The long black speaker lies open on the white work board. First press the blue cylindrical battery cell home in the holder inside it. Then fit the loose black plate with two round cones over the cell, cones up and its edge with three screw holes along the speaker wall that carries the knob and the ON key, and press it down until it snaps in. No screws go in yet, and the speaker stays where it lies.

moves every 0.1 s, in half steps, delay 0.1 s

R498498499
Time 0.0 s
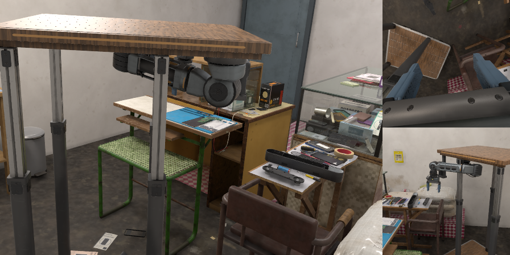C519 R500612706501600505580496560094e441561634

R498492506506500495500
R496486517515498489500
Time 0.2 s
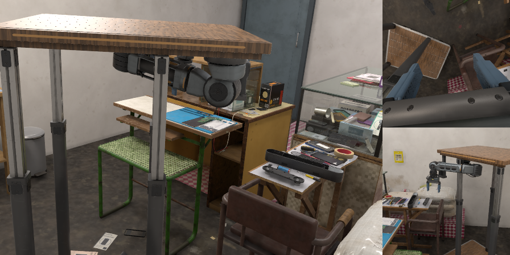C519 R500612707502600507580494560094e441561634

R495480531527496479500
R497476547535496471500
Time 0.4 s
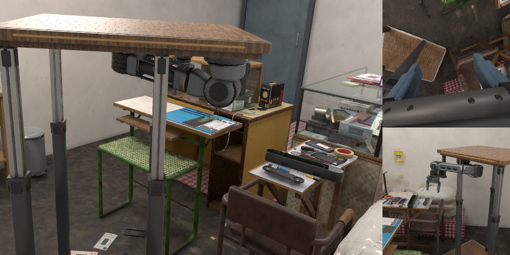C519 R499610710509598515578484560094e439564631

R490468549539492469500
R480464542537490472500
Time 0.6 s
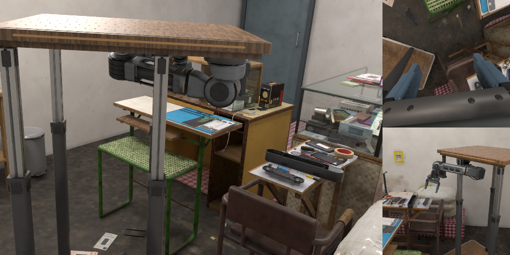C519 R499607715519594529574466558094e437571626

R475462536534488472500e492622473
R467460530535486471500e511672491
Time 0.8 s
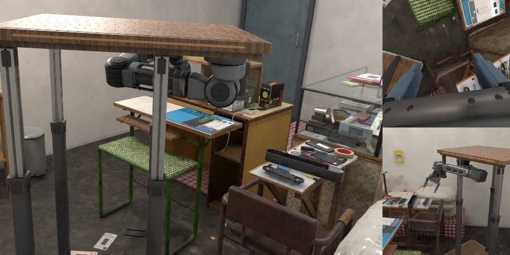C519 R496603719527587542568452556094e436581623

R456458528537484467500e526676491
R445452523540480467500e534652482
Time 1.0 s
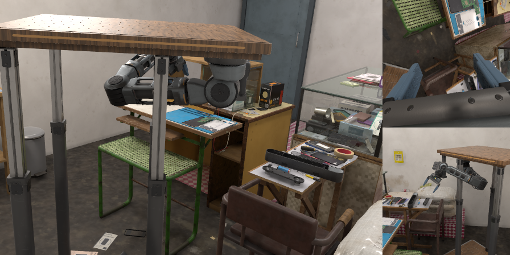C519 R493599722532580551561441553094e436591623

R431448518543478466500e545640485
R418444509546476466500e557636488
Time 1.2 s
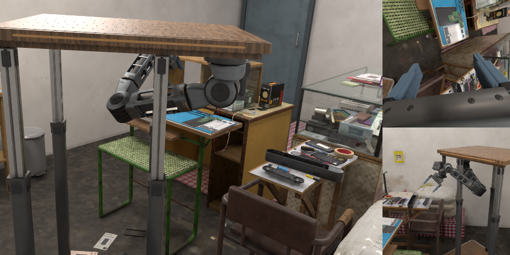C519 R485593725537563568546424545094e442614620

R411444499546472466500e570632498
R404444487546472466500e579620506
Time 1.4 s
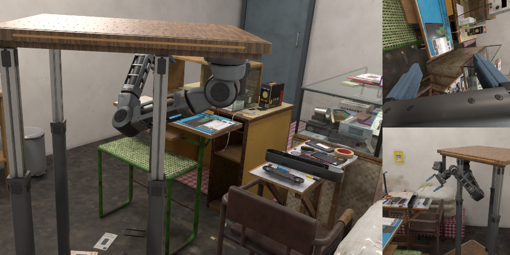C519 R476587725537546581532412535094e449628620

R398446475546472466500e582604511
R393446464547472467500e585590515
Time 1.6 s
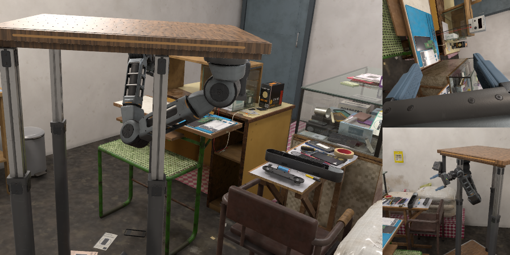C519 R468582723534532588521406526094e453634620

R392446452548470470500e584576522
R393448440549470471500e583564528
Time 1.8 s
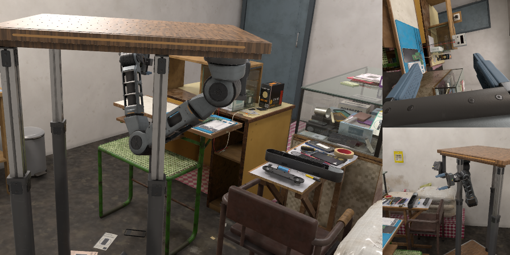C519 R453575718525508597505400507094e466647623

R395450427551470472500e573552521
R399450415552472475500e555542502
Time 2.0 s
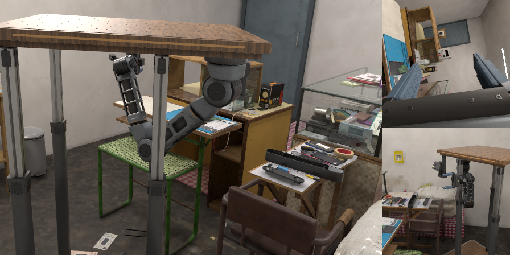C519 R442571710514488598495401489094e474653625

R402448403553472476500
R405448392553472476500
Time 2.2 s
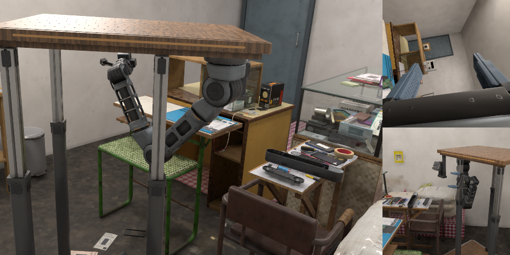C519 R434567703505474596490404475094e476655625

R411450382555472477500
R419452375555472480500
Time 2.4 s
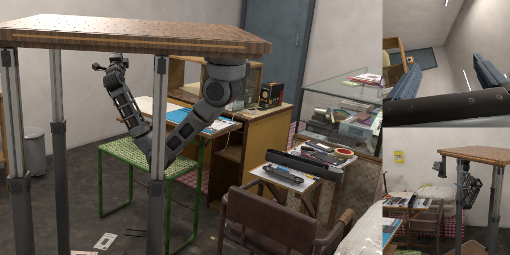C519 R424562691493456590486411456094e480658622

R426456368555474480500
R432460363557476481500
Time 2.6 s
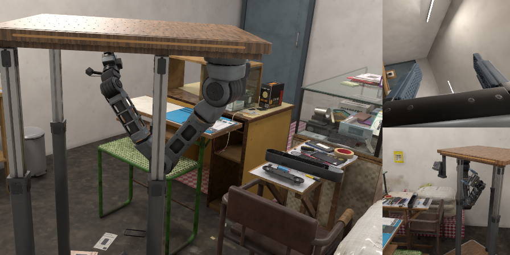C519 R414557674478437575486426434094e484661620

R439468357558478480500
R441482357559480478500e526516487
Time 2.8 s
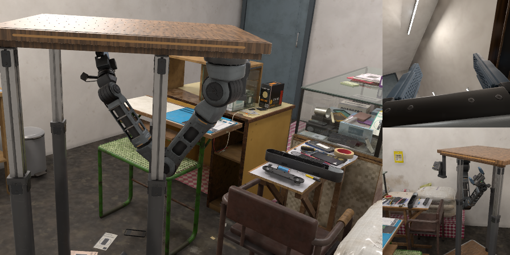C519 R409554663470428563487438423094e485662619

R446494357558482477500e527516489
R448512361557482474500
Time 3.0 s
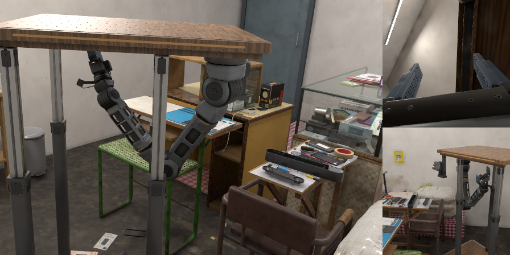C519 R404553648460420544488457411094e488664618

R453530375554486472500
R455550390549490471500
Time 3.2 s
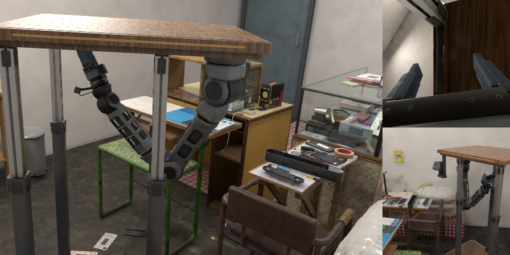C519 R397556630448417521491481402094e493666617

R458564407544494472500
R462582425539496469500
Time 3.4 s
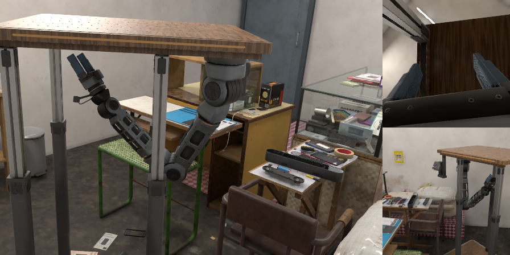C519 R394561622441419510493493400094e495667618

R465598442536498466500
R468618455535502464500
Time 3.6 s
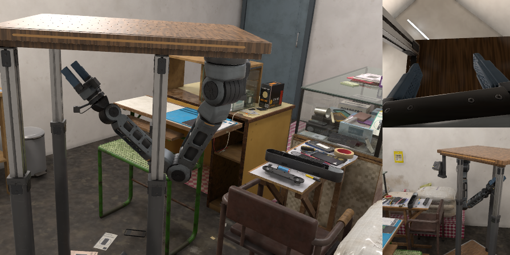C519 R390574613430428496494511401094e502669620

R472640473532506461500
R484648489527508461500
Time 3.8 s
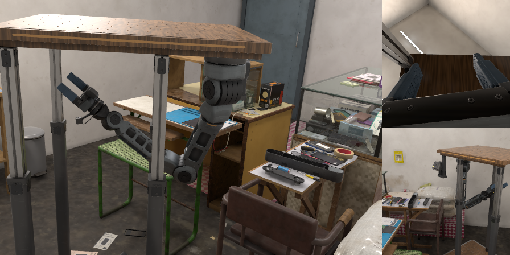C519 R387588610421439490494523403094e509671621

R496640502522508464500
R503628509517508468500
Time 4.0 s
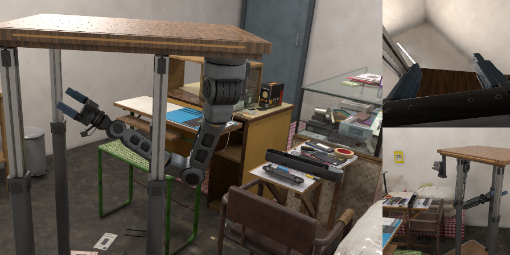C519 R386603610414451488495532405094e517672621

R509616511512508472500
R515602510507506473500
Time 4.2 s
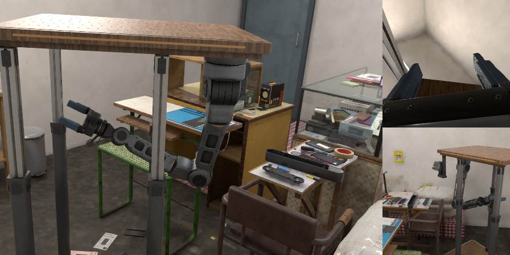C519 R387616611409460489495537407094e523674620

R518594513505504472500e554508486
R524590512503502471500e552504495
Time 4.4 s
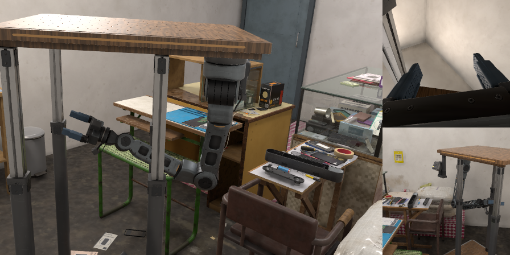C519 R389626612405470490497539408094e529674618

R530588513503502468500e554500499
R532584510501504467500e552498502
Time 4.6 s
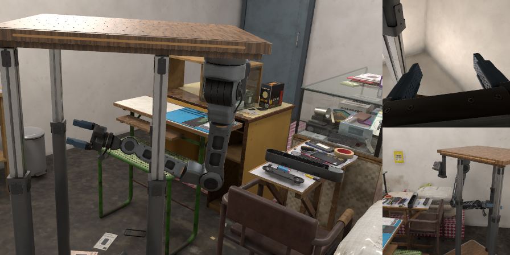C519 R391633613403477490500539408094e532675618

R540592513500504461500e557492513
R557610516495506451500e567490512
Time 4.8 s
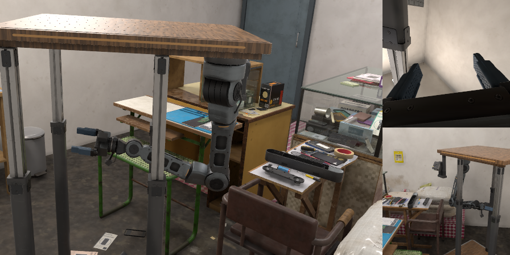C519 R395642615401490492503540408094e538674618

R575620518492508441500
R587616515490510437500
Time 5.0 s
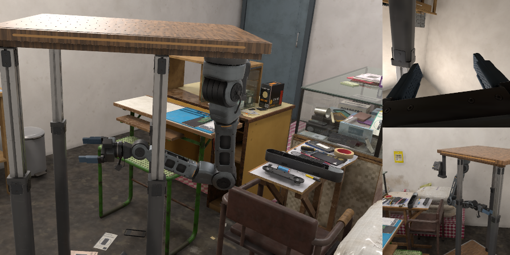C519 R404658617401514495509536407094e549673620

R594604509487510438500
R601592502485510438500e555476533
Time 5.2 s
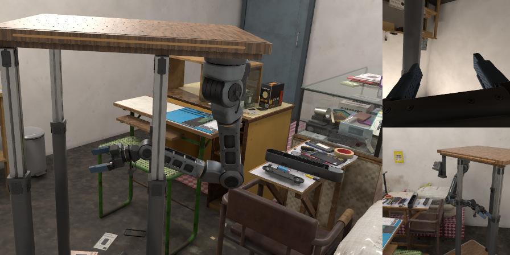C519 R414669618407536498513529405094e556671621

R607582494481510440500e548472543
R611572485478510441500
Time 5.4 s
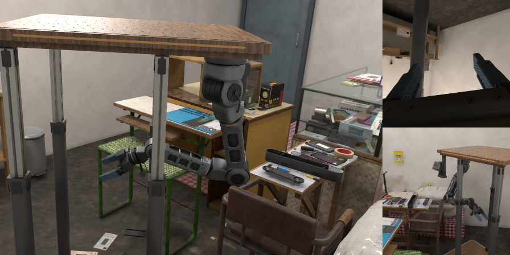C519 R422676618414550499514522404094e559670623

R613562474472512442500
R613552464470512442500
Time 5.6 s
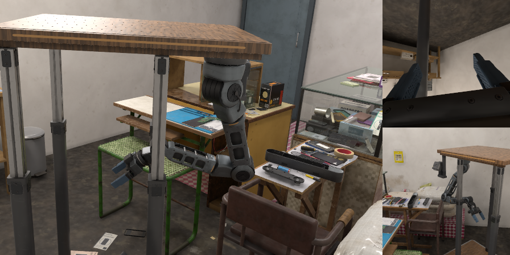C519 R438686616429571496513507401094e566666627

R614540462467510446500e526474536
R616530464463508448500e529470542
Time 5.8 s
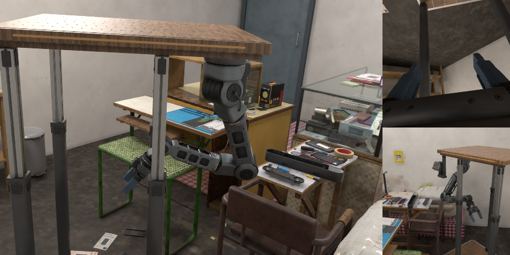C519 R450690612444582490509494401094e569664629

R619518473462508449500e537470528
R622506485458508451500
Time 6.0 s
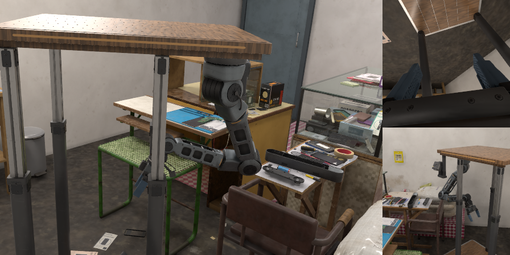C519 R463693609460589480503479402094e573660632

R629494504455510456500
R635480526450512463500
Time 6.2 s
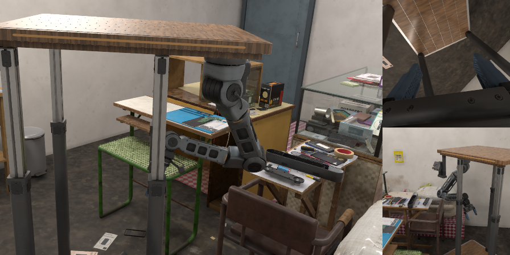C519 R476693610473591467495465407094e580656633

R636466546451516473500
R630454562455520484500
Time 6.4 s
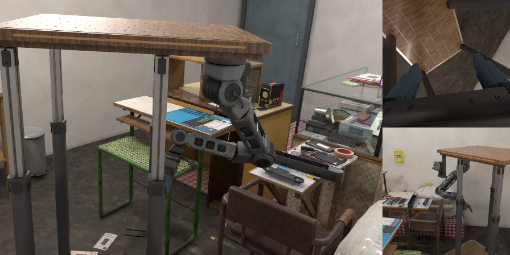C519 R487691613480588456487454412094e585653633

R623442571462524491500
R618434580470526498500
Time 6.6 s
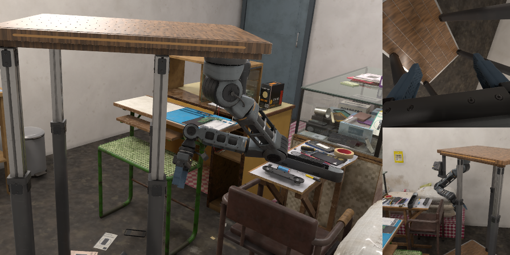C519 R501687619480581445478442422094e597645630

R613430586479526502500
R609428588489528505500
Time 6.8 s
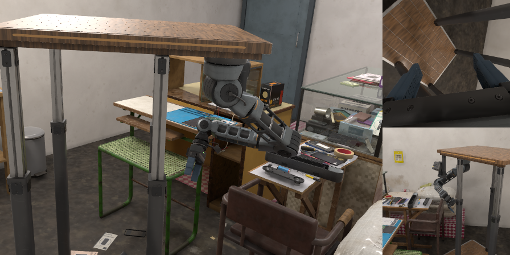C519 R517679630474575439468434432094e611633623

R609428588498528506500
R612430591505526503500
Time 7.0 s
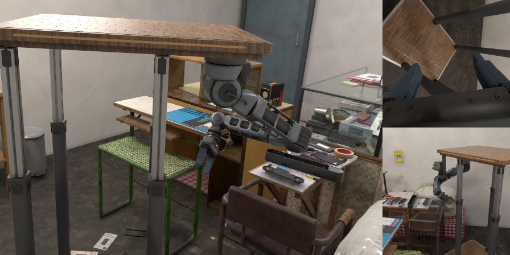C519 R529672639466574441462433437094e617626616

R617434591512522501500
R621440589519518494500
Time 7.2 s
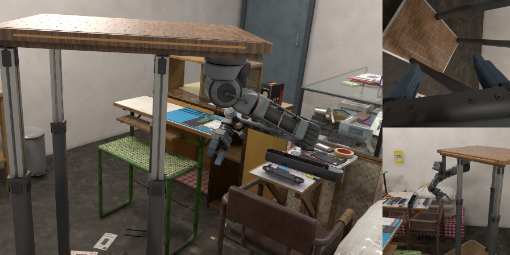C519 R541665649462576447457435438094e622619612

R627448586525516488500
R633456583527512482500
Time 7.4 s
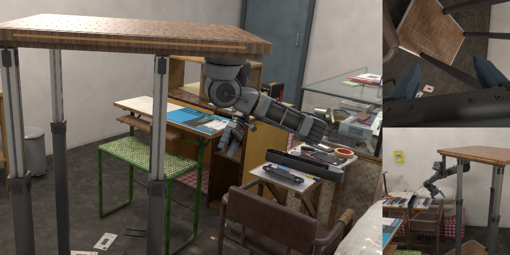C519 R555660658462581456450442436094e625613608

R642464577528506473500e525432481
R648472571528502466500e524428487
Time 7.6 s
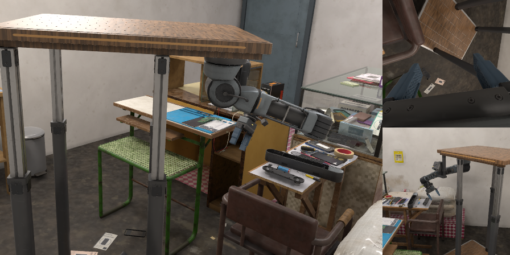C519 R566658664466586463445450433094e627610606

R654476566529498459500e520430489
R659480559525494454500e516434491
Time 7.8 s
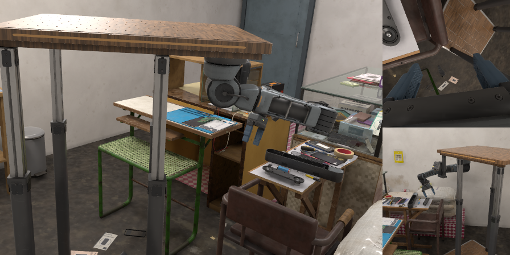C519 R586655672481595474438468429094e630599604

R657478551521492449500e512436496
R650478544517492448500e509440501
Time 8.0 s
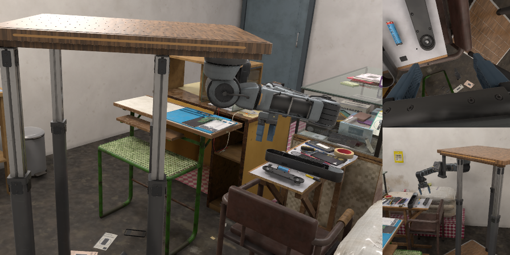C519 R603654678499598481435485425094e632592604

R634476535513492450500e506450502
R614476526508492457500e504454505
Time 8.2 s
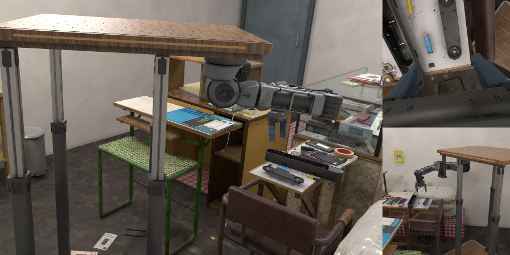C519 R618652681517598485435500424094e632586604

R591478520505492465500
R566482517505494472500
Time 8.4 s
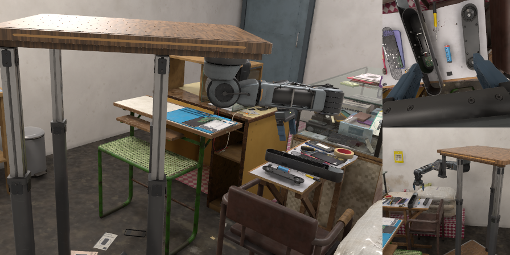C519 R628650683529595487437509422094e633582604

R540486513504496481500
R515490506
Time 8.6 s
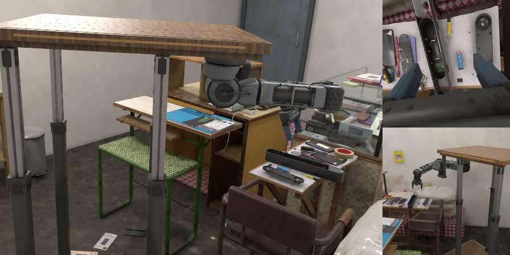C519 R633649684537592489439515422094e633581604

hold
R497496500
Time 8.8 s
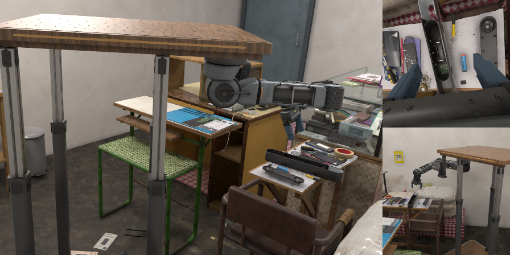C519 R634649685537592489440515422094e633581604

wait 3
R496496499
R494494498
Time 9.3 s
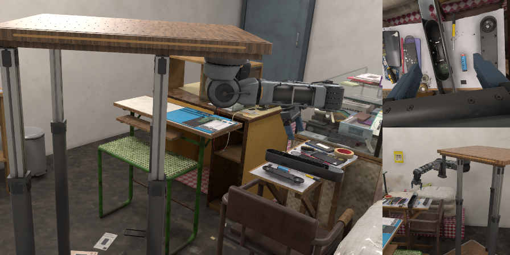C519 R634649685537592490440516422094e633581604

hold
R498496499
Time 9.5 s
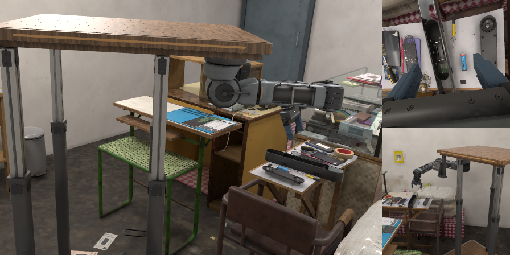C519 R633649685537592490440515422094e633581604

hold
R498498499500500500460
R493510500502500501460
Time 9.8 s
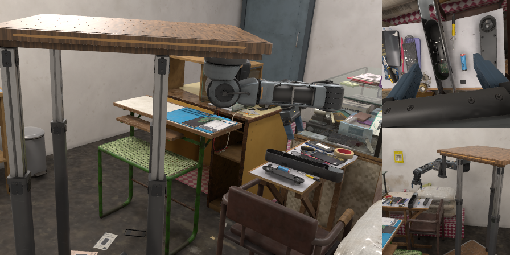C519 R633649685537592490440515422094e633581604

R487526501503500507460
R479548502504500512500
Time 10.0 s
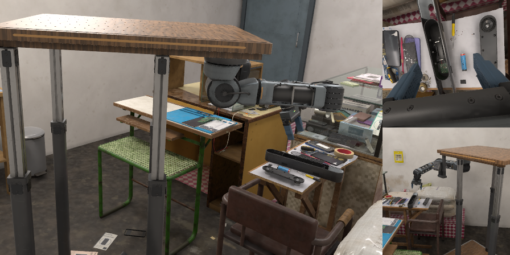C519 R633650685537592490440516422094e633581604

R475566504504500515500e496546499
R468582507506500519460e493556495
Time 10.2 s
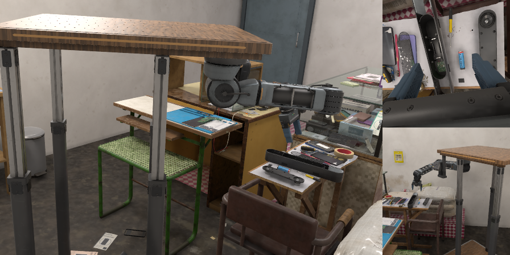C519 R630657685531595491439513422081e632588604

R465586508507500522460e491562491
R467588506507500522465
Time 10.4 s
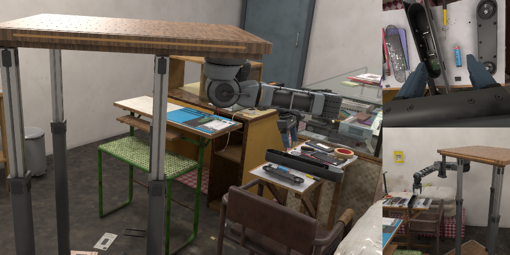C519 R627666686524597493438510422063e631594603

R471584507507500522500
R478578504507500522500
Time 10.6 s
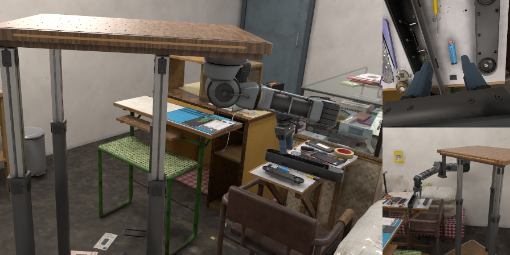C519 R624675687516599495437507422045e630602603

R484568501508500520500
R490550500506500516500
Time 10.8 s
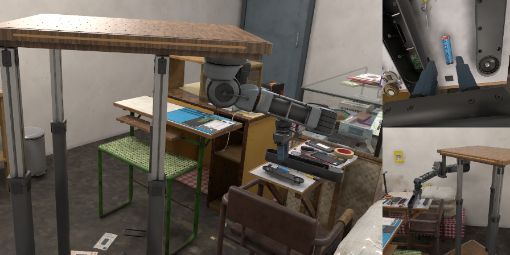C519 R622684688508600497437503423032e628608601

R494534498504500512500e493522493
R497516500503500507500
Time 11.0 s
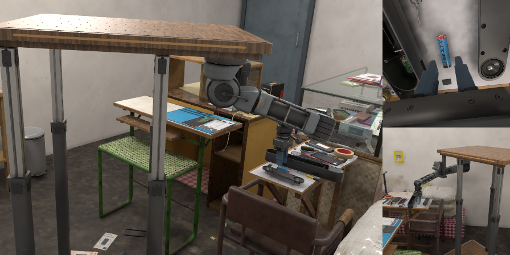C519 R621688688504600499437501423032e627610601

R498504499
hold
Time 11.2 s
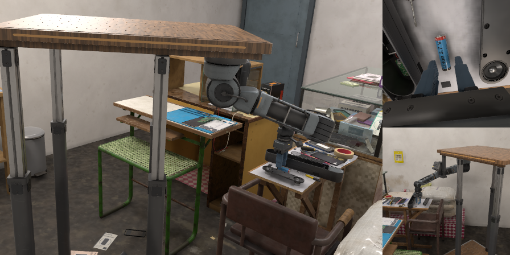C519 R621691688501600500437500423032e627611600

hold
hold
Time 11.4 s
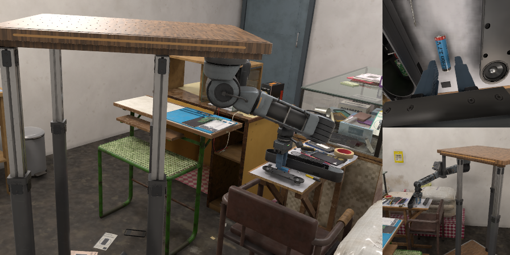C519 R621691688501600500437500423032e627611600

hold
hold
R501496498
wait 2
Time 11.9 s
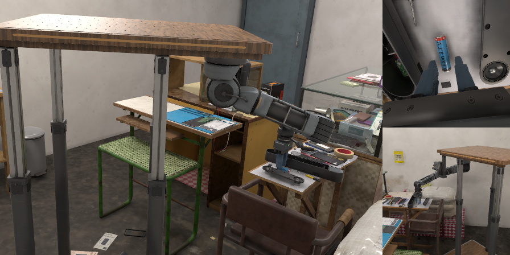C519 R621691688501600500437500423032e627611600

hold
R495504504502500501500
R493512507
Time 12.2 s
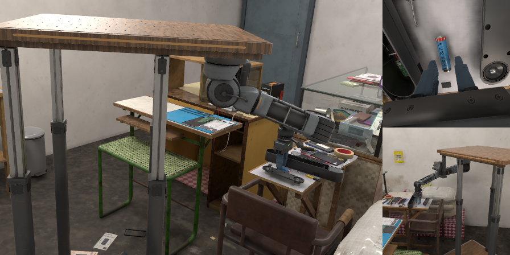C519 R621691688500600500437500423032e627611600

R494516505
R496516502
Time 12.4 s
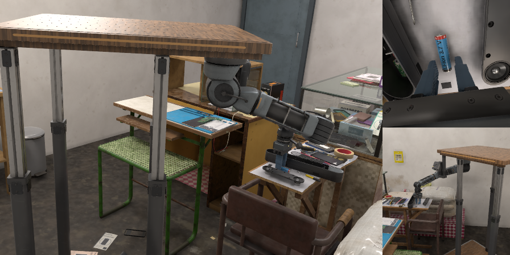C519 R620693689500600500437500423032e626613601

hold
R498502499
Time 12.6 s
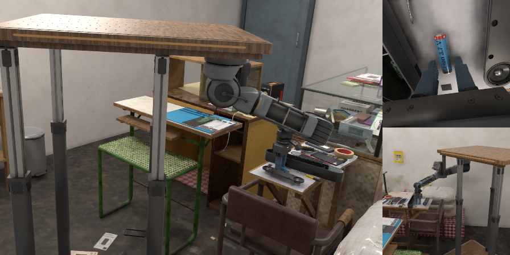C519 R620695689500600500437500423032e626614601

hold
R498496499500500500468
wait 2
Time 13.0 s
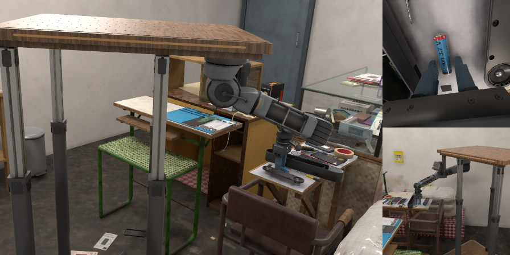C519 R620695689500600500437500423032e626614601

hold
hold
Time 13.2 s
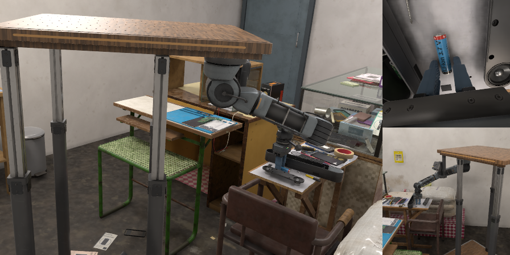C519 R620695689500600500437500423022e626614601

hold
hold
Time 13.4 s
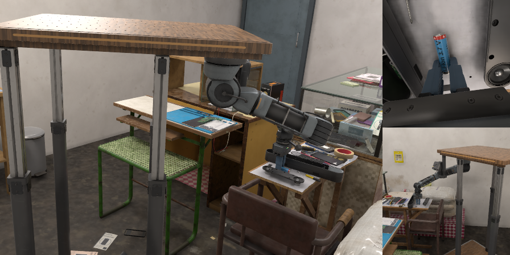C519 R620695689500600500437500423016e626614601

hold
R501478498496500495500
R504454498491500489500
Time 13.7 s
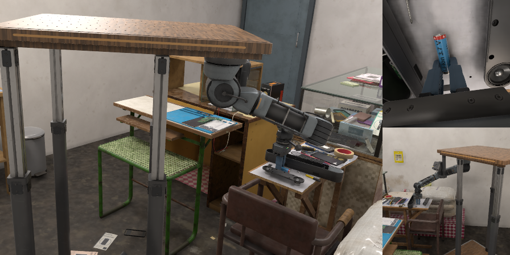C519 R620695689500600500437500423016e626614601

R511428498485500482500
R523416502482500480500e516432543
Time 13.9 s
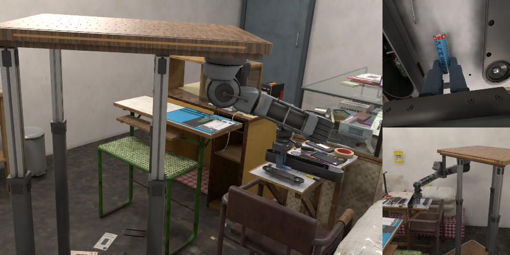C519 R621689689505600496437500423016e628608604

R555436512485496482500e511440547
R584468522489492488500e503462541
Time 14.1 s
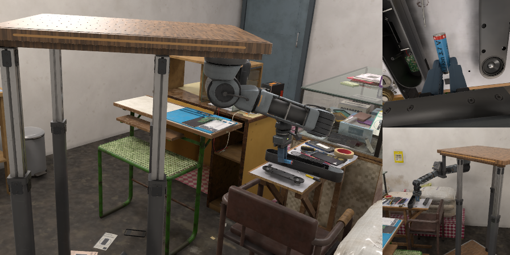C519 R625681689513599490437500422016e629601609

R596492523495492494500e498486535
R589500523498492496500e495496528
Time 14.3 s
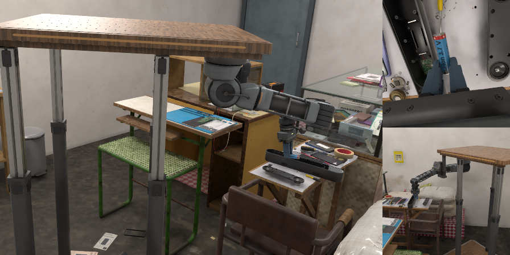C519 R632679691516598487439500421016e629600611

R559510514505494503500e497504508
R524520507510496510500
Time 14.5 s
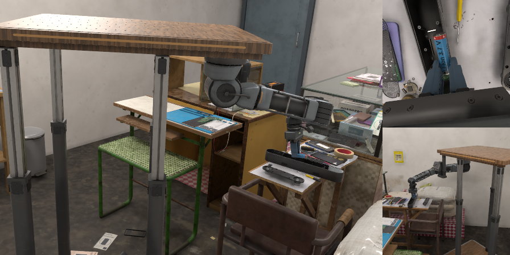C519 R642679694517598487441499419016e628599614

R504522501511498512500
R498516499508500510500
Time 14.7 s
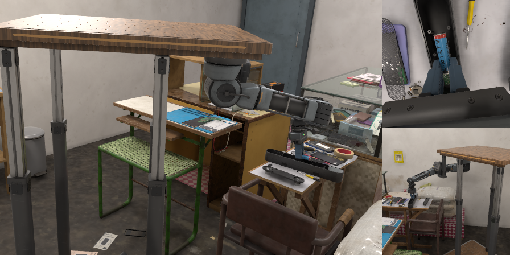C519 R645682695512599491442500418013e628601613

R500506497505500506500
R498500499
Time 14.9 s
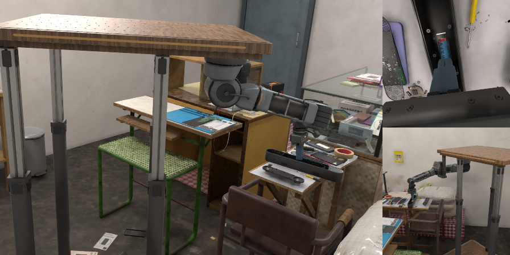C519 R645684695509599493442500418000e628603612

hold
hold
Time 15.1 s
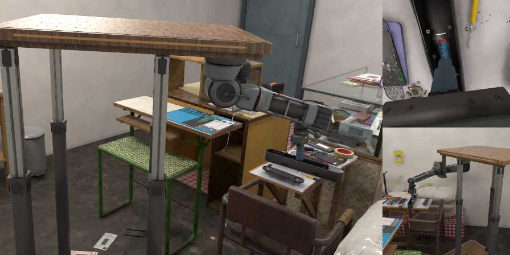C519 R645684695508599494443500418000e628603612

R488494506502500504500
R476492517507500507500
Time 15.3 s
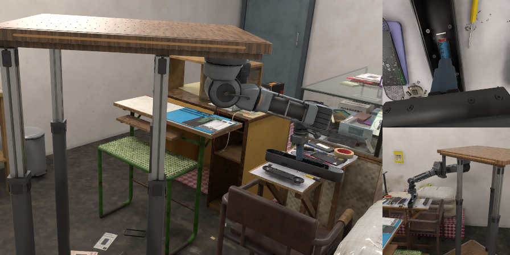C519 R645684695508600494443500418000e628603612

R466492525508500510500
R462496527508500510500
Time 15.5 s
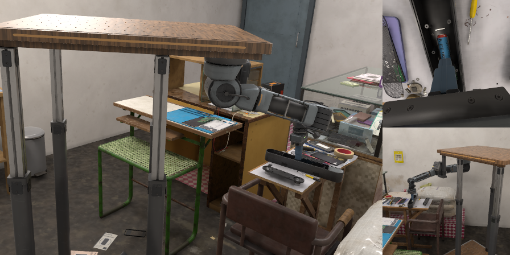C519 R643684697506600496443500418000e628604612

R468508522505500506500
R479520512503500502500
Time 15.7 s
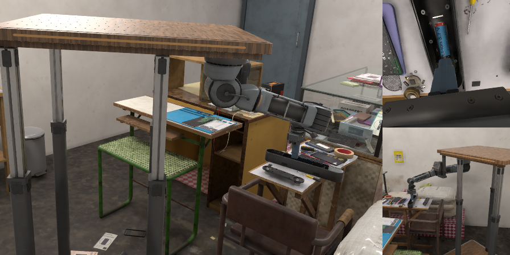C519 R638684700501600499443500418000e627606614

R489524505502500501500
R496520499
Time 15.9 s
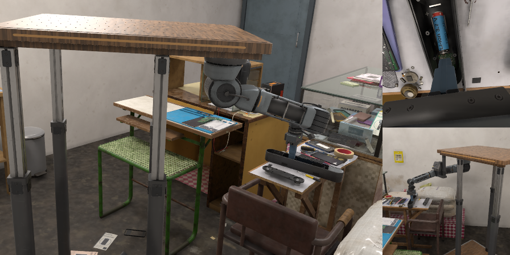C519 R637686701501600500443500418000e626607614

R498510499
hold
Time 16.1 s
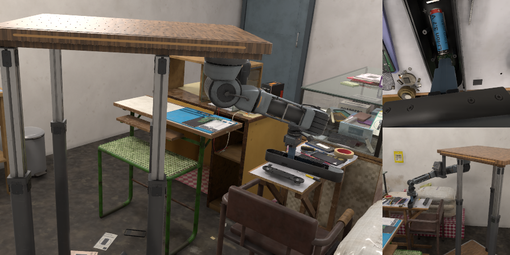C519 R636689701500600500443500418000e626609614

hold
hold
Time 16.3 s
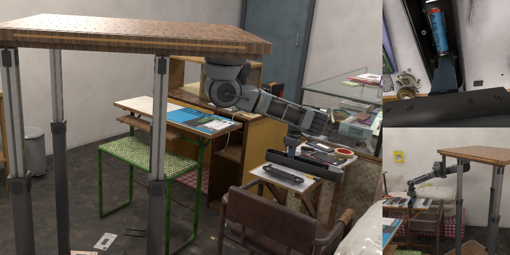C519 R636689702500600500443500418000e626609615

R506496495
R512496489
R514496488
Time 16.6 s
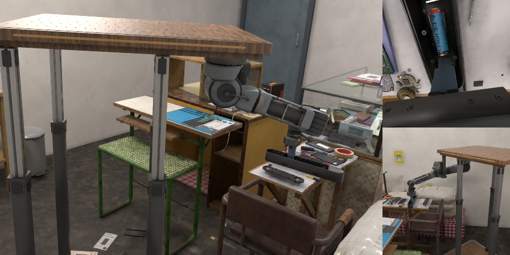C519 R636689701500600500443500418000e626609614

R510496490
R507496493
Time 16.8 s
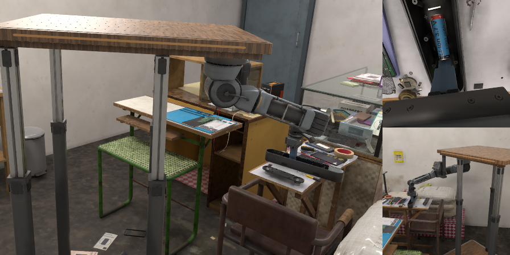C519 R638689700500600500443500418000e626609613

R506496495
R502486497e504488498
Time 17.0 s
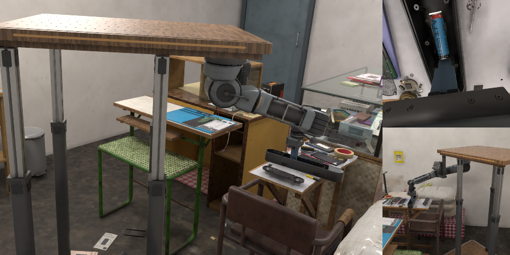C519 R639689699500600500443500418000e626609613

R498476499
R496472499
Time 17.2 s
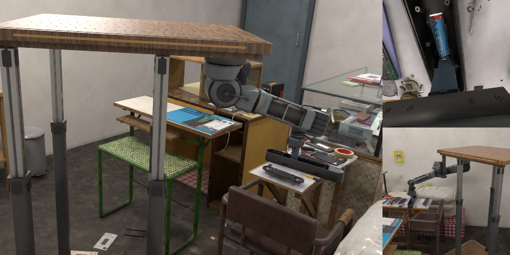C519 R640688699500600500443500418000e627607612

R496476499
R498484499
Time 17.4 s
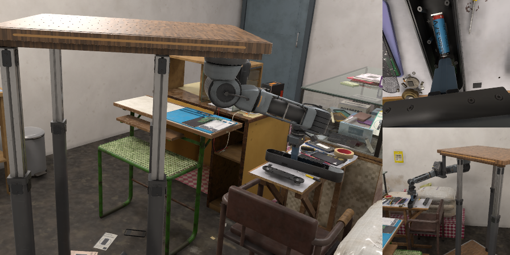C519 R639685699500600500443500418000e627606612

hold
R498496499
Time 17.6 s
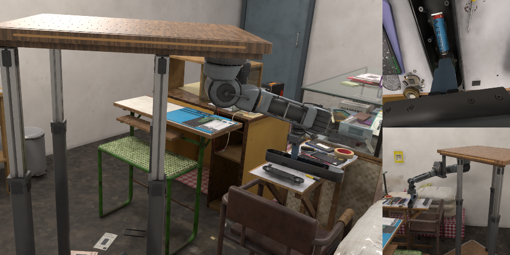C519 R639685699500600500443500418000e627606612

hold
R500496497
R512496489
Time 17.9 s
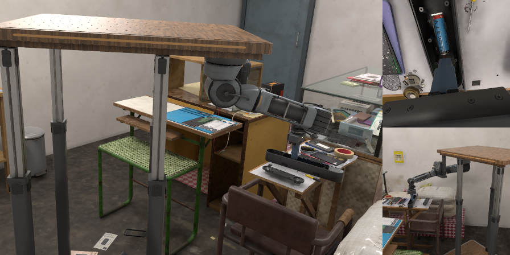C519 R639684699500600500443500418000e627606612

R527498479
R534498472
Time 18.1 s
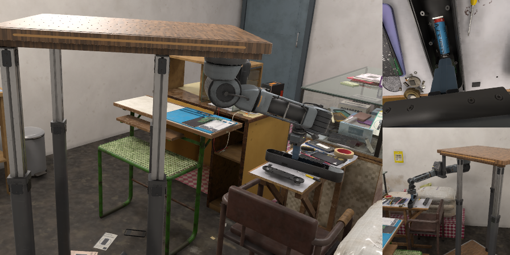C519 R642685697500600500443500418000e627606610

R534500472
R524508480
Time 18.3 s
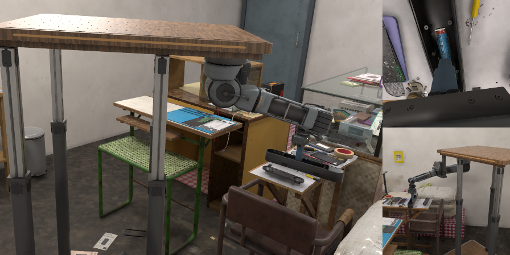C519 R645685695500600500443500418000e628606609

R510516490
R501516496500500500500
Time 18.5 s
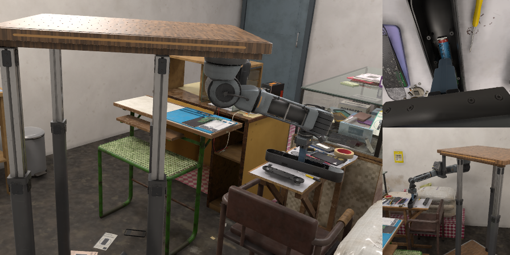C519 R647686694500600500443500418000e628606608

R498510499
R498510499
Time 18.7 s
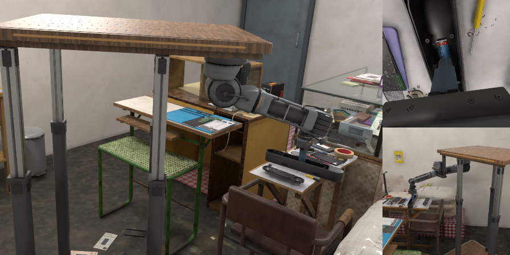C519 R647688693500600500443500418000e627607608

R498512499e499502504
R500514497
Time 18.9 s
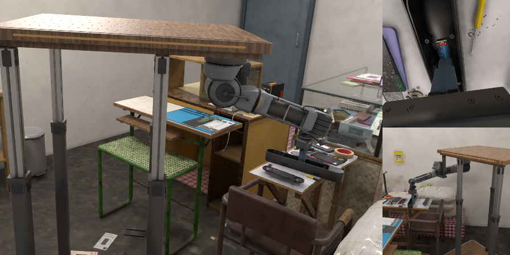C519 R647690693500600500443500418000e627608608

R500512497
R498512496
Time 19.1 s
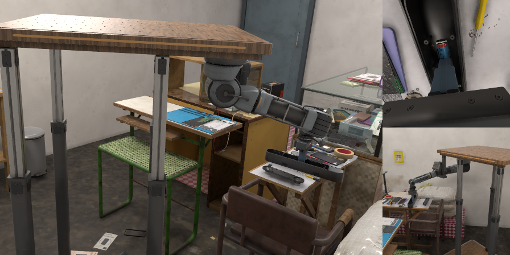C519 R647691694500600500443500418000e627608609

R498516496
hold
hold
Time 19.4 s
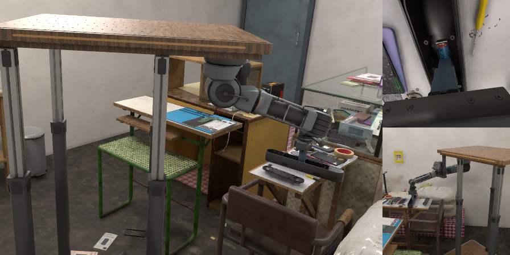C519 R647691694500600501443500418000e627608609

hold
R497500498
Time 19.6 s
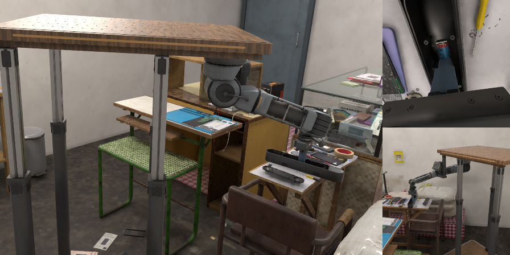C519 R647691694500600501443500418000e627608609

R498482499
R498456499498500499500
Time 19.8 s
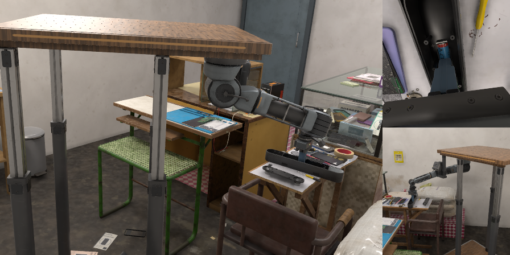C519 R647690694500600500443500418000e627608608

R500436497496500495540
R501438491489500485540e512452504
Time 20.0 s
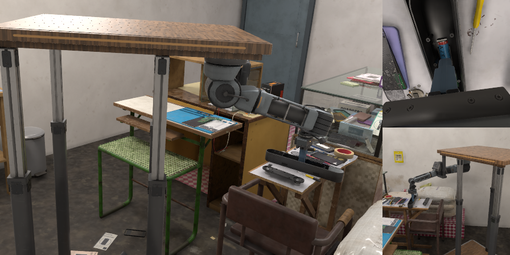C519 R647685693500600500443500418000e628607608

R502448487483500476540e510450517
R501454484481500472540e508452520
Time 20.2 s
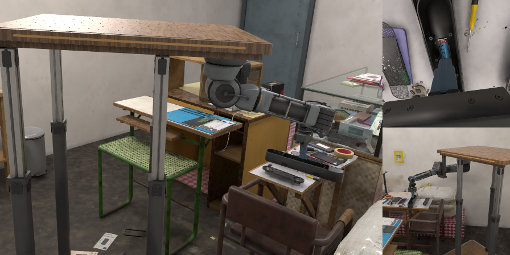C519 R648679692507600495443500418000e629602608

R501456484481500472540e506456523
R503458485481500475540
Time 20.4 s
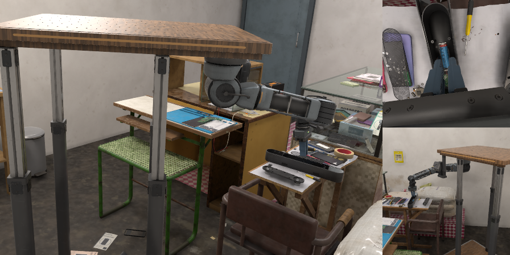C519 R648674690520597486443500418022e630595611

R502462487483500479540
R501470488487500484533
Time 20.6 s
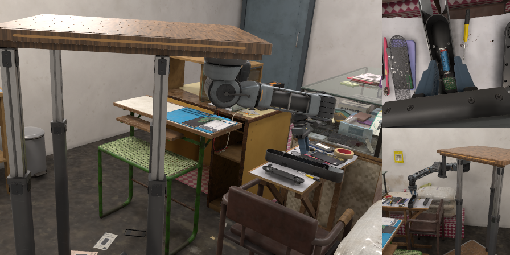C519 R649671689526595482443500418035e630593612

R497480493492500490500
R501488496496500495500
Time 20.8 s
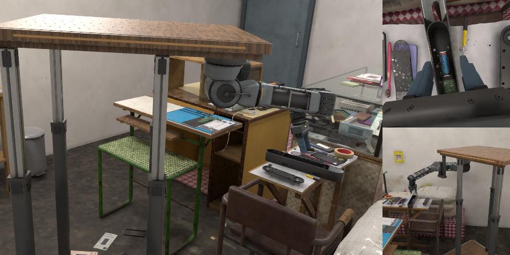C519 R649668688532592478443500418058e630590614

R500494497
hold
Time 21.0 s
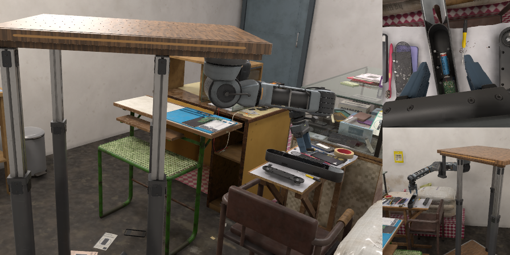C519 R649668688533592477443500418064e630589615

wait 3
R498498499
hold
hold
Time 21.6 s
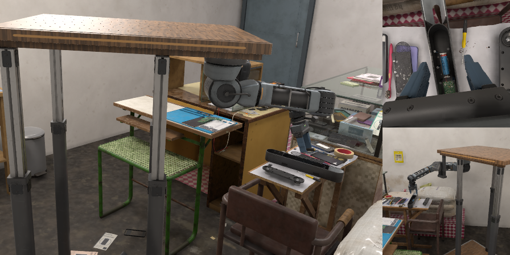C519 R649668688533592477443500418064e630589615

hold
R488502482502502501500
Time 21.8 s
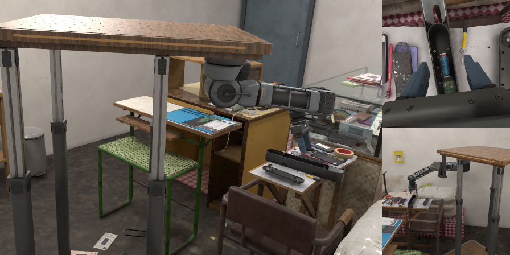C519 R649668688533592477443500418064e630589615

R480508462502504504500
R470514438505506506500
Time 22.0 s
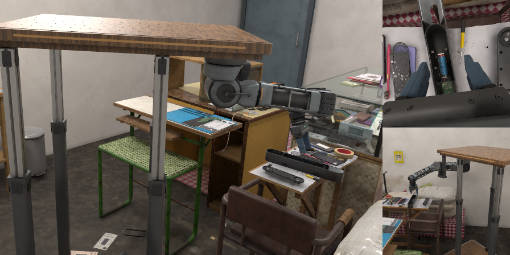C519 R647669684531592477442500419064e631590611

R462518425508506510500e508512415
R456522413509506511500e504514403
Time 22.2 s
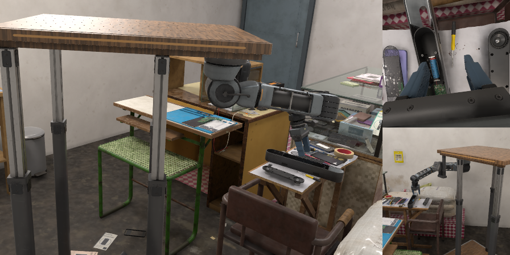C519 R645671679529593479440500420064e631591607

R454524409509508511500e499518397
R453524406509508511500e493522395
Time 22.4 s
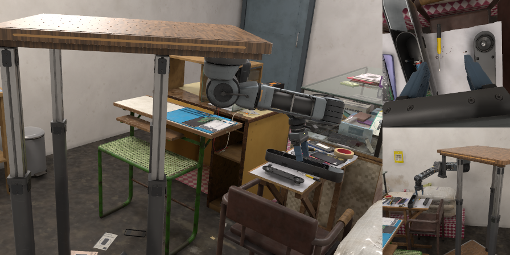C519 R639674667523596482438501422064e632594591

R457524411508508513500e487520396
R463530428511506515500
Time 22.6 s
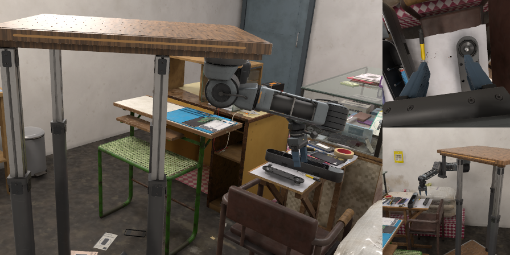C519 R634677658519597485436500424064e631596580

R469536449516504519500
R481534475516502519500
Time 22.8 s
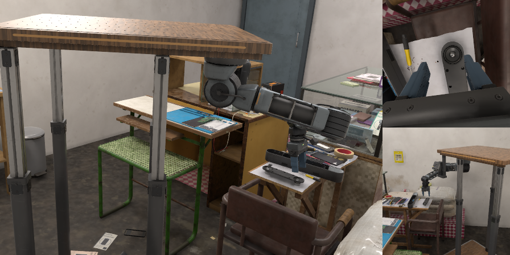C519 R631681652512599490434501425064e628599571

R490530493515500518500
R496524502512500514500
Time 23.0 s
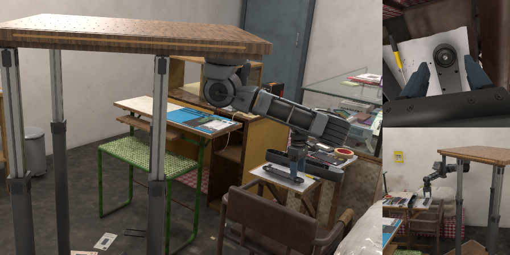C519 R630684651507600494434500425064e627601568

R496516502509500511500
R499506502505500506500
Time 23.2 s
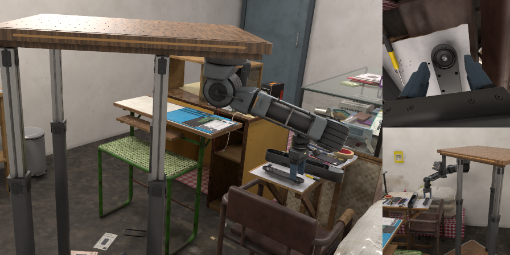C519 R630687651501600499434500425064e625605565

hold
hold
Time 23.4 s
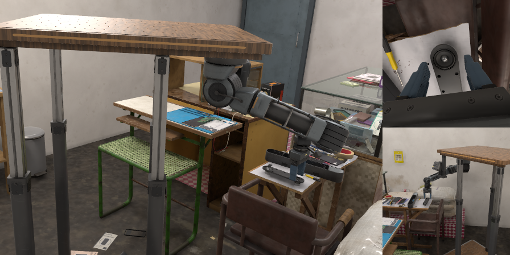C519 R630687652500600500434500425064e625606565

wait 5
R494500505
R493504510500500500495
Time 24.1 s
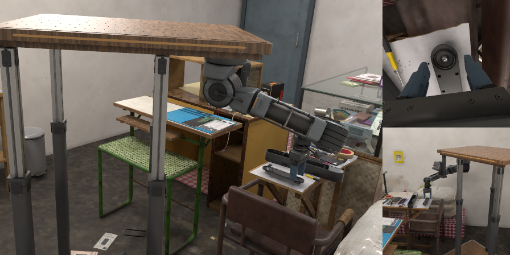C519 R630687652500600500434500425064e625606564

R494508508
R497508500
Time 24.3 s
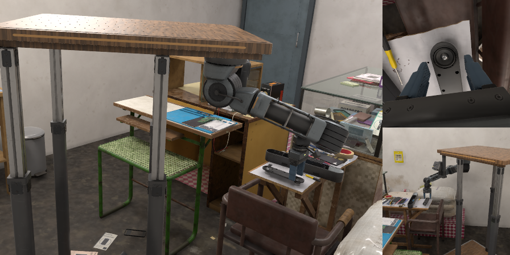C519 R629688653500600500434500425064e625607566

R498506499
hold
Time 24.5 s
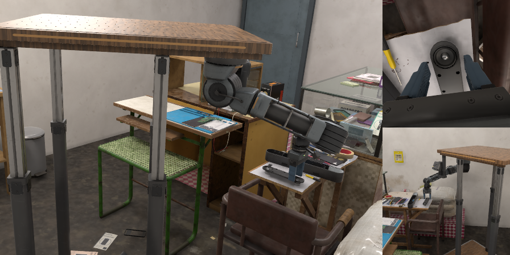C519 R629689653500600500434500425059e624607566

hold
R498496499500500500460
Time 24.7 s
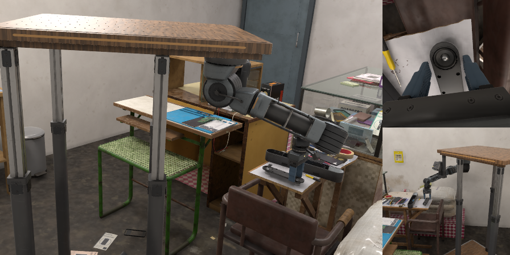C519 R629690653500600500434500425059e625607566

R498496499500500500460
R498496499500500500460
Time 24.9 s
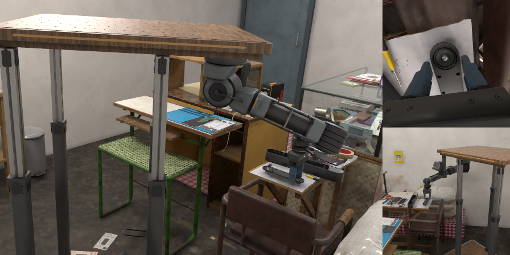C519 R629690653500600500434500425049e624607566

R498496499500500500490
R498496499500500500490
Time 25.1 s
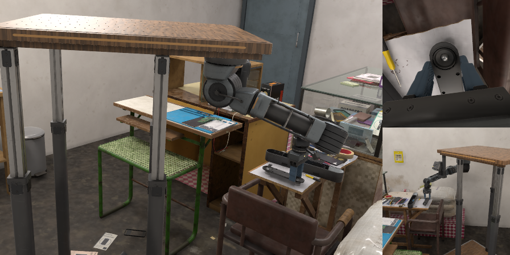C519 R629690653500600500434500425048e624607566

R498496499500500500490
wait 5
R499476502498500499500
R500452503496500495500
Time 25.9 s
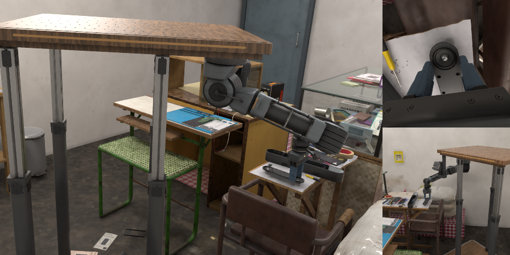C519 R629689653500600500434500425048e625607566

R505428513489498488500e524446529
R509414526484494481500e532432556
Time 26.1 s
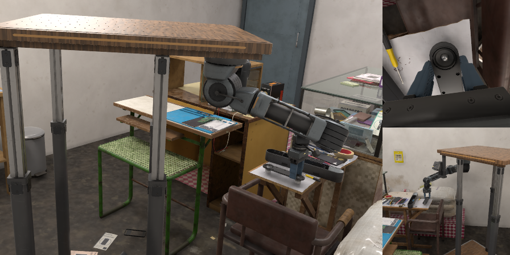C519 R629685653502600498434500425048e625605566

R513414541479492478500e532430583
R516424547477492474500
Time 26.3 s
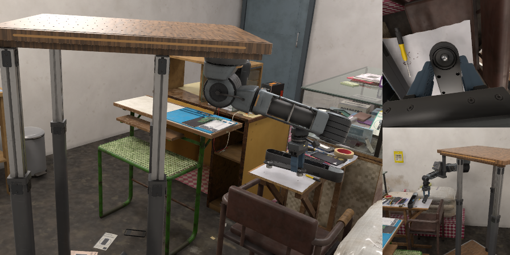C519 R631677655509599493436500423048e629598572

R516434550478492472500
R514442546483492476500
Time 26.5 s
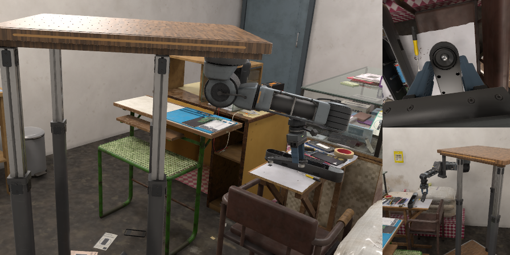C519 R633667662521596483439499421048e632588587

R510454534487494481500
R507466522490496486500
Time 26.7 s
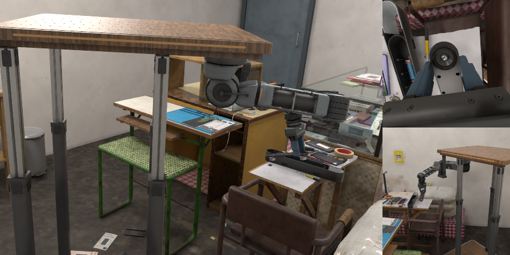C519 R635662666529593478441500419048e633584594

R503482509
R500492503
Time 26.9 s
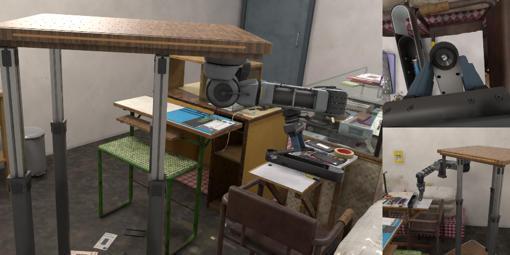C519 R635659668534591475442500419048e633583597

hold
R498496499500498500500
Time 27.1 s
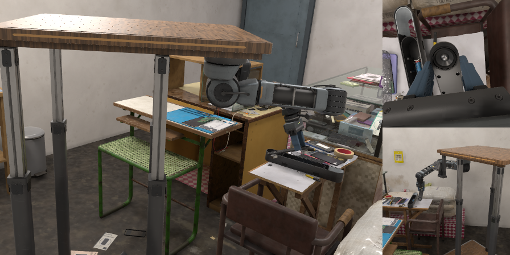C519 R635659668534591475442500419048e633583597

hold
R498496499
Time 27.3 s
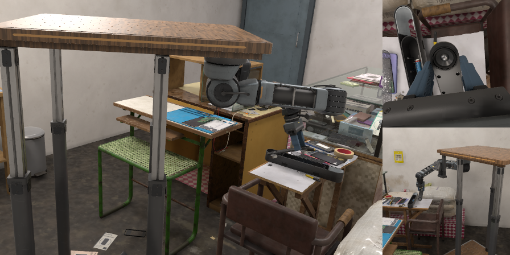C519 R635659668534591476442500418048e633583597

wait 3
R498496496
hold
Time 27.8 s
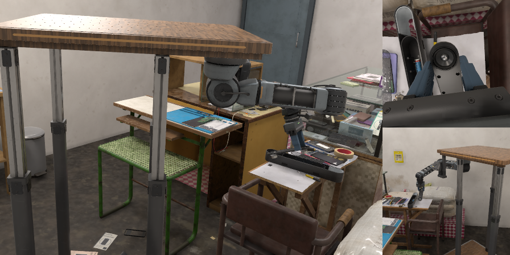C519 R635659668534591476442500418048e633583597

hold
hold
R516496511
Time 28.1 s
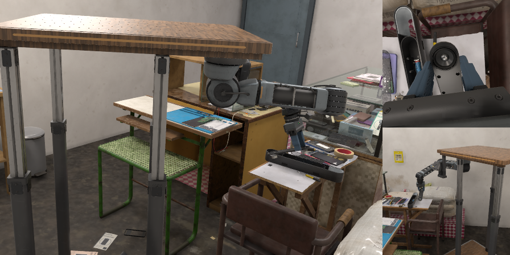C519 R635659668534591476442500418048e633583597

R537496524
R560498540e499496533
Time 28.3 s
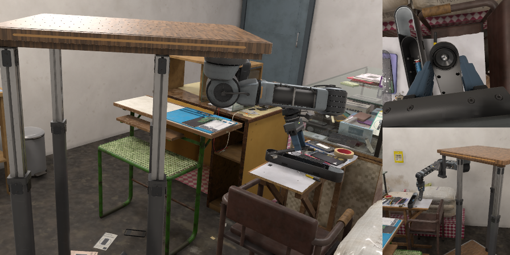C519 R638659670534591475442500418048e633583599

R578498549e497496547
R586496555e495500550
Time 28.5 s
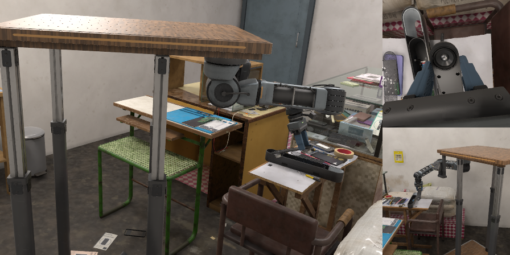C519 R645660674534591475442499418048e633583604

R580500553503502500500e492508553
R554518535e493518541
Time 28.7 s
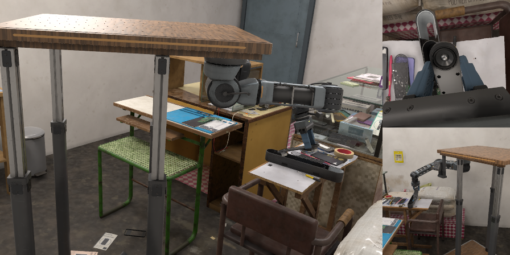C519 R652659679534591475442499418048e632583606

R527532517
R508534506501498498500
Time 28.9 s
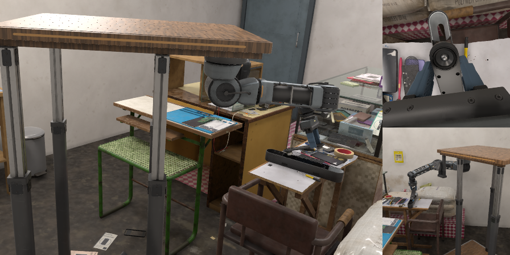C519 R659661684533591475441499419048e631584611

R499524502
R494516501503500502500
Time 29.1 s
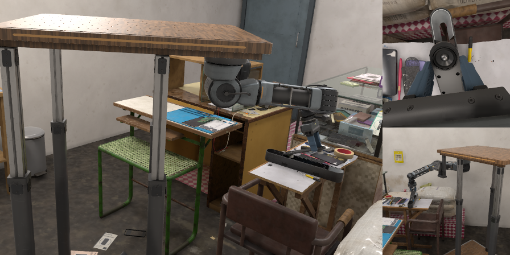C519 R660666684534591476442500419048e631587612

R494512501507500507500
R498516499511500512500
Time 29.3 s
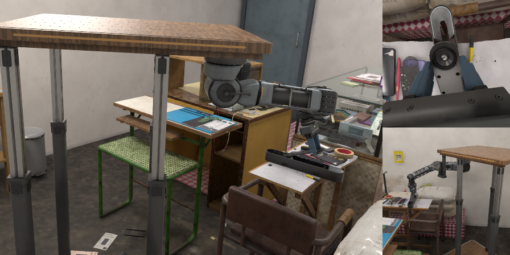C519 R660668685533591476442500419048e631588612

R501522496511500515500
R505526493512500518500
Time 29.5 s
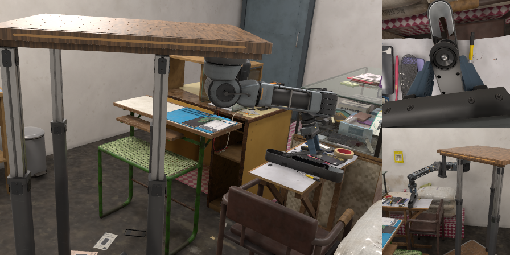C519 R660671685528594481442500419048e631591609

R505524493512500518500
R505524496513500516500
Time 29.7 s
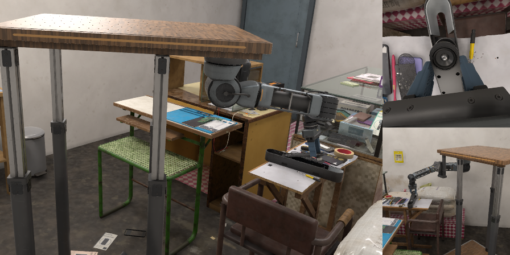C519 R660674684521596484442500419048e631594607

R503526495513500516500
R502526497513500516500e498524486
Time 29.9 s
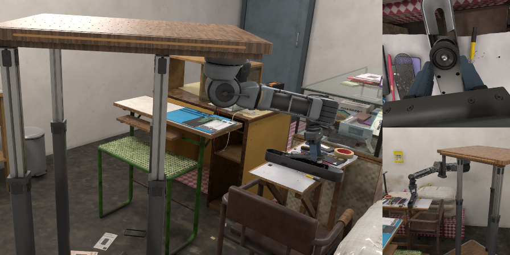C519 R661677684515598489442500419048e630597605

R502524497511500515500e496520488
R501516498509500511500
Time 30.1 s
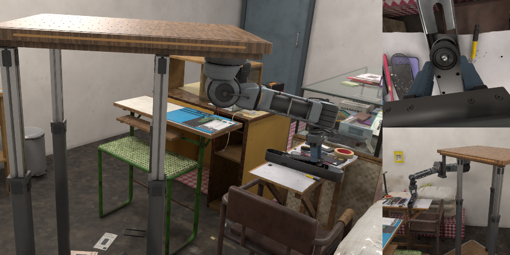C519 R661679684510599492442500419048e630598605

R498510499507500507500
R494504501504500505500
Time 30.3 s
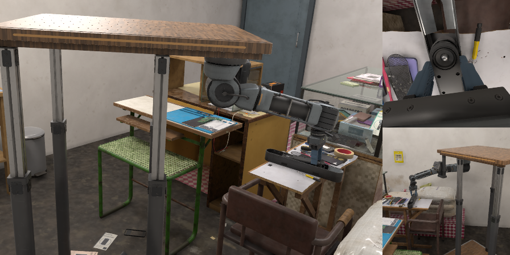C519 R661682684505600496442500419048e630601603

R494500501503500502500
R497498500502500501500
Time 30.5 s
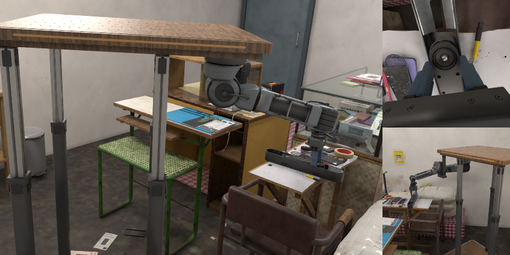C519 R661683684504600497442500419048e630602603

hold
hold
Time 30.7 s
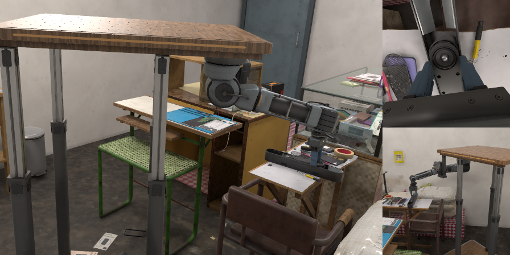C519 R661683684503600498442500419048e629602603

hold
R498496499500500500510
R498496499500500500506
hold
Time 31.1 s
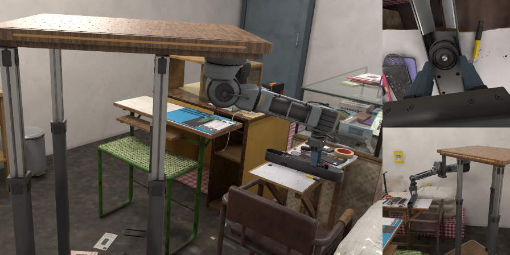C519 R661683684503600497442500419048e629602603

hold
hold
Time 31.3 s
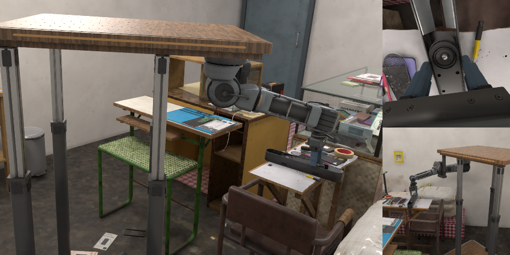C519 R661683684503600497442500419058e629602603

hold
hold
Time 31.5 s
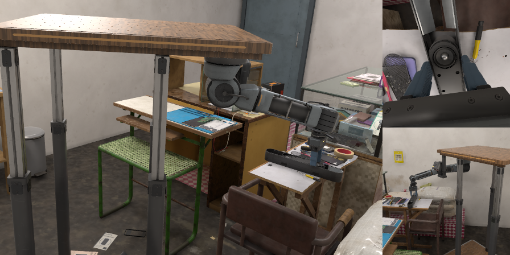C519 R661683684503600497442500419054e630602603

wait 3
R498494499502500501500
R498492499502500504500
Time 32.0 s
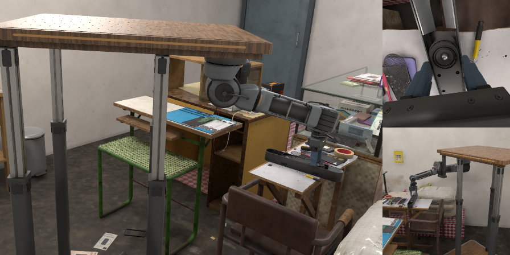C519 R661683684503600498442500419054e630602603

R498490499504500505500
R498492499505500503500
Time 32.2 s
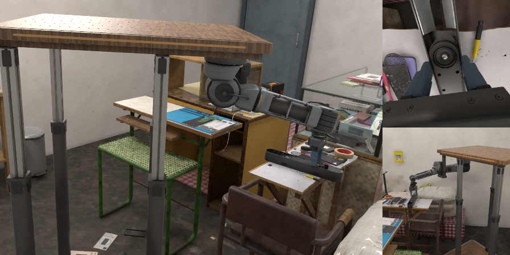C519 R661682684501600499442500419054e630602602

R498494499
hold
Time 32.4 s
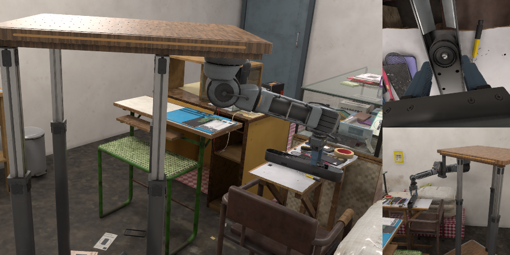C519 R661682684500600500442500419054e630602602

hold
R498496499500500500486
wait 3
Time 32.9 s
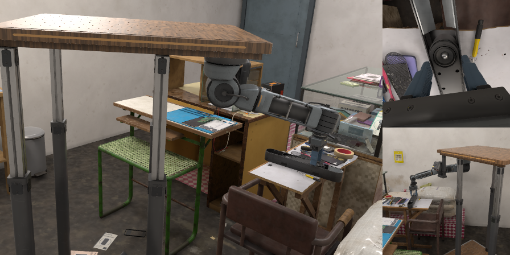C519 R661682684500600500442500419054e630602602

hold
hold
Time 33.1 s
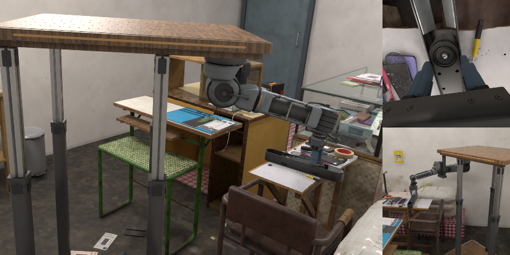C519 R661682684500600500442500419042e630602602

hold
hold
R498500499
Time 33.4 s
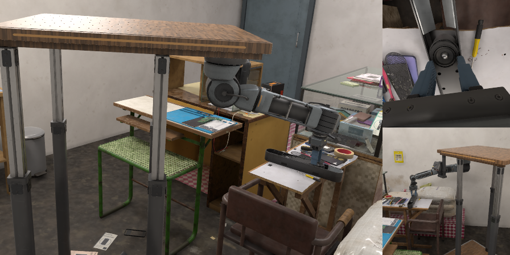C519 R661682684500600500442500419040e630602602

R498504499
R497506500
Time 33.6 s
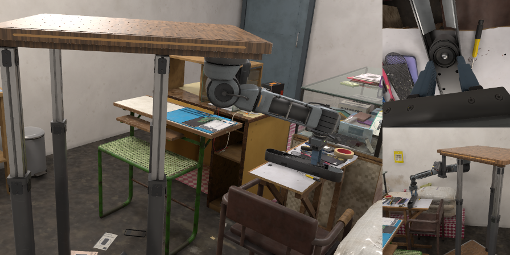C519 R661683684500600500442500419040e629603602

R496502502
R493506503
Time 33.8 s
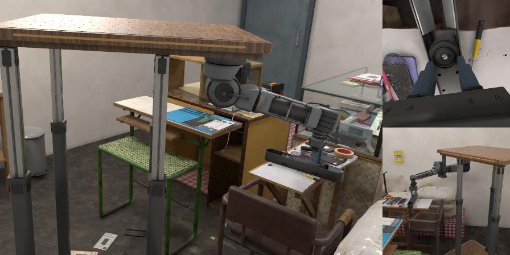C519 R661683684500600500442500419040e629603602

R492510501
R492514501
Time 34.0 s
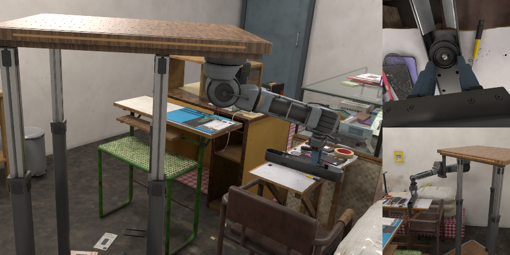C519 R661683684501600500442500419040e629603602

R492516501
R491518503
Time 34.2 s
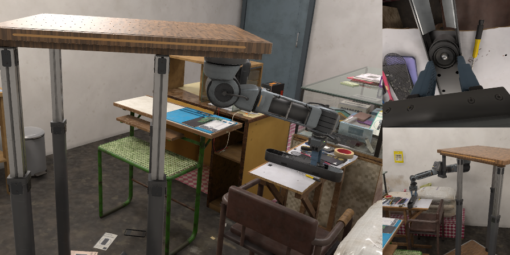C519 R661683684501600499442500419040e629603602

hold
hold
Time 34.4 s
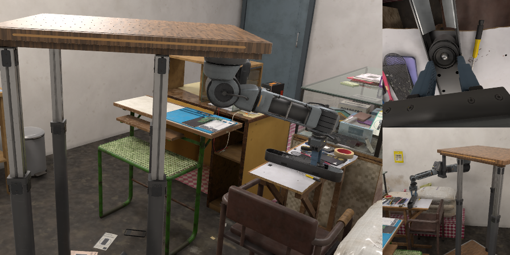C519 R661683684502600499442500419040e629603603

R489520502
R486522502
hold
R485524504502500504500
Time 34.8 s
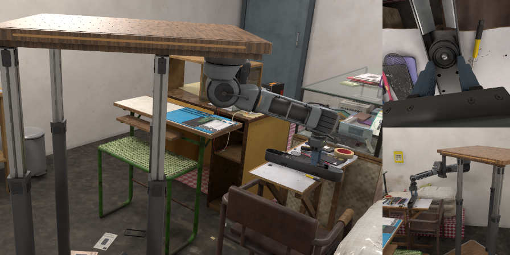C519 R661683684502600499442500419040e629603602

R485526504
R484530506
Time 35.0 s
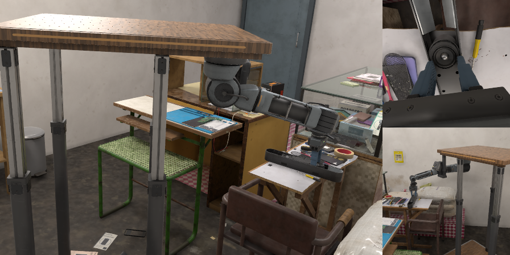C519 R661683684502600499442500419040e629603603

R484532506
R485532504
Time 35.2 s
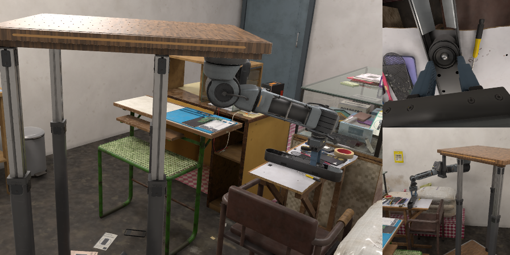C519 R660683684501600499442500419040e629603603

hold
hold
R492516501
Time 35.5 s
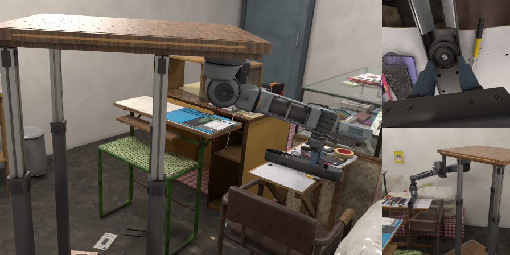C519 R660684684501600500442500419040e629603603

R494500501500500500460e501496498
R484488509e503490502
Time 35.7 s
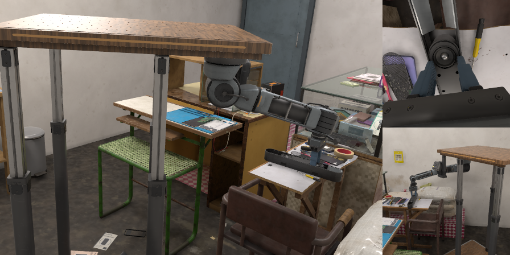C519 R660683684501600499442500419040e629603603

R469480520502498501500e503488507
R458484529e499496512
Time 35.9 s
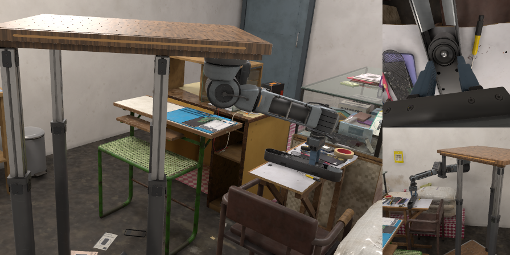C519 R657682686500600500442500418031e630602603

R457494531
R469508520
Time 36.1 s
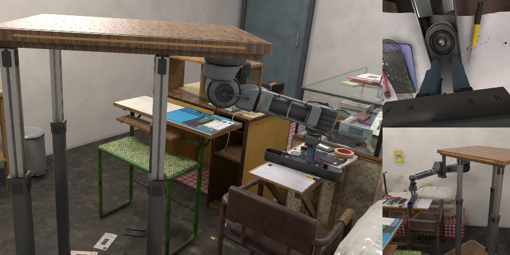C519 R653682690500600500443500418013e629602605

R487516505
R496520499
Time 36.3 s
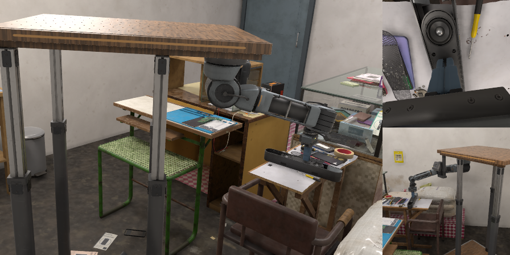C519 R651683690500600500442500418000e629603606

R497520498
R497524498
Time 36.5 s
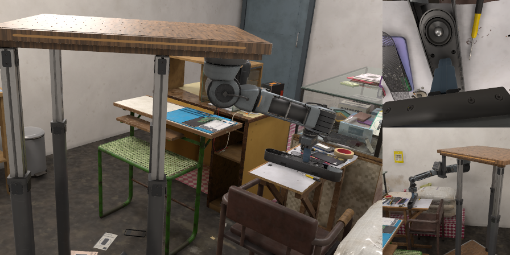C519 R651684690500600500442500418000e629604606

R497530498
R496530499
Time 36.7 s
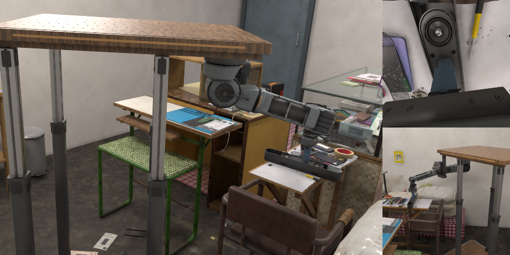C519 R651684690500600500442500418000e629604606

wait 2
R497516498
R497500498
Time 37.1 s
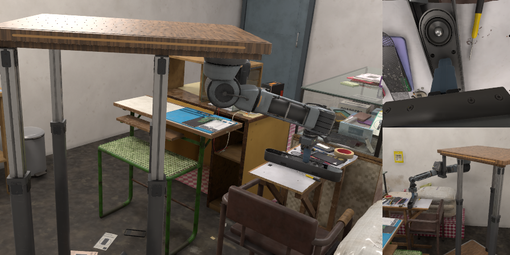C519 R651684690499600500442500418000e628604606

R498476499e503486495
R497452498501500496540e510466492
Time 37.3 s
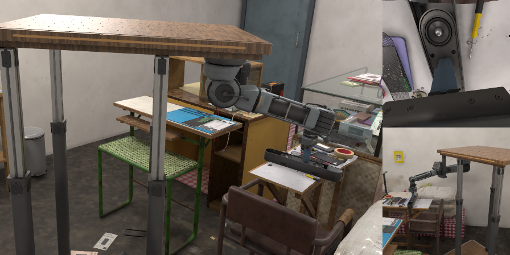C519 R651684690499600500442500418000e629605606

R495432494502502487540e514454480
R491432489502502477540e512458472
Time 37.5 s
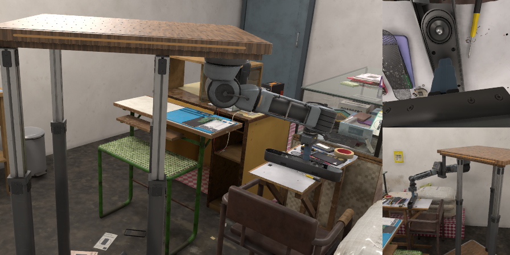C519 R651680690501600500442500418000e630601605

R490436486499502470540e509460472
R489440485500502468540e509458477
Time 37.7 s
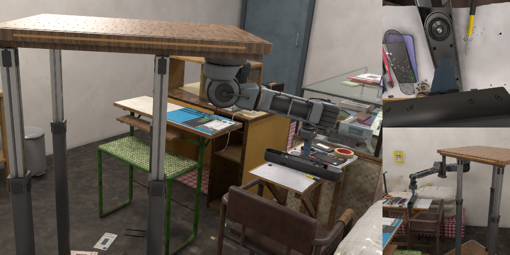C519 R650671689512599501442507419000e631595600

R486440485501502467540e508456481
R487440484501504467540e506458487
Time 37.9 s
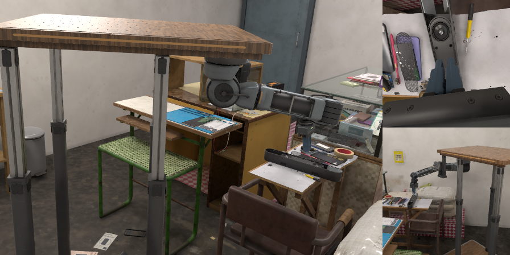C519 R650667688520598501442513419013e632592599

R489448485501506471540
R491454489500504476540
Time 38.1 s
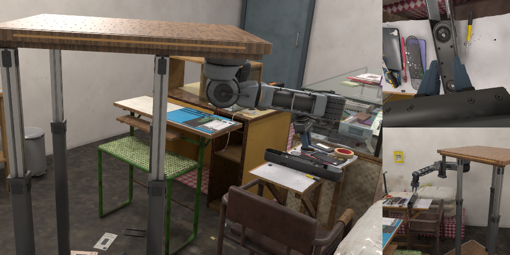C519 R648660686535594501444522420035e633586597

R493464493501504481540
R495474494499502487540
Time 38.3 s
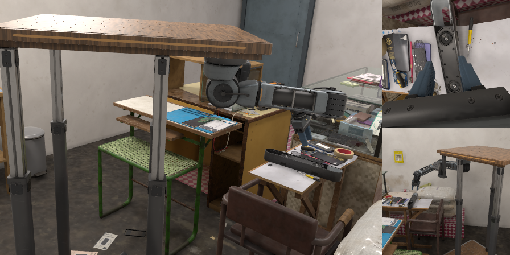C519 R648656685541591501444526421049e633584597

R496486495500502493536
hold
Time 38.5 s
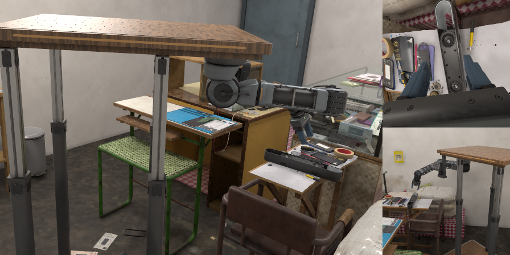C519 R647654684546589500445529422067e633583597

hold
hold
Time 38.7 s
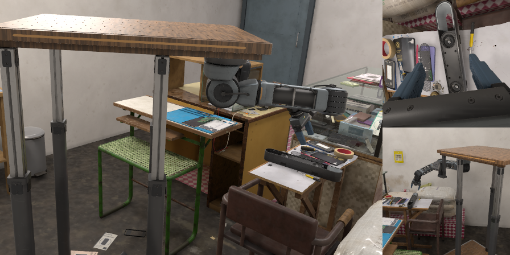C519 R647653684547588500445530422089e633583597

hold
hold
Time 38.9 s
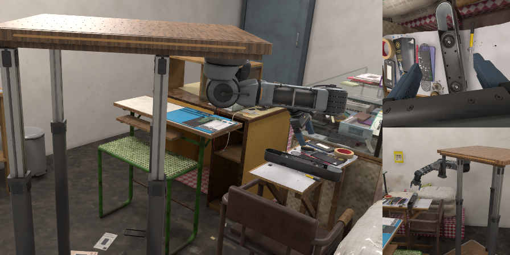C519 R647653684547588500445530422094e633583597

hold
hold
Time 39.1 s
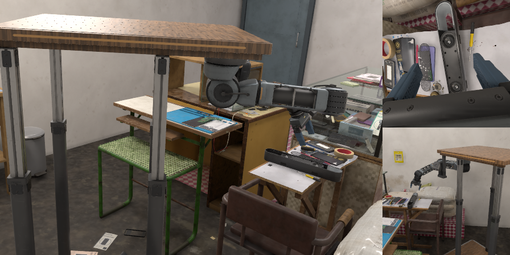C519 R647653684547588500445530422094e633583597

hold
hold
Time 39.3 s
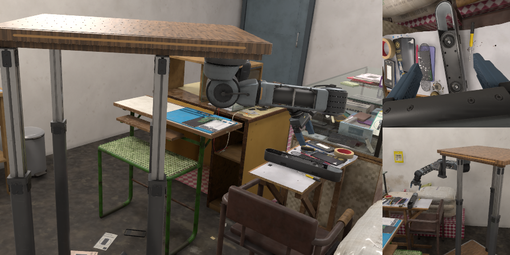C519 R647653684547588500445530422094e633583597

hold
hold
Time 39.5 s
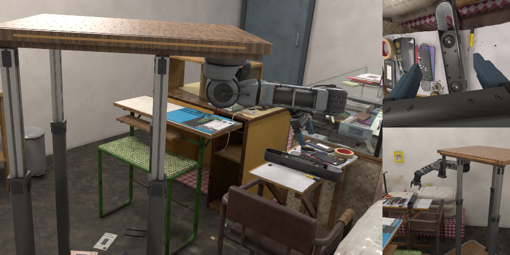C519 R647653684547588500445530422094e633583597

done
